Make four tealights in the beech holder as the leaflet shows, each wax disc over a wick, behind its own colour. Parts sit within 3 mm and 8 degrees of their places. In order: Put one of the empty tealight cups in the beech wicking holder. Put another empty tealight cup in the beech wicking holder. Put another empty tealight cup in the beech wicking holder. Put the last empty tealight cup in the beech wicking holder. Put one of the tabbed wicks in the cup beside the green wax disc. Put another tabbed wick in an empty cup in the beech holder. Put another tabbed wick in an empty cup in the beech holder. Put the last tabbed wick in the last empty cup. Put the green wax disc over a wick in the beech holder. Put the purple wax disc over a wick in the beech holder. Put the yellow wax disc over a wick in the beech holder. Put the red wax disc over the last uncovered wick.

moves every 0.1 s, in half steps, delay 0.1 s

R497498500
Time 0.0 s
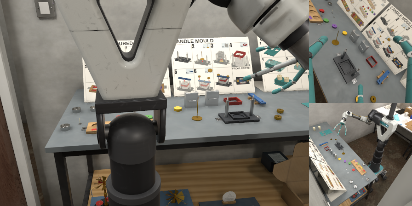C520 R596557477442550564574500567175t500404700i583548700m417548700e600544349

R497496500t500506500i495497500m505497500
R497494500t500512500i490494500m510494500
R498492499t500512500i490494500m510494500
Rt500511500i491495500m509495500
Rt500511500i490495500m510495500
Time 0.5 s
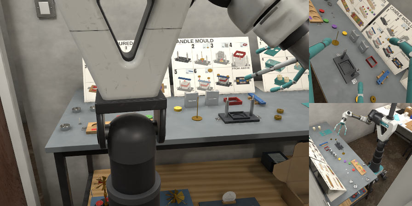C520 R595556477441550564574500567156t500416700i573542700m427542700e600544349

Rt500511500i491495500m509495500
R497498500t500511500i491495500m509495500
Rt500511500i491494500m509494500
Rt500511500i491494500m509494500
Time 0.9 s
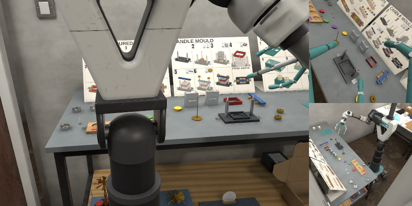C520 R596556477441550564574500567128t500430700i562536700m438536700e601544349

Rt500511500i490494500m510494500
Rt500511500i490495500m510495500
R496496499t500511500i490495500m510495500
Rt500512500i490494500m510494500
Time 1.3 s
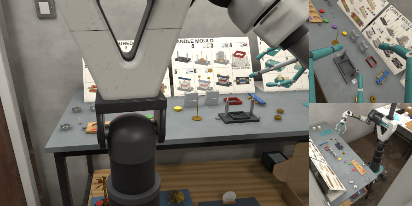C520 R596556477441550564574500567098t500446700i549528700m451528700e601544349

Rt500512500i490494500m510494500
Rt500512500i490494500m510494500
R497498500t500505500i489494500m511494500
Rt500506500i495497500m505497500
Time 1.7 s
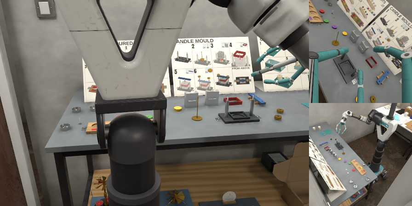C520 R595556477442550564574500567068t500462700i536521700m464521700e601544349

Ri496497500m504497500
Rt500511498i488493497m512493497
Rt500502499i498499499m502499499 B499501500
Rt500498500i502501500m498501500 B495506500
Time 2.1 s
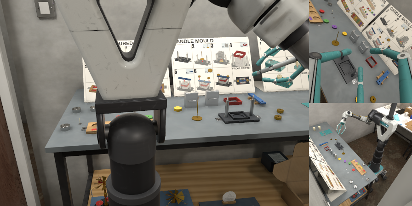C520 R595556477441550564574500567048t500470699i526515699m474515699e601544349

B488516500
B480527500
B472537499
B466545499
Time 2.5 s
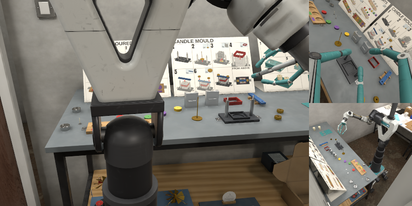C520 R592557472441549564574501567051t500468699i528516699m472516699e596544343

B462551499
B460553499
B459552499
B461549499
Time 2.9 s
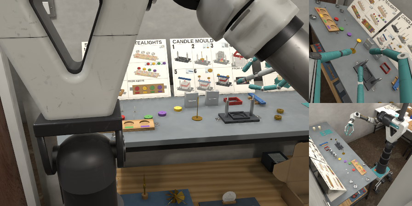C520 R573555453442550564574500567051t500468699i528516699m472516699e578544324

B465544499
B471538500
B477529500
B485519500
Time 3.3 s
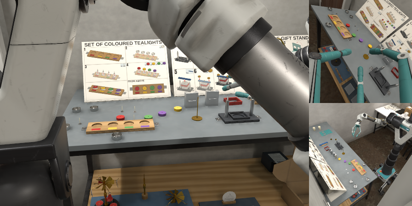C520 R557555435442550565574500567051t500468699i528516699m472516699e563544307

B493509499
hold
hold
hold
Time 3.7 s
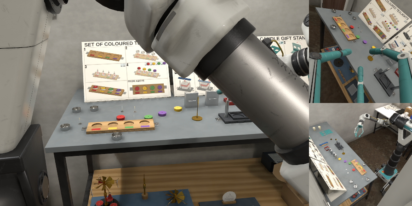C520 R554556430442550565574500567051t500468699i528516699m472516699e558544303

hold
hold
hold
hold
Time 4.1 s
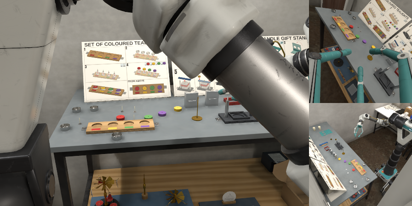C520 R554556430442550565574500567051t500468699i528516699m472516699e558544302

hold
hold
hold
Re512484494
Re521468486
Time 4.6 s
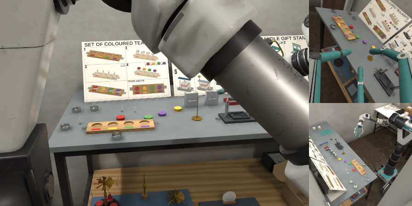C520 R554556430442550565574500567051t500468699i528516699m472516699e558544302

Re530454481
R492498501
R473500505
R447506512
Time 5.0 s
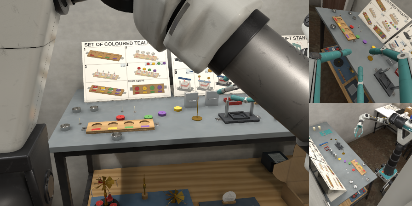C520 R553556430442550564574500567051t500468699i528516699m472516699e561539300

R410512521
R381520528
R359524534
R352528536
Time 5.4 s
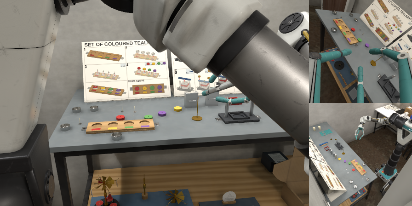C520 R541558433442550564574500567051t500468699i528516699m472516699e560539299

R348532538501500498500
R359532534500502497500
R389526524498502493500
R421516516497502490500
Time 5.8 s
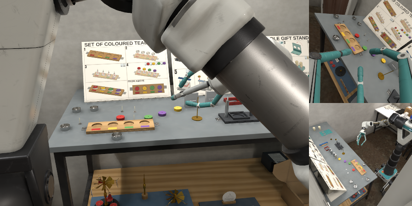C520 R519564439443551564575500567051t500468699i528516699m472516699e558543301

R443512511497502490500e504504518
R463508511497506488500e549454516
R464508513497506488500e613370525
R467510512497506488500e651308548
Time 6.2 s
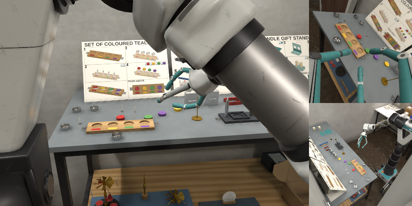C520 R511566441447555565576497565051t500468699i528516699m472516699e559544304

R455510508497502490500e649286579
R428516507497498490500e606344604
R403522510496498486500e566414626
R389526514493502479500e534476644
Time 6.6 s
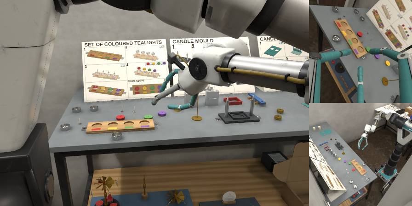C520 R505569443452560564577493564051t500468699i528516699m472516699e580517314

R398526519495506478500e515506642
R414524519496506476500
R428526517496506479500
R432526515495506481500e464580581
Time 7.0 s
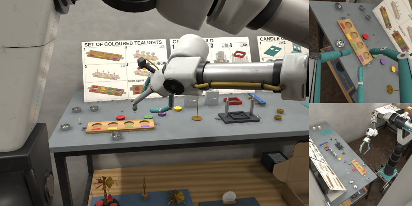C520 R490574446461567563577486562051t500468699i528516699m472516699e584515336

R426534516495506481500e429630564
R408546519491506475500e391668570
R394558521491506470500e358680579
R391568521489506469500e346662579
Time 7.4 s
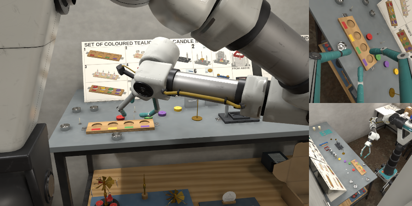C520 R481580449471573562578479560051t500468699i528516699m472516699e575533348

R405570517491506470500
R434558509495504478500
R462540503
R483522499
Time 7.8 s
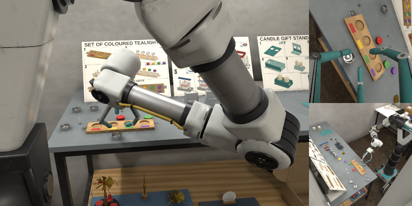C520 R468591452484579560576470559051t500468699i528516699m472516699e553555359

R494510498500500497500
hold
hold
hold
hold
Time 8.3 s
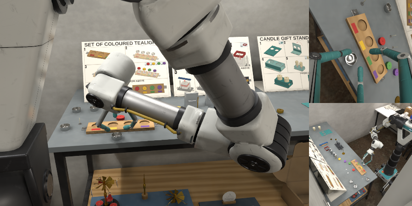C520 R467593452486579559575469559051t500468699i528516699m472516699e550558359

hold
R497496498
hold
R498496496
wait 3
R498504499
R497512500
R497524500
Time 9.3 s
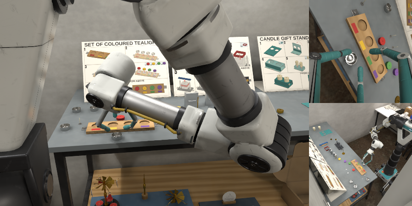C520 R467593451486579560575469558051t500468699i528516699m472516699e550558359

R494532501
R496534499
R497530498499500502500t500502500i498499500m502499500
R497520498t500504500i496498500m504498500
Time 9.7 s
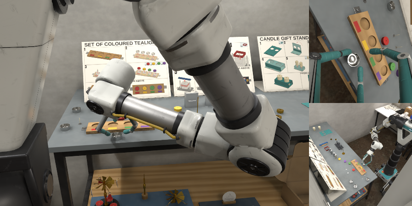C520 R467598452486579559575469559051t500468699i528516699m472516699e549559358

R498510499t500504500
R498504499t500500501i500501500m500501500
Rt500502500i498499500m502499500
Rm501499501
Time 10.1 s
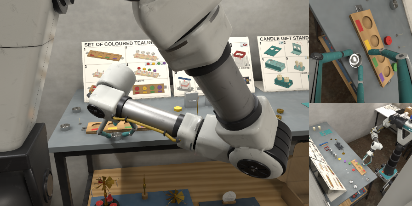C520 R467600452485579559575470559045t500471700i525515699m475515699e549559357

Rt500503499m502499500
Ri499499500m502499500
Rt500502500i499499500m503498499
hold
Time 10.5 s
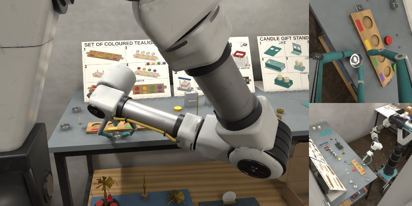C520 R467601452485579559575470559041t500473699i523513699m476515700e549559357

R498492499t500502500
R499484502i499500500
R505466517501504498500
R513454538501506498500e500490538
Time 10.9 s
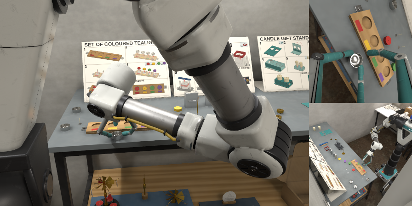C520 R467599452486579559575470559039t500473699i522513699m477514699e549559357

R523456571500510500500m501497500e495488555
R533466597500512500500e493486563
R535486607500514500500e489488560
R534500598500512500500
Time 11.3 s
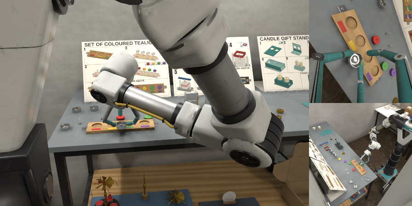C520 R471594463489579560578470555040t500473699i521513699m476514700e548558364

R525512571
R515514542
R507510521501502498500
Rm503498499
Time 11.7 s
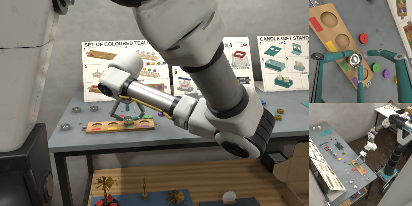C520 R475595474491580560580470551040t500473699i521513699m476514700e546557370

hold
hold
hold
R497502498
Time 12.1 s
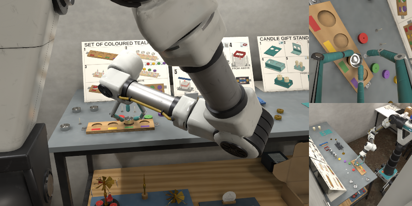C520 R475596475492579560580469551039t500473699i521513699m477514699e545557370

R497506498
R497508498
R498508499m501498500
R498508499t500501500m500499500
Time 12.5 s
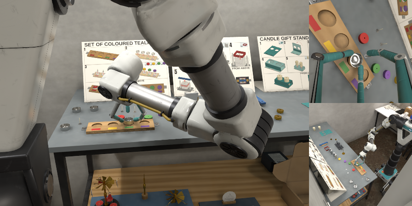C520 R475597475492579560580469551039t500473699i521513699m477514699e545557370

Rt500499500m499500500
Rt500498500i501501500m499501500
Rt500498500i502501500m498501500
Rt500497500i503502500m498501500
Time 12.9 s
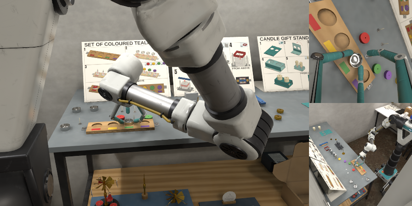C520 R475598475492579560580469551042t500472700i522513699m476515700e545558370

Rt500496500i505503500m497501500
hold
hold
R497492498t500498500
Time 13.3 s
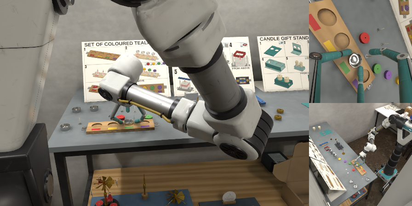C520 R475598475492579560580469551050t500469699i527516699m473516700e545558370

R496484499t500498500
R477472510502498501500
R456464524502494501500
R425464543504490501500t500501500i501500500
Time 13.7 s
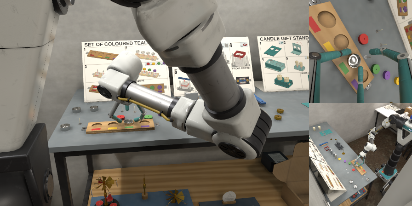C520 R474596476492579560580469551051t500467699i527516699m472516700e544558370

R400468559504486501500e434504570
R385478568504484501500
R377484571506482502500
R376490573506482502500
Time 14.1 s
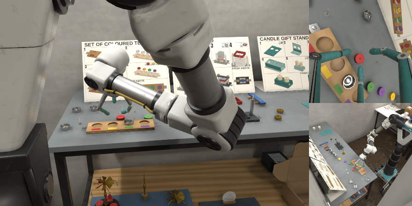C520 R459592485487578561577469556051t500468699i528516699m472516700e535559380

R375492575506482502500
R373496573506482502500e411488567
R373500573506482502500e410482566
R373506573506482502500e410478562
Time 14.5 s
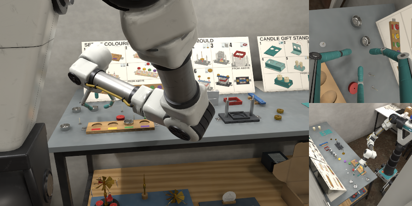C520 R440591496481576562571468562051t500468699i528516699m472516700e520559391

R377510571506482502500
R388514564506484502500
R405520555506486502500
R432520538
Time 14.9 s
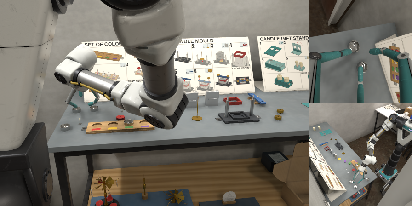C520 R421594508475575561566467568051t500468699i528516699m472516700e506555400

R459518523
R480512510502496501500
R492506504
hold
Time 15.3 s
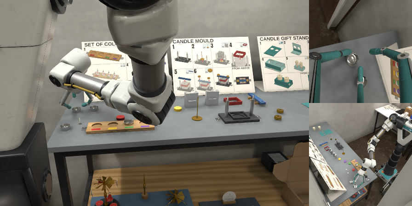C520 R414596512472574562564466569051t500468699i528516699m472516700e498554403

hold
hold
R497504498
R498510496
R498516496
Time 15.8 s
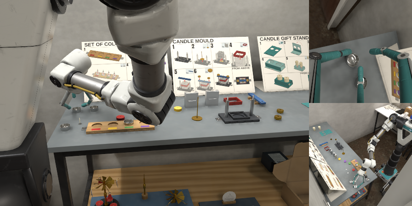C520 R414597512471573562564466570051t500468699i528516699m472516700e498554403

R498518496t500503500i498499501m503498500
R497514498t500505500i496498501m505497500
R497510498t500505500i496498500
R498504499t500502500i497498499m503498499
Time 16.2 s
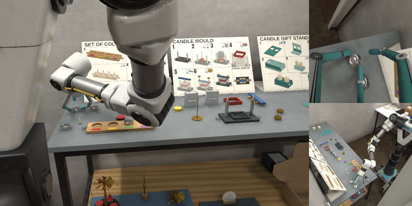C520 R414600512471573562564466570044t500472699i525515700m476514700e498555402

Rt500502499i498498499m503498499
Ri498499499m503497499
Rt500502500i498499500m502497500
hold
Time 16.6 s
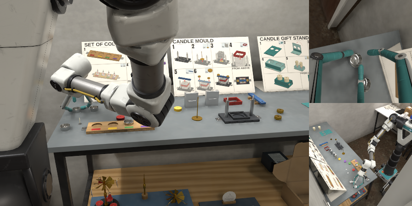C520 R414600512471573562564466570039t500473699i522513699m478514699e497555402

hold
R500492497
R501482496
R512466479501502498500e524500499
R529450457e546506488
R551450426501504498500e573518469
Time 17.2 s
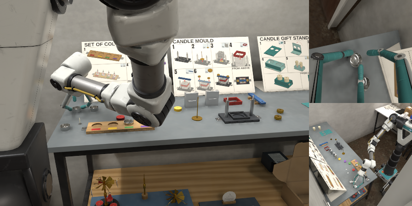C520 R414599511472573562564466569039t500473700i522512699m478514700e498555402

R572456402500506500500e591526449
R583470385500506500500e600530434
R591480378500508500500e605528422
R592492374e605524415
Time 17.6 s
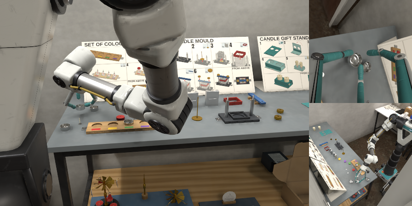C520 R424592499473573563565466568039t500473700i522512699m478514700e510558395

R591502375500508500500e602520410
R583514385
R571520401500506500500
R550524430
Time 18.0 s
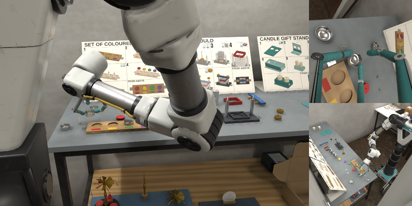C520 R438592480475573564568466565039t500473700i522512699m478514700e526562382

R529522457
R512516479
R503508490
hold
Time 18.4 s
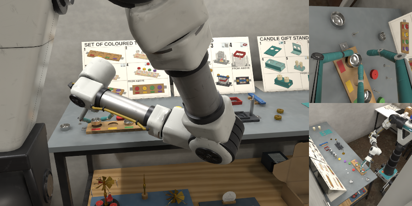C520 R445596472476573564569466564039t500473700i522512699m478514700e533563373

hold
hold
R498502499
R500504500
R500508500m501497499
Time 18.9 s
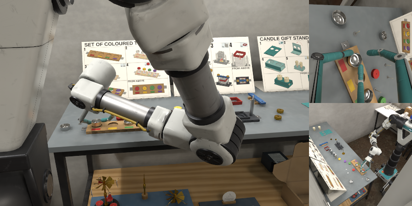C520 R445596471476573564569466564039t500473700i522512699m478514700e533563373

R500508500m501498500
R500508497t500501500m500499500
Rt500499500m500501500
Rt500498500i501501500m499501500
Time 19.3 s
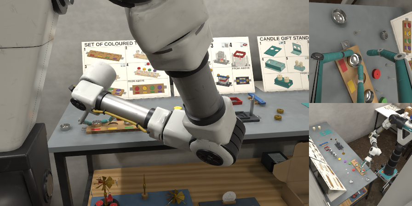C520 R445598471476573564569466564040t500473700i522512699m477514700e533563372

R497500498t500498500i502501500
Rt500497500i503502500m498501500
Rt500497500i505503500m496502500
hold
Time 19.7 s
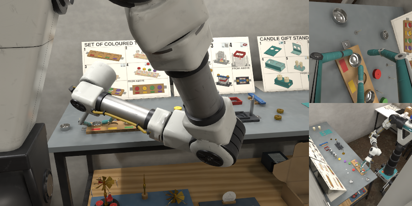C520 R445598471476573564569466564044t500470700i523514699m476515700e533563372

Rt500498500
Rt500498500
R500492497
R497486498t500498500
R484474498500496497500
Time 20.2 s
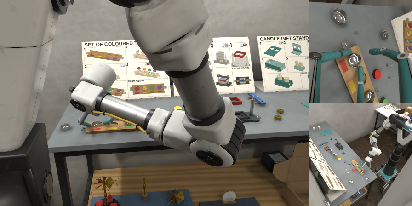C520 R445598471476573564569466564051t500468699i527516699m472517700e533563372

R464464497498492499500t500501500e485492532
R433464498497488498500t500501500e465496544
R406472497497484498500e446500549
R386484496497480498500e430504549
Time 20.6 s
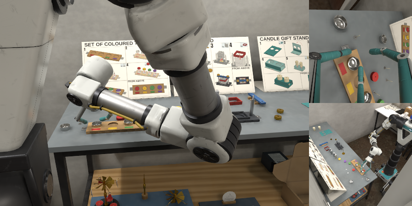C520 R441594471475574563567466566051t500467699i527516699m472517700e531563376

R380496494497478498500e426504546
R390508494497480498500e432502538
R407516495497484498500
R436520498498488499500
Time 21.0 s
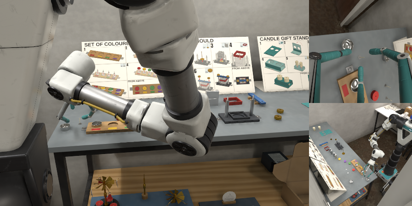C520 R424593471470575559559467574051t500467699i527516699m472517700e519564383

R460520496
hold
hold
hold
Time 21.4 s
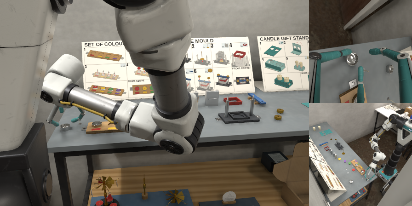C520 R415596470467576556555467577051t500467699i527516699m472517700e514564385

hold
hold
R498504499
R498512499
R498518499
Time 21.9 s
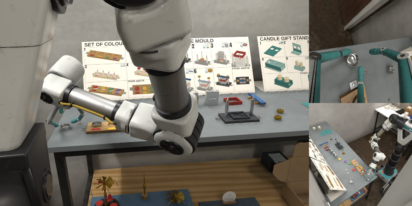C520 R415597470467576556555467577051t500467699i527516699m472517700e514564385

R500520497t500503500i498499501m503498500
R500514497t500505500i496498501m505497500
R500510497t500505500i496498500
Ri497498499m503498499
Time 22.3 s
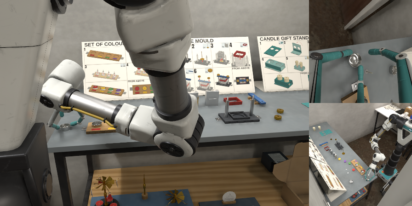C520 R415600470467576556555467577044t500471699i525514700m476514700e514565383

Rt500502500i497498499m503497499
Rt500502499m503497499
hold
hold
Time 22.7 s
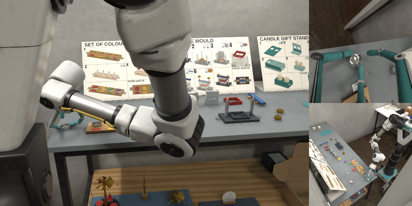C520 R415600470467576556555467577039t500473699i522512699m478514699e514565383

Rt500502500
hold
R497492498
R501484498500498500500
R517466501500490500500
R540452504500482500500e567468522
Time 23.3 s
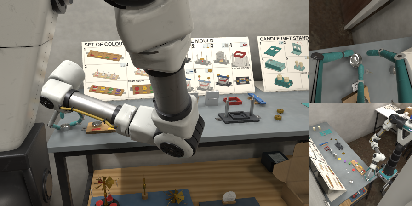C520 R415600470467576556555467577039t500473699i521512699m478514699e514565383

R576450507500470500500
R606454507499462502500
R629468508500456500500
R639478508499454502500
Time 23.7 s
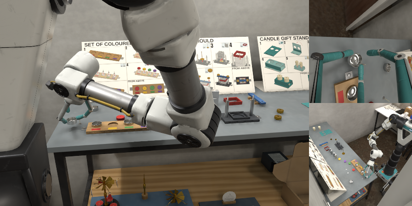C520 R424594471460576552545467583039t500473699i521512699m478514699e527559386

R643490509500452500500m501497500
R641500509500454500500
R628508509500458500500
R608516509500464500500
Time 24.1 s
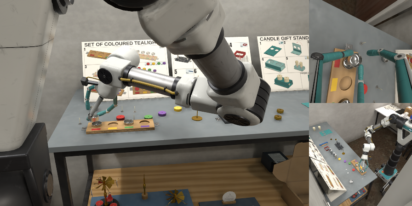C520 R445592472449576540523467592039t500473699i521512699m477514700e551544384

R575520505499474502500e558432497
R544520502
R520514500
hold
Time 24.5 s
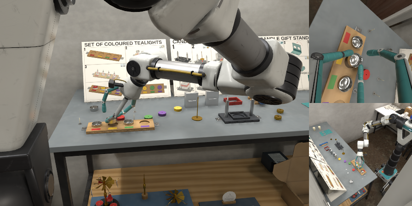C520 R458595472443576531508467594039t500473699i521512699m477514700e562533383

hold
hold
R498498496
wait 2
R497500498
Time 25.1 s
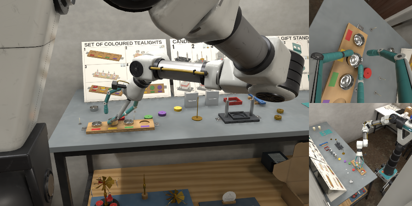C520 R459596472442576531508468594039t500473699i521512699m477514700e563532383

R497502498
R494504498
R497506498
R497506498
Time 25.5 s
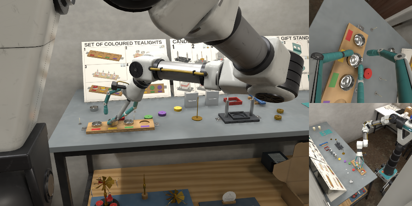C520 R459597472442576531508468594039t500473699i521512699m477514700e563532383

R498506499m502498499
R498504499t500501500m501499500
R498504499t500499500m499500500
Rt500498500i501501500m498501500
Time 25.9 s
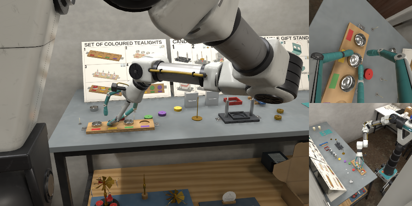C520 R459598472442576531508468594040t500473699i521512699m477514700e562533383

Rt500498500i502501500m498501500
Rt500497500i503502500m498501500
Rt500497500i505503500m496502500
hold
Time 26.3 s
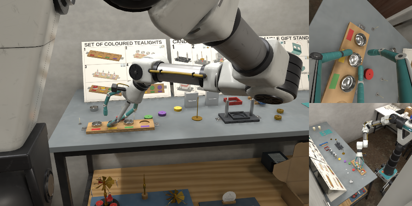C520 R459598472442576531508468594045t500470699i524514699m475515700e562533383

Rt500498500
R498496496t500498500
R498492496
R496484499
R486470514501510498500
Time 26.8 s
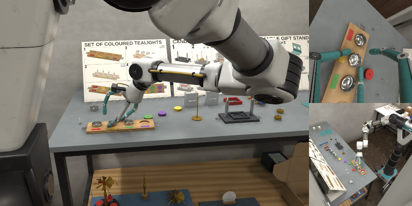C520 R459598472442576530508468594052t500467699i527516699m472517700e562533383

R473460535503522500500
R455462557502534501500
R442468574502542501500i501500500
R435478586502548501500
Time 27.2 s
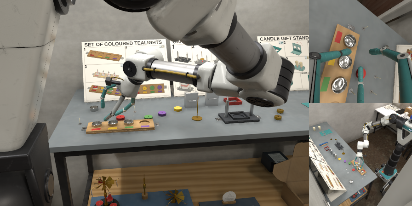C520 R455593478446576537518467593052t500467699i527516699m472517700e559535385

R431484594502550501500
R430490595504552501500
R430496595504552501500
R430504595504552501500
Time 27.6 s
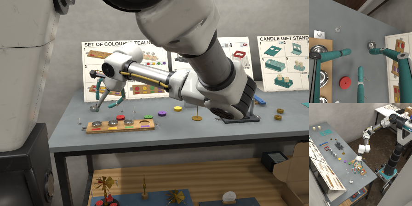C520 R446591494457575550541467585052t500467699i528516699m472517700e543546392

R430508595504550501500t500501500e358536544
R433516588504548501500e362526539
R439522577503542500500e373516535
R455524554503532500500e403512520
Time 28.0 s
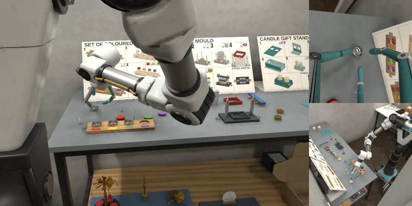C520 R437593509470574560562467571052t500468699i528516699m472517700e522552399

R471522533503520500500e437506512
hold
hold
hold
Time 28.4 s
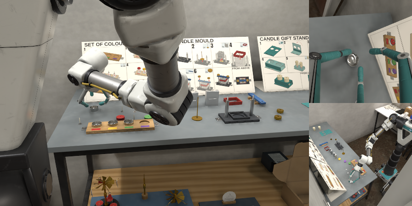C520 R433596515478574564569466564052t500468699i528516699m472517700e509554401

hold
hold
R498506499
R498512499
R500518497
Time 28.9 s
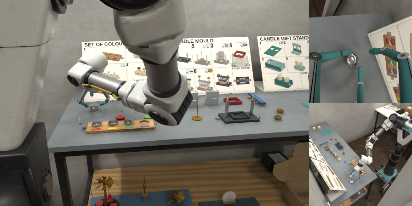C520 R433597515478573564569466563052t500468699i528516699m472517700e509554401

R498518496t500502500i498499500m503498499
R498514496t500505500i496498500m505497499
Rm504497500
R498504499500502500500t500503500i497498500m503498500
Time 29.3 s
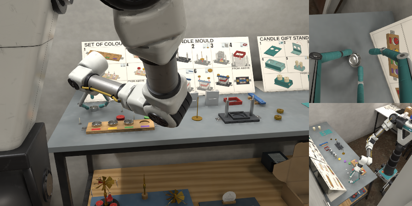C520 R433600515478573564569466563047t500470699i526515699m474515699e508555400

Ri498499500
hold
Rt500502500i499499500m502498500
hold
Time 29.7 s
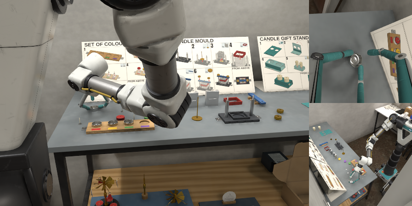C520 R433600515478573564570466563041t500473699i523513699m476514699e508555400

Rt500502500i499500500
Ri499500500
R498492499m502497499
R501484496
R517468485
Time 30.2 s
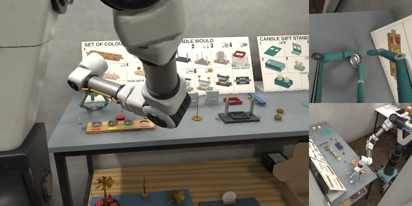C520 R433600515478574564570466563039t500473700i522513699m477514699e508555400

R538456471
R567454451
R592458435e606500459
R608468425500498500500
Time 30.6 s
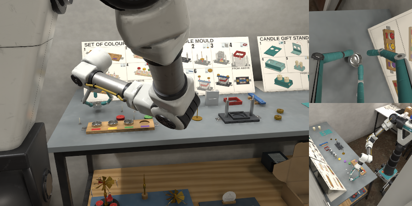C520 R439595511478573564570466563039t500473700i522512699m477514699e513555398

R616476418
R617484416
R618488415
R617494416e626470418
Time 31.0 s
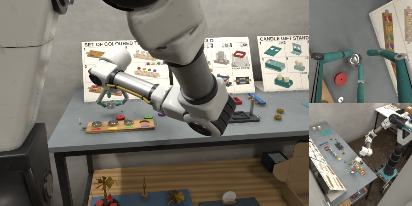C520 R457591499477573564570466563039t500473700i522512699m477514699e532555389

R617498416e625460415
R617504416e623450411
R614508417e617442409
R604514424
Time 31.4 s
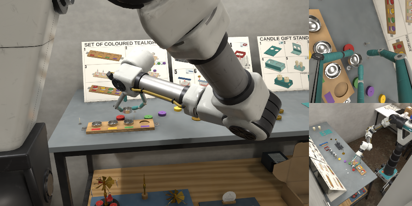C520 R475592487477573564570466563039t500473700i522512699m477514699e551550376

R588520434
R562520454
R538518471
R517512485
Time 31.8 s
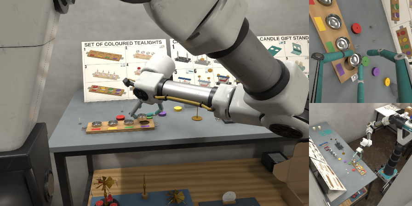C520 R488595477477573564570466563039t500473700i522512699m477514699e564542364

Rt500502499m501498500
R501502496
hold
hold
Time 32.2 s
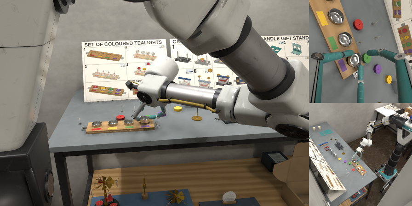C520 R490596476477573564570466563039t500474699i522512699m477514700e566541362

hold
R498502499
R496504499
R496508499
R496508499
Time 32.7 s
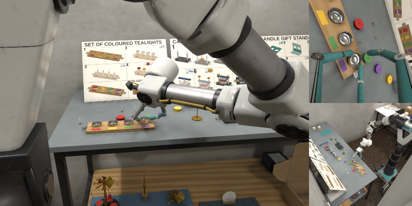C520 R490597476478574564570466563039t500474699i522512699m477514700e566542361

R498506499t500501500m500499500
R500504497t500499500m499500500
Rt500498500i501501500m499501500
Rt500498500i502501500m498501500
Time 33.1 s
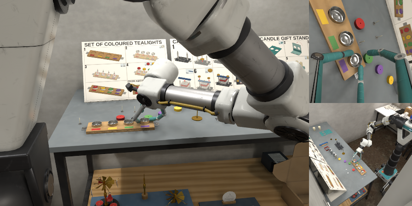C520 R490598476477573564570466563041t500473699i522512699m476515700e565542361

Rt500497500i503502500m498501500
Rt500497500i505503500m497502500
Rt500497500
hold
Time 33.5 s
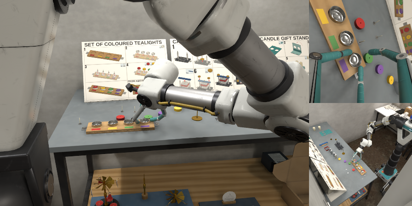C520 R490598476477573564570466563049t500469699i526515699m473516700e565542361

hold
R497492498
R496484502498500499500t500502501i499499501m503498500
R492470514490504497500t500508501i494496501m508495500
R488460531477508494500t500512500i490494500m511493500
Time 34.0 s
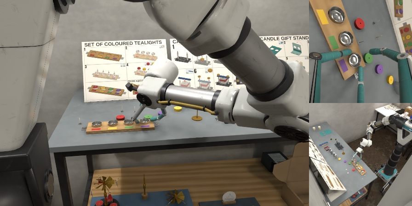C520 R490597476478574564570466563048t500470700i527516700m474516700e565542361

R480458551465512493500t500513500i489494500m511493500
R474464566458512492500t500506500i489494500m505497500
R469472572455514490500t500506500i496498500m505497500
R468476576453514488500t500502499m502499499
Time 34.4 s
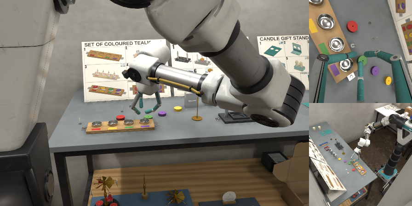C520 R488593483484584552572475564020t500483700i513508700m485509700e560542375

R466482578453514488500t500504499i498499499m504497499e392480644
R466488578452514490500t500502500i498499500m502499500e385470639
R466494578453514491500t500502499i497499499m502499499e377460633
R468498579455514490500t500501500i498499500m502499500e367452627
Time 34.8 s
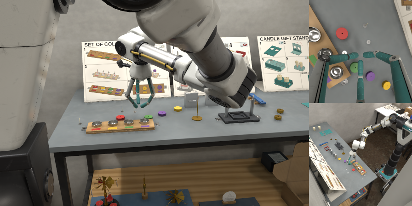C520 R484592494492595530576487563013t500487699i512507699m489506699e544540397

R468506576455514490500t500499500i500499500m499500500e357440619
R470512570457514489500t500499501i500500501
R478516551468510492500
R486516530479508494500
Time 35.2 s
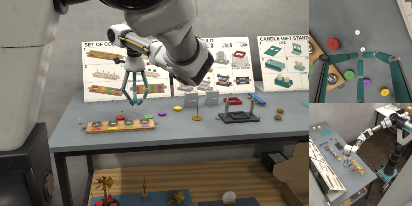C520 R480594505498600506580498560013t500487699i511506700m489506699e523533415

R496510512
hold
R500500500
hold
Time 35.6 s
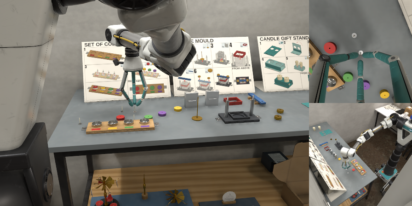C520 R479596507500600499582501558013t500487700i511507700m488506699e512528422

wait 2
R497504498
R497512498
R498520496
R498520496t500503500i497498500m502499501
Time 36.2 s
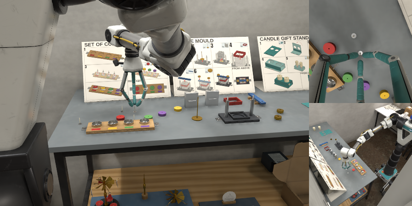C520 R479597508500600500582500558013t500487700i511507700m488506699e512528422

R500516497t500505500i495497500m504498501
R500510497t500505500i495497500m504498500
Rt500505500i495497500m506497500
Rt500505500i496497500m505497500
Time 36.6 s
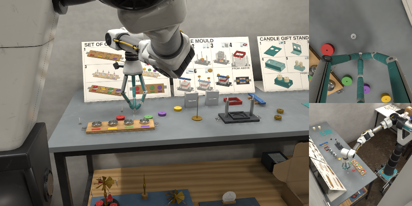C520 R479600507500600500582500558004t500492700i506504700m492505700e511529421

Rt500504500m505497500
Rt500503499i496498498m504498498
Rt500502498i495498497m504498497
hold
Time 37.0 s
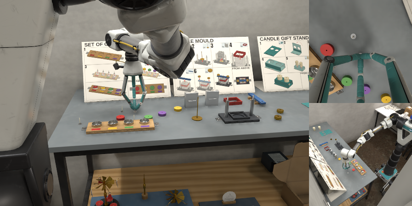C520 R479600507500600500582500558000t500494700i504502700m494504700e511529421

Ri497498499
R497490498
R499480494
R504460482
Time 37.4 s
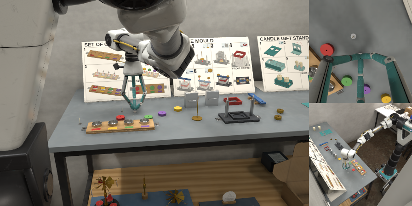C520 R479600507500600500582500558000t500494699i504502700m494504699e511529421

R513444461500502500500
R523440429500504500500
R535446398500506500500e599532446
R544462377500508500500i496499498e616534431
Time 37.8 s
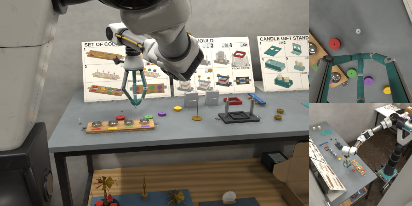C520 R481593502500600500582500557000t500494699i504502700m494504699e517530419

R547478366500508500500e628520425
R545500372e615512428
R537514389497506500500m503497499e593508433
R525524420
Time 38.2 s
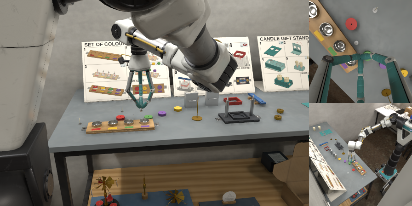C520 R488590483500600501584499554000t500494699i504503699m494504699e536535408

R513522452
R504516475
hold
hold
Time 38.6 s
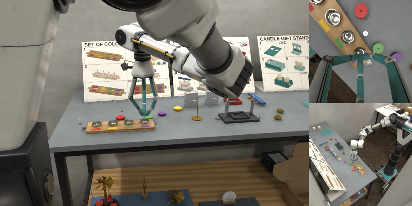C520 R490594475500600500585500552000t500494699i504503699m493503700e543536401

hold
hold
R498502499
R497506500
R499512502
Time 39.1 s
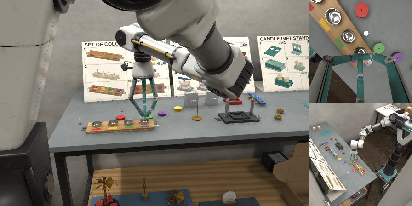C520 R490594475500600500585500552000t500494699i504503699m493503700e543536401

R498518499
R500518497
R500516497t500502500i498499500m503498499
R498510499t500501500i499500500m501499500
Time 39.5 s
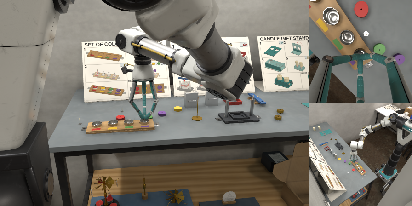C520 R490597475500600500585501552000t500494699i504503699m493503700e543537401

R498506499t500499500i501500500m499500500
Ri501501500m499501500
Rt500498500i502501500m498501500
Rt500497500i502501500m498501500
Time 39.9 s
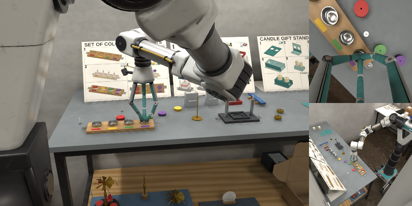C520 R490598475500600500585501552001t500493699i505503700m492504700e543537400

Rt500495500i505503500m496502500
hold
Ri504502500m498501500
Rt500499500
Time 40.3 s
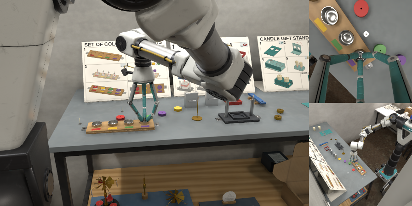C520 R490598475500600500585500552011t500488699i510506700m488506700e543537400

R500492497
R496484499
R482470514501496498500m501500499
R462462531501492498500
R444472548501490498500
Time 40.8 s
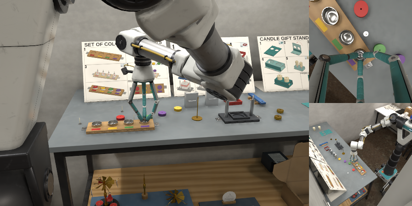C520 R490597475500600500585500553013t500487699i511507700m489506700e542537401

R435490556500488500500
R446506546
R464512530500494500500
R482510514
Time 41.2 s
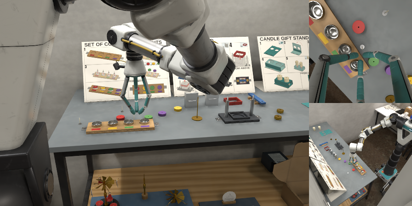C520 R482595483500600500582500557012t500487699i511507700m489506699e533536408

hold
hold
hold
hold
R498506496
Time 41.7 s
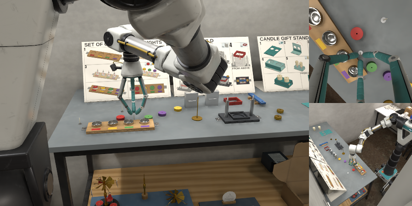C520 R480596485500600500581500558012t500487699i511507700m489506699e530536410

R500514497
R500520497
R498520499t500502500i497498500m502499500
R498516499t500505500i495497500m504498500
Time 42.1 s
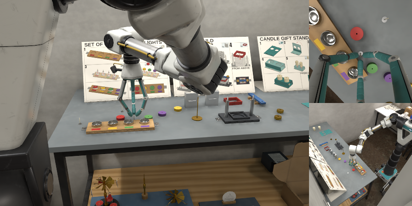C520 R480598485500600500581500558012t500487699i511507700m489506699e530536409

hold
Rt500505500i495497500m504498500
Rt500505500i495497500m504498500
R497500498t500505500m504498500
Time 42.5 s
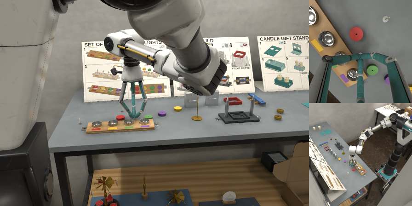C520 R480600485500600500581500558001t500493700i505503700m494504699e530537409

Rt500502499i496498498m503498499
Ri496497497
Rm503498498
Rt500502499i497498499
Ri497499499
R500494497
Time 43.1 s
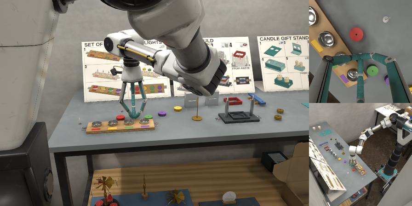C520 R480601485500600500581500558000t500494699i505502699m494503699e530537409

R500490497
R498474496
R496454492500498500500
R491438475501496498500e519482505
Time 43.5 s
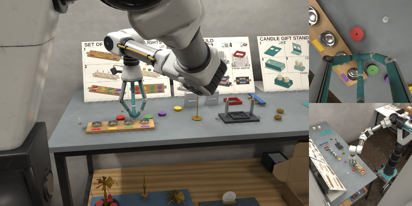C520 R480599485500600500581500558000t500494699i504503700m494503699e530537409

R484430452501494498500e537474501
R478448434500494500500e545476495
R475484432e538490487
R479514443497496500500
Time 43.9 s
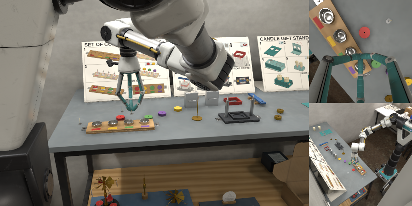C520 R477590479500600501580499560000t500494699i504503700m494503699e534534409

R487528464
R492522481
hold
hold
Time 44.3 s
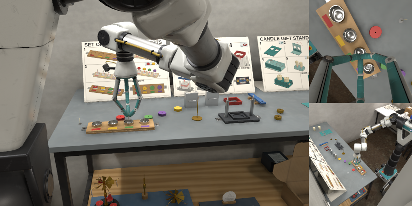C520 R476594473500600500579500561000t500494699i504503700m494503699e537535407

hold
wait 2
R498502499
R498506499
R498514499
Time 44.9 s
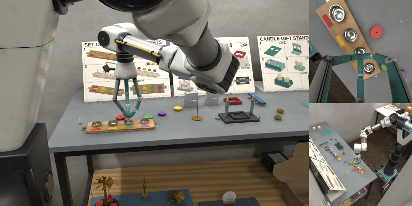C520 R476594473500600500579500561000t500494699i504503700m494503699e537535407

R497518498
R497518498
R497516498i498499499
R498510499t500501500i499500500m501499500
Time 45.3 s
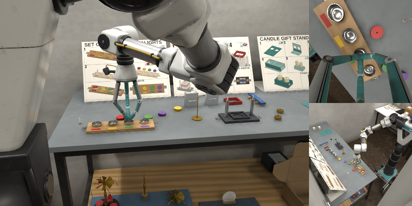C520 R475597473500600499579500561000t500494699i504503700m494503699e536536406

R500506497t500499500i501500500m499500500
R500502497t500498500i501501500m499501500
Rt500498500i502501500m498501500
Rt500497500i502501500m498502500
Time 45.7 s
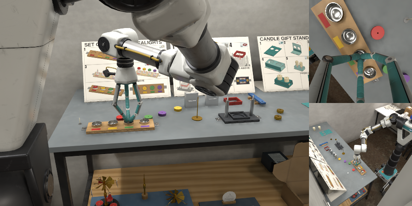C520 R475599473500600500579500561001t500493699i506503700m493504699e536537406

Rt500495500i505503500m496502500
hold
Rm498501500
hold
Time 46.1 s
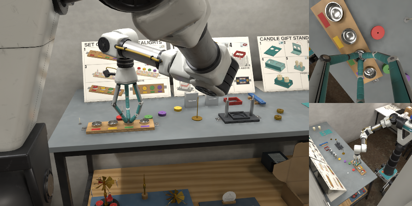C520 R475599473500600500579500561011t500488699i510506700m490506699e536537406

R498490499
R497482500
R492466519
R484456543502498501500
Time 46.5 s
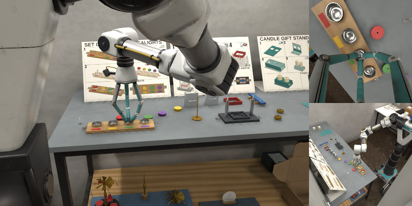C520 R475597473500600500579500561012t500487699i511507700m489506699e536536406

R474456579
R466464608
R460480629501496498500
R456494636
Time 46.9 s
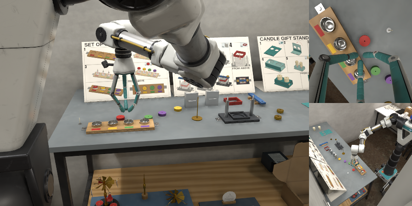C520 R472592485499600500578501562012t500487699i511507700m489506699e530533412

R459510626
R466520608503498500500
R477524574503498500500
R487522543
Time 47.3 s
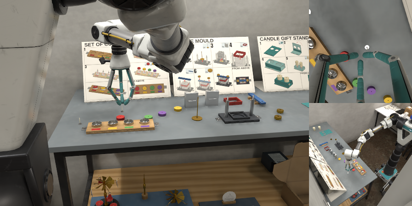C520 R466594505500600499577501563013t500487699i511507700m489506699e511526423

R495514519
hold
R500502500
hold
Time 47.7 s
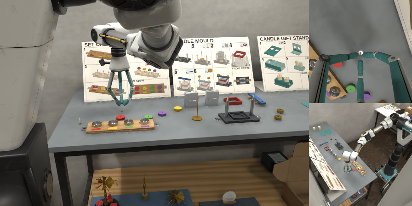C520 R465596509500600500577500564013t500487699i511507700m489506699e504523425

hold
hold
R498504496
R497512498
R497518498e492498501
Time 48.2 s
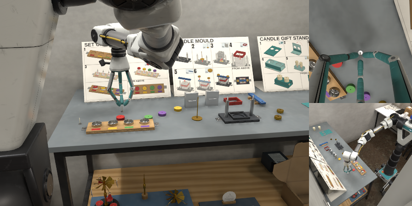C520 R465596509500600500577500564013t500487699i511507700m489506699e505524425

R497520498t500502500i497498500m502499500e492498501
R500516497t500505500i495497500m504498500
Ri495497500m504498500
Rt500505500i495497500m504498500
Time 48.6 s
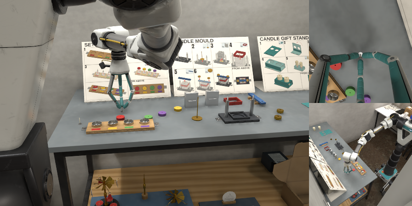C520 R465600509500600500577500564007t500490699i508505700m491505700e504524425

Rt500505500i495497500m504497500
Rt500505500m504497500
Rt500502499i496497498m504498498
hold
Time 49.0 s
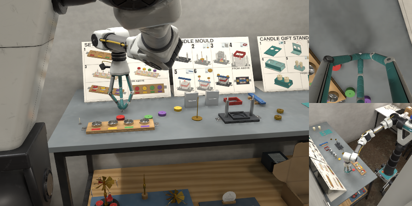C520 R465600509500600500577500564000t500494700i504503701m494503700e504524425

hold
R497490498i497499499
R498480493
R496458479500498500500
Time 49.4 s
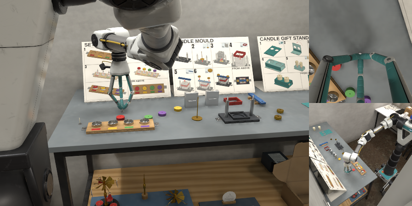C520 R465600509500600500577500564000t500494699i504502700m494503699e504524425

R495442455500496500500
R490438419500494500500
R486444385500492500500
R483462360500492500500e590542451
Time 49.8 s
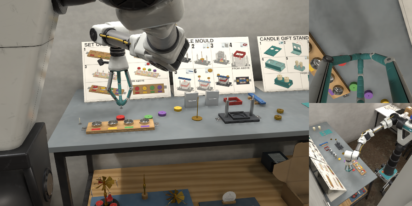C520 R464594504500600501576500565000t500494699i504502700m494504699e510525423

R484480350500492500500e582544448
R483502357498492499500e569542448
R485518374
R488526409
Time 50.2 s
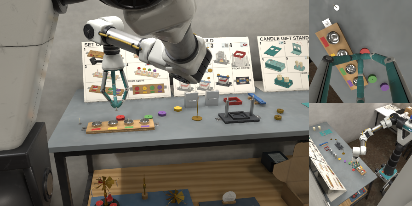C520 R462589483500600502573499568000t500494699i504502700m494504699e523532415

R492526445497498500500i497498498m502497499
R495518473
hold
hold
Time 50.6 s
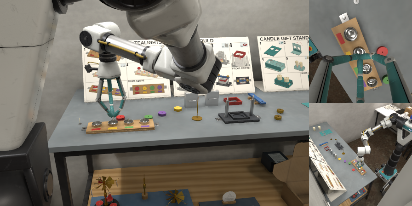C520 R461593472500600501572499569000t500494699i504502699m494503699e527537410

hold
Rt500503499m504499499
hold
hold
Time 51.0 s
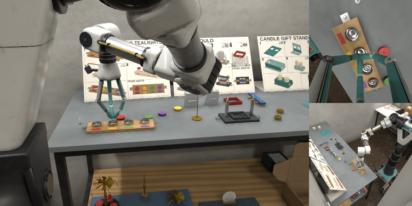C520 R461594471500600500572500569000t500494699i504502699m494503699e527537410

R498500499
R497504500
R497512500
R497518498
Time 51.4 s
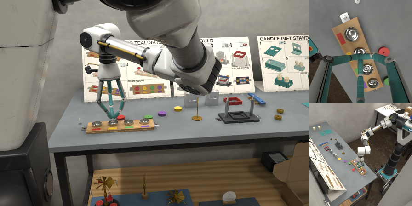C520 R461595472500600500572500569000t500494699i504502699m494504700e527537410

R497520498
R500516497t500502500i498499500m503498499
R498512499t500501500i499500500m501499500
Rt500499500i501500500m499500500
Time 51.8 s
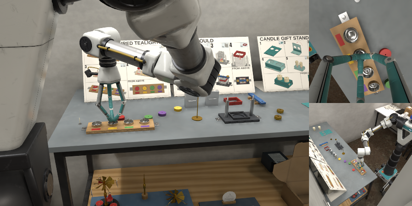C520 R461598472500600500572500569000t500494700i504503700m494504700e527538410

Rt500498500m499501500
Rt500498500i502501500m498501500
Rt500497500m498502500
R500498497t500495500i506503500m496502500
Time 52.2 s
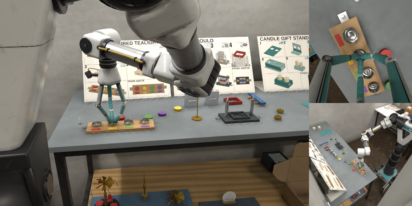C520 R460598472500600500572500569003t500492700i506503700m492505700e527538409

hold
hold
R498492499i501501500
R496484499
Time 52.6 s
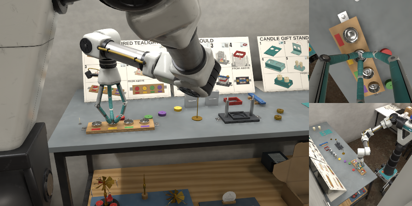C520 R461599472500600500572500569013t500487700i511506700m489506700e527538409

R478468503500496500500
R457456507500490500500
R422456515500486500500
R391466521500482500500
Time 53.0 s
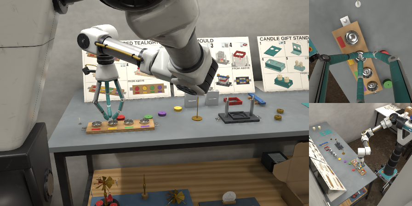C520 R457594473500600500570500571013t500487700i511506700m489506700e525537411

R372482526500480500500
R365496526500478500500e384476544
R376510525500480500500e390478536
R394518521501482498500e406480525
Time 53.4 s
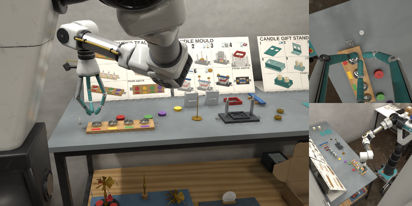C520 R439592477500600500562500578013t500487700i511506700m489506700e510535417

R426522516
R455520508502492501500
R479514501502496501500
hold
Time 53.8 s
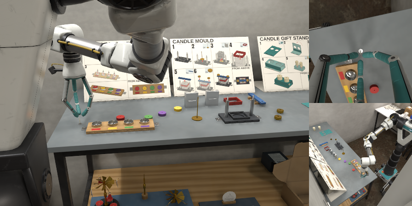C520 R427595479500600500557500582013t500487700i511506700m489506700e497532421

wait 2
R498498499
R498498499
R498500499
R498506499
R498512499
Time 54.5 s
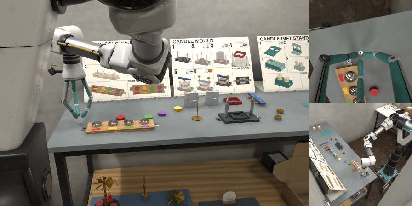C520 R427596479500600500557500582013t500487700i511506700m489506700e497533421

R498518499
R498520499t500503500i497498500m503498500
R500516497t500506500i495497500m505497500
R498510496m505497500
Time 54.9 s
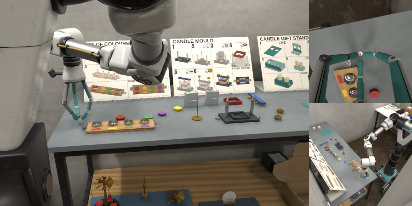C520 R427599480500600500557500582011t500488700i510506700m489506700e497534420

R498504496t500506500i495497500m505497500
Rt500502499i498499499m503499499
Rt500503499i496498498m504498498
hold
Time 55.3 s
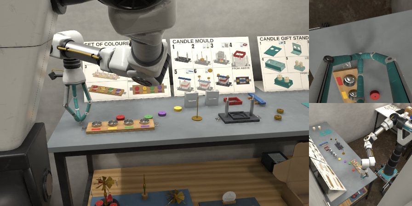C520 R427600479500600500557500582000t500494700i506503700m494503700e496534420

R498498499
hold
hold
R498492499
R501484496
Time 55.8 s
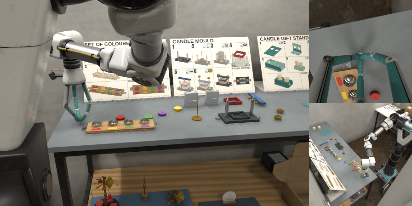C520 R427600480500600500557500582000t500494700i505503699m495503699e496534420

R512466491500502500500
R526450483500506500500
R555448469500510500500
R580456456500512500500
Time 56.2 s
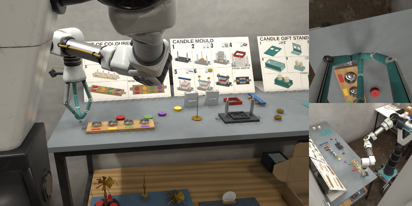C520 R428597479500600500557500582000t500494700i505503699m495503699e498534420

R594476449500512500500e599514474
R588492453500512500500
R564506464
R539512477
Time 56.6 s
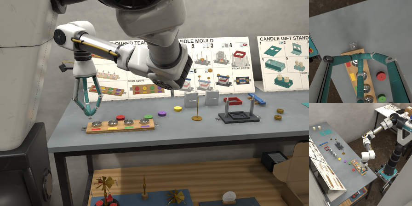C520 R441592472499600501562500578000t500494700i505503699m495503699e512536416

R518510486498502499500
hold
hold
hold
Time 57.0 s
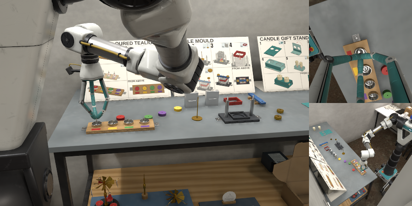C520 R446594470499600500564500577000t500494700i505503699m495503699e517537414

hold
R497502498
R497506498
R497514498
R497518498
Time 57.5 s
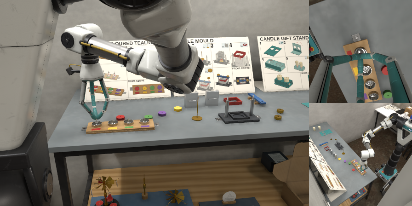C520 R446594470500600500564500577000t500494700i505503699m495503699e517538414

R500520497
R498516499t500502499i498499499m502498499
R500512497t500501500i499500500m501499500
Rt500499500i501500500m500501500
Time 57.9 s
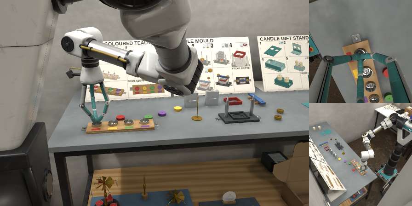C520 R446597470500600500564500577000t500494699i505503699m495503699e517539413

Rt500498500i501501500m499501500
R498500499t500498500i502501500m498501500
Rt500497500i502501500m497501500
Rt500495500i504502500m496502500
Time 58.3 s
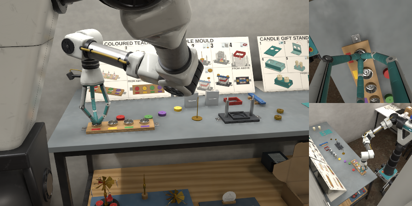C520 R446598470500600500564500577002t500492700i507504699m493504700e517539413

hold
hold
R498490496i501501500m499501500
R501482498503502500500t500498500i502502500m498502500
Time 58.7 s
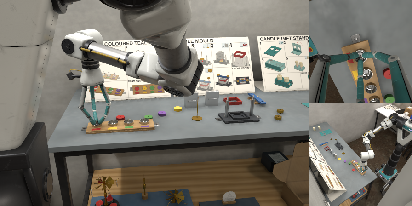C520 R446599470500600500564500577011t500487700i511506699m490506700e517539413

R522468505512506501500t500492500i507504500m493504500
R546462513522514502500t500487500i511506500m489506500
R575464521533520503500t500486500i513507500m487507500
R593472528539524505500t500491500
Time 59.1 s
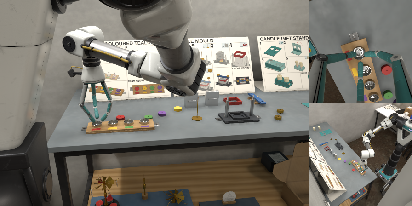C520 R448595471499600505566497575028t500479700i517510700m483510700e520539412

R605484532543528506500e610502441
R610490536546528506500
R610496536546528506500
R610500536546528506500
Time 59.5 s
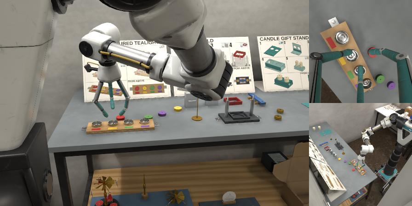C520 R463592477499597526576484563047t500470700i526515700m474515700e535539404

R608506534546528506500
R608510534546528503500e579500422
R602520532546526503500e568500424
R592526529542524502500
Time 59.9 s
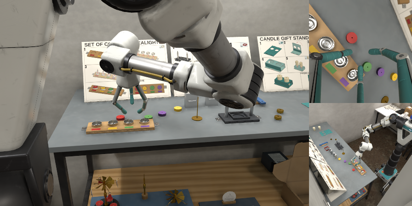C520 R480592484501588548585474546047t500470700i526515700m474515700e549540392

R568528520532518502500
R543524513522512502500
hold
R506508502
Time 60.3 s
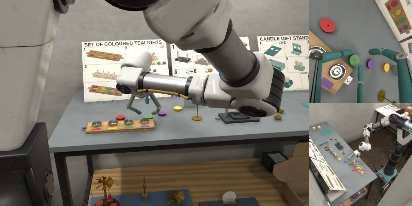C520 R493596490506578563590468531047t500470700i526515700m474515700e555541383

hold
R500500497
hold
hold
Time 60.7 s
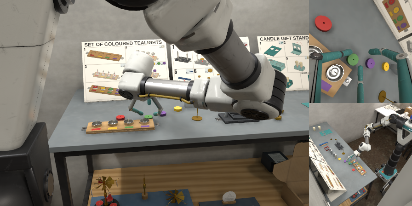C520 R494597490507576565590467529047t500470700i526515700m474515700e556542382

R498504499
R498510499
R497518498
R497518498t500503500i497499500m503499500
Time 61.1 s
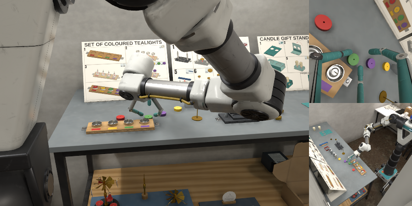C520 R494598490507576565590467529047t500470700i526515700m474515700e556542382

R497514498t500505500i495498500m505497500
R498508499t500505500i496498500
R498504499m503498499
Rt500505498i495497498m506497498
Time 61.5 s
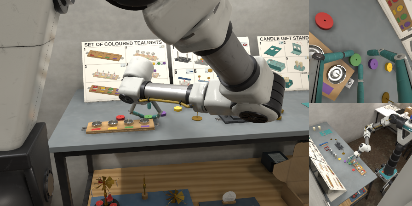C520 R494601490507576565590467529038t500475700i522513700m478513700e555543381

Rt500504499
Rt500504499i496497499m505495499
Rm504494499
Rm503494499
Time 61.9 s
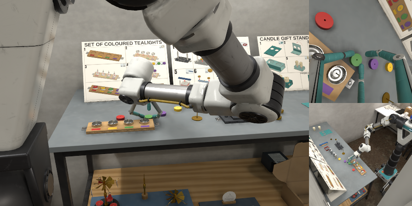C520 R494601490507576565590467529032t500476699i517510698m480514699e555543381

hold
R500490497
R498480496500498500500
R489456489500492500500
R475436477500484500500e528468504
R448430453500476500500e529470502
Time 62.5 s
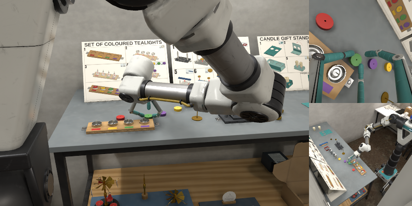C520 R494599490506576565590467530032t500476699i517509698m480513699e555542381

R425438431500472500500e524478499
R412462421500470500500
R415486423500472500500
R436506442500478500500
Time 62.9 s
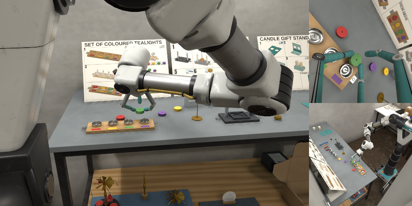C520 R484590482498576565585467541032t500476699i517509698m480513699e559539381

R459512462
R479510481
Rm503494499
hold
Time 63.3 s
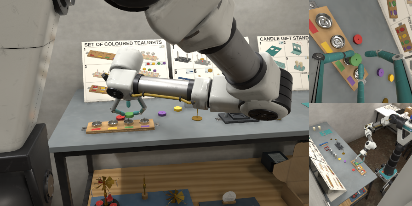C520 R476591475492576565581467549032t500476699i517509698m480513699e558541380

hold
hold
R498502499
R498508499
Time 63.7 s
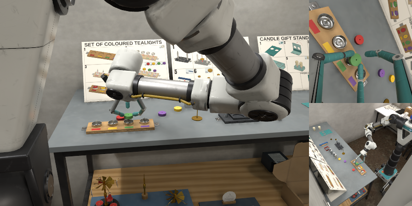C520 R475591474491576564581468549032t500476699i517509698m479512700e558541380

R498516499
R497522498
R497522498
R497520498t500503500m503496499
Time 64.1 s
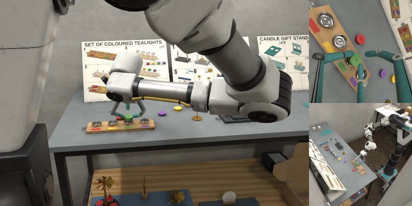C520 R475594475491576564581467549032t500476699i517509698m479512700e558542379

R498514499t500501500m501499500
Rt500499500m499500500
Ri501501500m499501500
Rt500498500i502501500m498501500
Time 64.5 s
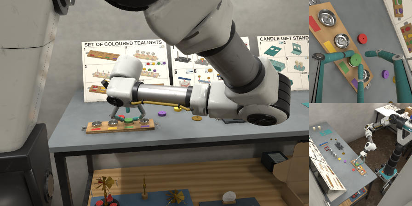C520 R475596475491576564581468549033t500475699i517509698m478513700e557543378

Rt500498500i503502500m498501500
Rt500496500i507504501m496502500
Ri507504501
Rt500498500
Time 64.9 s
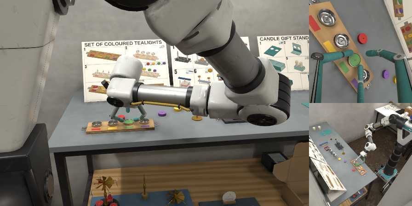C520 R475597475491576564581468549040t500472699i521512698m476515700e557543378

Rt500499500
R498490496
R503482500i501501501
R520470516500504500500e515476510
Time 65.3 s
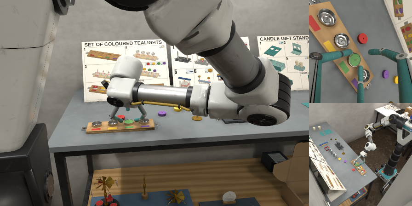C520 R475596474491576564581468549047t500470699i525514699m474516700e557543378

R546464536500510500500e521466512
R575468559500516500500e526460513
R599478578500520500500e527462508
R614492588501522498500e525466507
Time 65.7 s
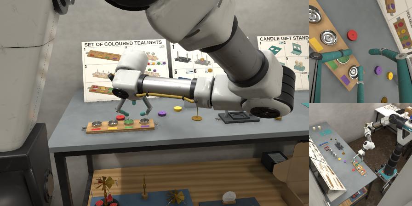C520 R483592480495576565583468545048t500470699i526515700m474516700e559540380

R618500593503524500500e518472506
R611512585503522500500
R597524574503520500500
R567528550
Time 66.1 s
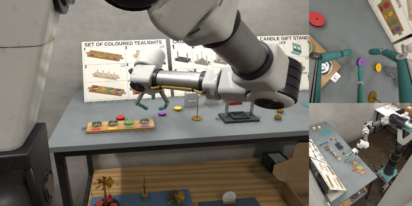C520 R501593494502576565588467535048t500470699i526515700m474516700e562535381

R540526529500508500500
R517516514500504500500
hold
hold
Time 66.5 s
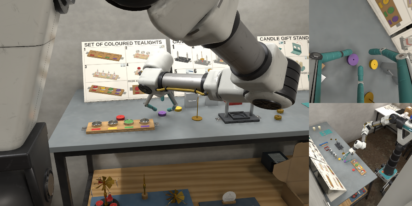C520 R508597500505576565589467531048t500470699i526515700m474516700e561536382

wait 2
R498504496
R497512498
R497518498
R497520498t500503500i497498500m503498500
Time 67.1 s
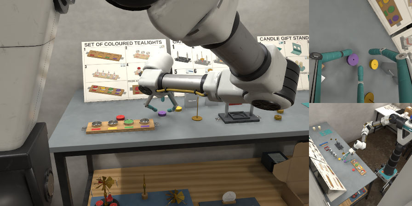C520 R508598500505575565589467530048t500470699i526515700m474516700e561536382

R500514497t500505500i495497500m505497500
R500508497t500505500i495497500m505497500
Rt500502500i497498499m503498499
R497500498t500504499i494497498m506496498
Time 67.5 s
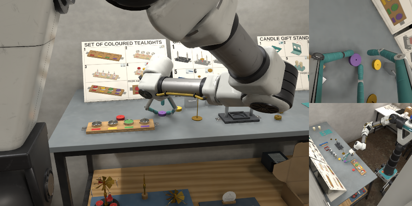C520 R508601500506576565589467530038t500474699i522513700m478513700e560537381

hold
Rt500505499i496498499
Rt500504499
Rm504495499
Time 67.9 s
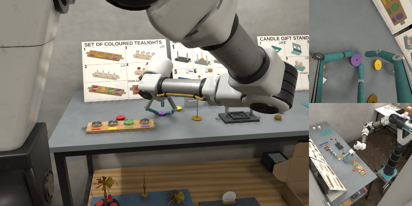C520 R508601500506576565589467530032t500476699i516510698m480513699e560538381

R498496499
R498490499
R498482496
R493462489501496498500
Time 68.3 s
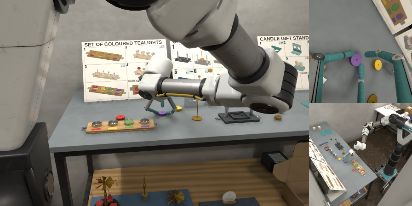C520 R508601500505576565590467530031t500476699i516509698m480513699e560538381

R486442479501492498500e528468497
R469432455501486498500
R451432430500480500500m503494498
R435450408500476500500
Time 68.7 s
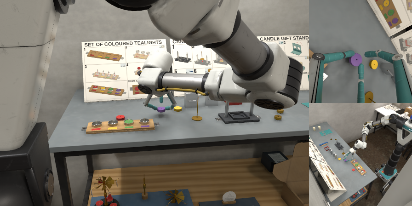C520 R506594498504575566588467533031t500476699i516509698m480513699e563534381

R428468397500476500500
R432490403500478500500
R440508414499482502500e517496472
R457516441500486500500e512498479
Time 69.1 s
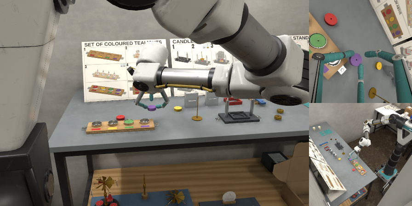C520 R496588484496575566584467543031t500476699i516509698m479513699e567531376

R473518463e508498486
hold
R493506489
hold
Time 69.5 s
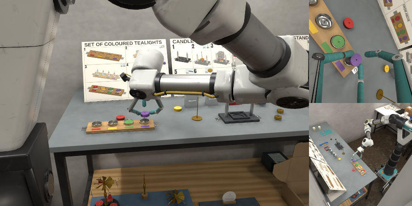C520 R491591476492575566581467548031t500476699i516509698m479513699e568532374

hold
R497498498
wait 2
R497500500
R499502502
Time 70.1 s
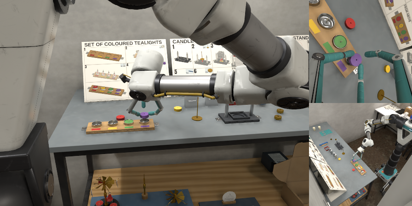C520 R490592476492575566581467548031t500476699i516509698m479513699e568532374

R499508502
R498514499
R500518497
R500520497
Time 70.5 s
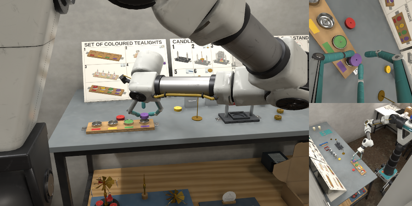C520 R490593476492575566581467548031t500476699i516509698m479513699e568533374

R500516497
R497512498t500503499m502496499
R497508498t500501500m501499500
R497506498t500499500i501500500m499500500
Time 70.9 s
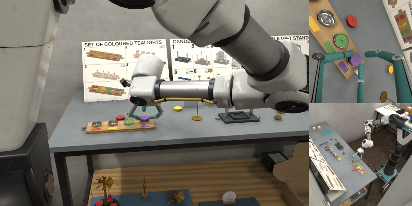C520 R490596476492575566581467548031t500476699i516509698m479513699e567534373

Ri501501500m499501500
Rt500498500i502501500m498501500
Rt500497500i503502500m498501500
Rt500496500i506503500m497501500
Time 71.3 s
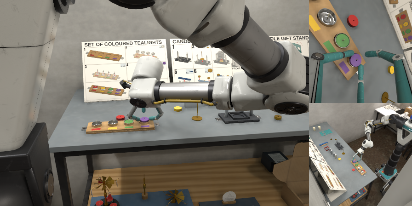C520 R490597476492575566581467548035t500474699i517510698m477514699e567534373

Ri507504501
Ri506503501
R500496497t500499500m499500500
R500490497
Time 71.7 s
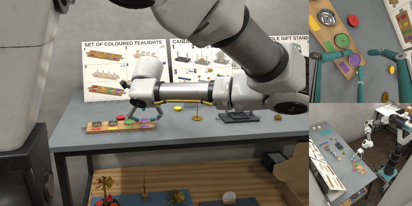C520 R490597476492575566581467548045t500470699i525514699m475515699e567534373

R502482501
R516472518500506500500
R536466538500510500500
R563468565502518501500
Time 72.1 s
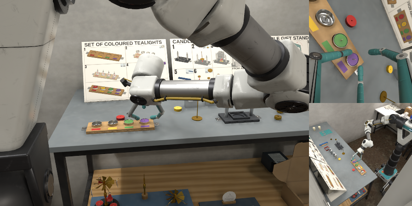C520 R491595477492575566581467547046t500470699i525515699m474515699e567534373

R583474586502522501500e504478524
R596484598503524500500e499482527
R599492604503526500500
R601500605503526500500
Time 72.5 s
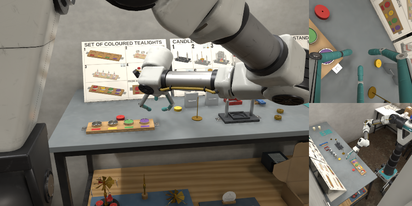C520 R504591490499575567586467538046t500470699i525515699m474515699e568531376

R599508604503526500500
R592516596501524498500
R578524582501522498500
R555524556e476512524
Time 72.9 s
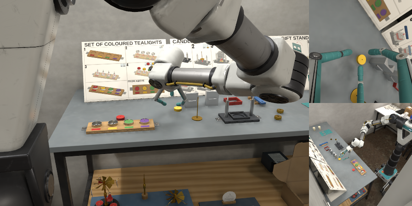C520 R520593506508574566591467526046t500470699i525515699m474515699e564532381

R531522532503510500500e483508515
R514512514e492502507
Re496502502
hold
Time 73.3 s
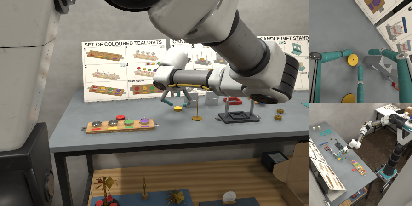C520 R526597512512574567592466521046t500470699i525515699m474515699e561534384

R498500499500500500500
hold
hold
R497504498
R498510496
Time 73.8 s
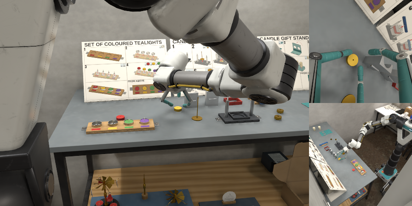C520 R526597512512574566592466521046t500470699i525515699m474515699e561534385

R498516496
R498518496t500502500i499499500m502499500
R498514499t500504500i497498500m504498500
R498510499
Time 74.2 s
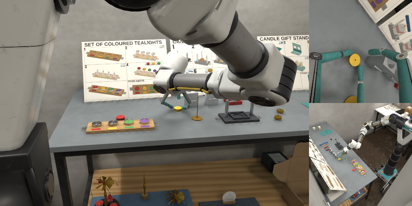C520 R526600512512574567592466521044t500471699i525514699m475514699e560535384

Rt500504500i497498500m504498500
Rt500501500i498499500
Rt500503499i496498499m505497499
Rt500504499i496498499
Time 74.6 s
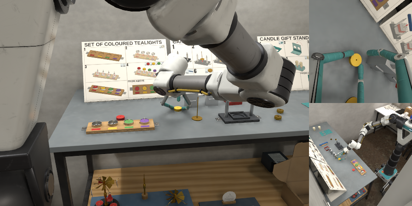C520 R526601512512574566592466521037t500474699i521512699m479513699e560536384

Rm504496499
Ri498499500
R498494496m504495499
R498488496
R497480495
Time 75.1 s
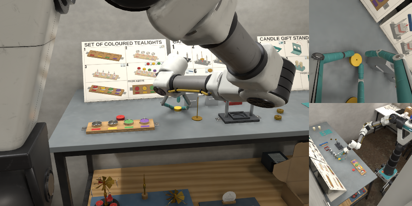C520 R526601512512574566592466521032t500475699i517510698m480513699e560536384

R480460487500496500500
R460442473500492500500
R428436453500488500500
R400440436500484500500e513488493
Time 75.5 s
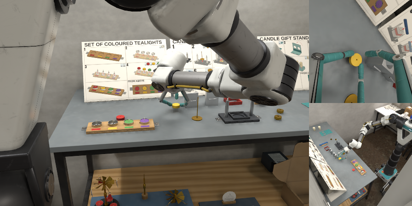C520 R522595510510574567591466523032t500475699i517510698m480513699e561534384

R379452425500482500500m503494499e504500495
R370462420500482500500e497508498
R366474417498482499500e487518500
R365480416500482500500e479526501
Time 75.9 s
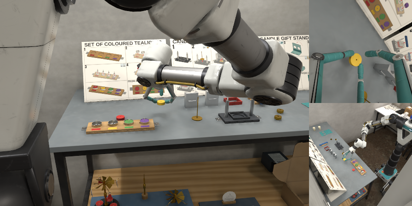C520 R505588500504574568589466531032t500475699i517510698m480512700e562534383

R364488413500482500500e472532500
R364492413500482500500e466538501
R364500413500480500500e459542503
R366504417500482500500e453546504
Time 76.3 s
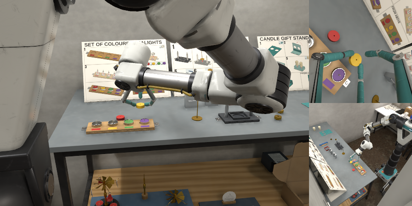C520 R484587487498574568586466539032t500475699i517510698m480512700e558539383

R374512424500482500500e452546503
R391518432500484500500e454542500
R422520451e467530497
R451520469
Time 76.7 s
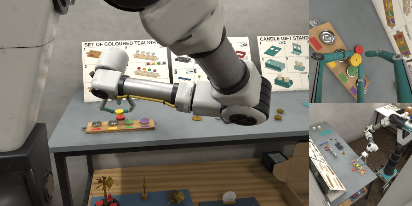C520 R465589476492574567582466547032t500475699i517510698m480512700e550546384

R475514483
R489508491499498502500
hold
hold
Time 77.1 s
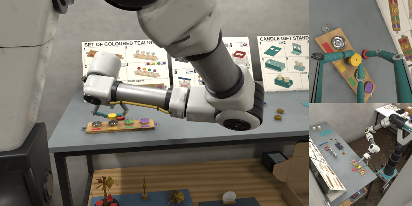C520 R460592473491574567581466548032t500475699i517510698m480512700e547549384

hold
hold
R500500500
R500502500501500498500
R500508500
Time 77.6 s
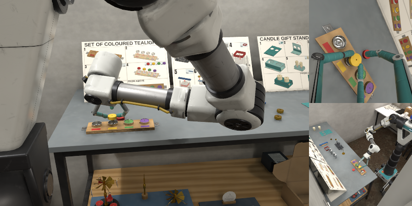C520 R460592473490574567581467549032t500475699i517510698m480512700e547549383

R500514500
R498518499
R498518499
R500516497
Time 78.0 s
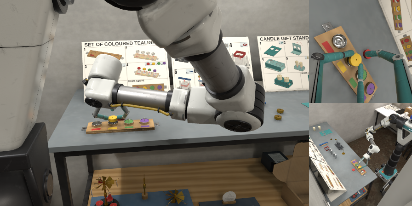C520 R461594473491574567581466549032t500475699i517510698m480512700e547549383

R498512499t500502500m503496499
R498508499t500501500m501499500
R498504499t500499500m499500500
Ri501501500m499501500
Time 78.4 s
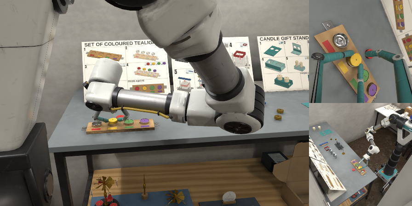C520 R461596473491574567581466549033t500474699i517510698m479513700e546550382

Rt500498500i502501500m498501500
Rt500498500i503502500m498501500
Rt500496500i505502500m496502500
Rt500498500i506503501
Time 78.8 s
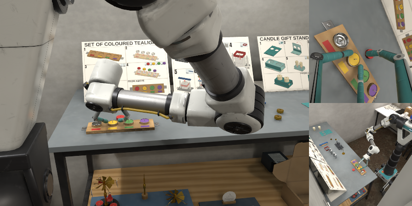C520 R461597473491574567581466549039t500472699i520511698m477514700e546550382

Rt500499500i505503501
hold
R498492496i502501500
R499484502
R506480528500504500500
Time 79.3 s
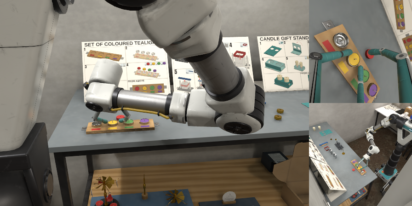C520 R461597473491574567581466549046t500470699i525514699m474515700e546550382

R513480561497506500500e493484535
R520490587496508499500e485482544
R522502599494510501500e478482547
R518510578
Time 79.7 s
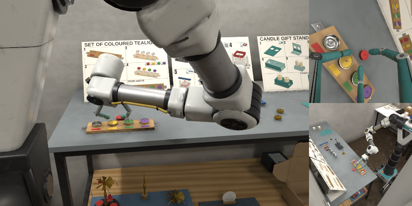C520 R463594480492574566582467547047t500470699i526515699m474515700e545549386

R512514550
R507510523
R503504510
hold
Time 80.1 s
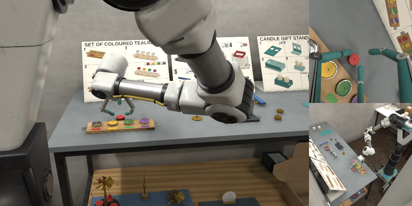C520 R465597490494576565583468545047t500470699i526515699m474515700e542547390

hold
hold
hold
R498504499
R497512498
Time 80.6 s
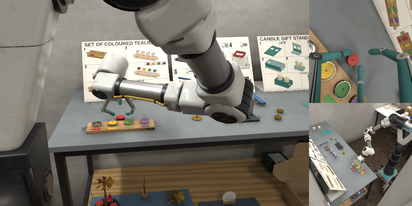C520 R465597491494576565583468545047t500470699i526515699m474515700e542547390

R497518498
R498520496t500502500i498499500m503498499
R500516497t500504500i496498500m505497499
hold
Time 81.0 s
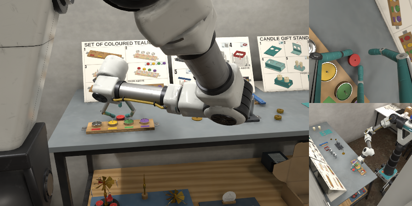C520 R465600491494576565583468545044t500471699i525514699m476514699e542548389

Rt500504500i497498500m503498500
Rt500502500i497499500m503498500
Rt500503499i496498499m504497499
Rt500504499i496498499m505496498
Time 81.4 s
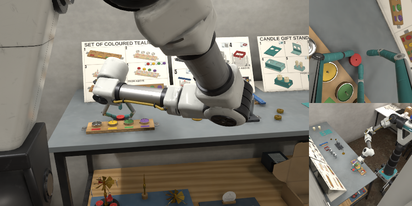C520 R465601491494576565583468545036t500475699i521512699m479513699e542549389

hold
Rm504496499
Rm503495499
R498492499
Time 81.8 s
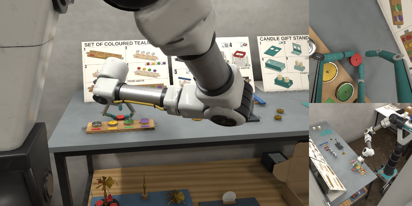C520 R465601491494576565583468545032t500476699i518510698m481513699e542549389

R497484498
R493464492
R485446483500498497500
R464434464500496497500e499490514
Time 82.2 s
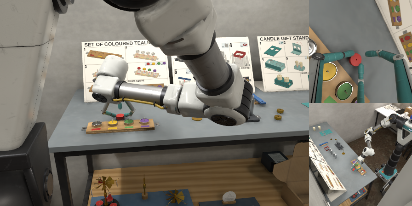C520 R465598490494576565583468545032t500475699i518510698m480513699e542548389

R442434444498494499500e489498514
R424448425500494500500e477510510
R417466414500494500500e468522502
R420488417500494500500e465528496
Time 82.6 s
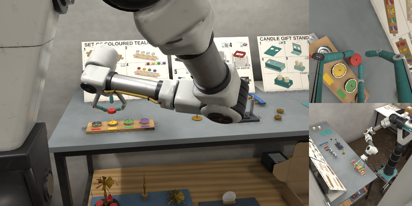C520 R457589482493576565582467547032t500475699i518510698m480513699e540548391

R431504430e466528491
R450514450
R469516468500498500500
R485512483
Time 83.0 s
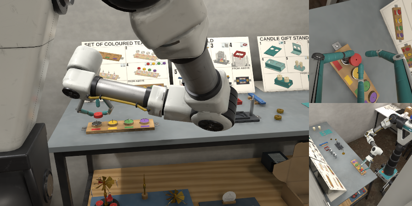C520 R447590472491576565581467549032t500475699i518510698m480513699e534552390

R493506492
hold
Rm503494499
hold
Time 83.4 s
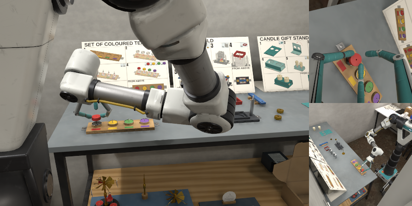C520 R446591471491576565580467550032t500475699i518510698m480513699e534554389

hold
R498500499
R498504499
R498510499t500503500i499499500m504499499
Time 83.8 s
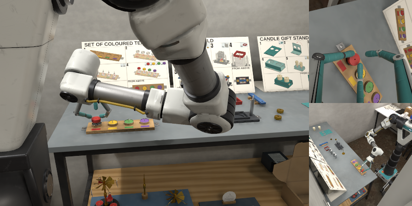C520 R446591471491576564580468550028t500478698i518510698m482508698e534554389

R498516499t500498501i503502501m497504501
R498518499
R498514499
Ri501500501m499501501
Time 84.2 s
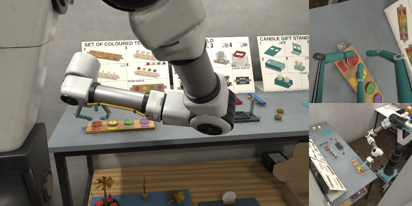C520 R446594471491576564580468550033t500477699i520512699m480511699e533554389

hold
hold
Rt500499500i501501500m499501500
Rt500493500i506504500m494504500
hold
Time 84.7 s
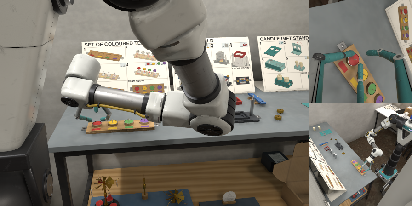C520 R446595471491576564580468550036t500476699i521512700m479512700e533554388

Ri504502500
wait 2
R500490497
R500478497t500497500i502501500m498501500
R504448495t500492500i507504500m493504500
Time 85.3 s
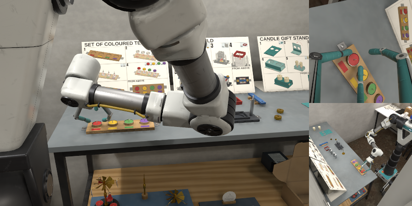C520 R446595471491576564580468550048t500470699i526515700m474515700e533554388

R510418490t500487500i512507500m488507500e514480518
R526390483t500488500i511507500m489506500e527470521
R542376472e539462518
R561374461e557456509
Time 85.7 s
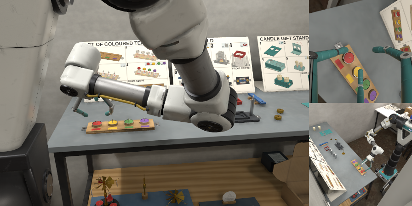C520 R447585470491576565580468550074t500456699i537522700m463522700e535552390

R574382454
R572406455
R558432462
R537460473
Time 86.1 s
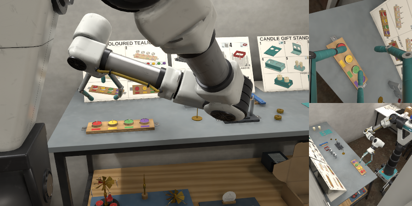C520 R457567465490576565581468550079t500454699i540523700m460523700e543546391

hold
hold
hold
hold
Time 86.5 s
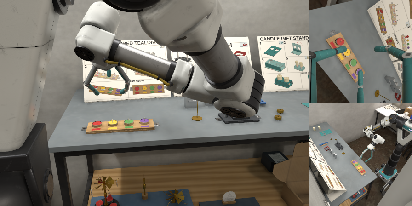C520 R462562462491576564580468550079t500454699i540523700m460523700e547544390

hold
hold
hold
hold
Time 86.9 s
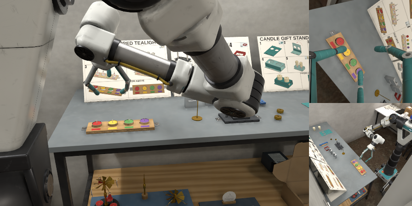C520 R462562462491576564580468550079t500454699i540523700m460523700e547544390

hold
hold
hold
hold
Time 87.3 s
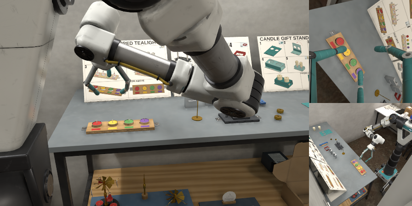C520 R462562462491576564580467550079t500454699i540523700m460523700e547544390

done
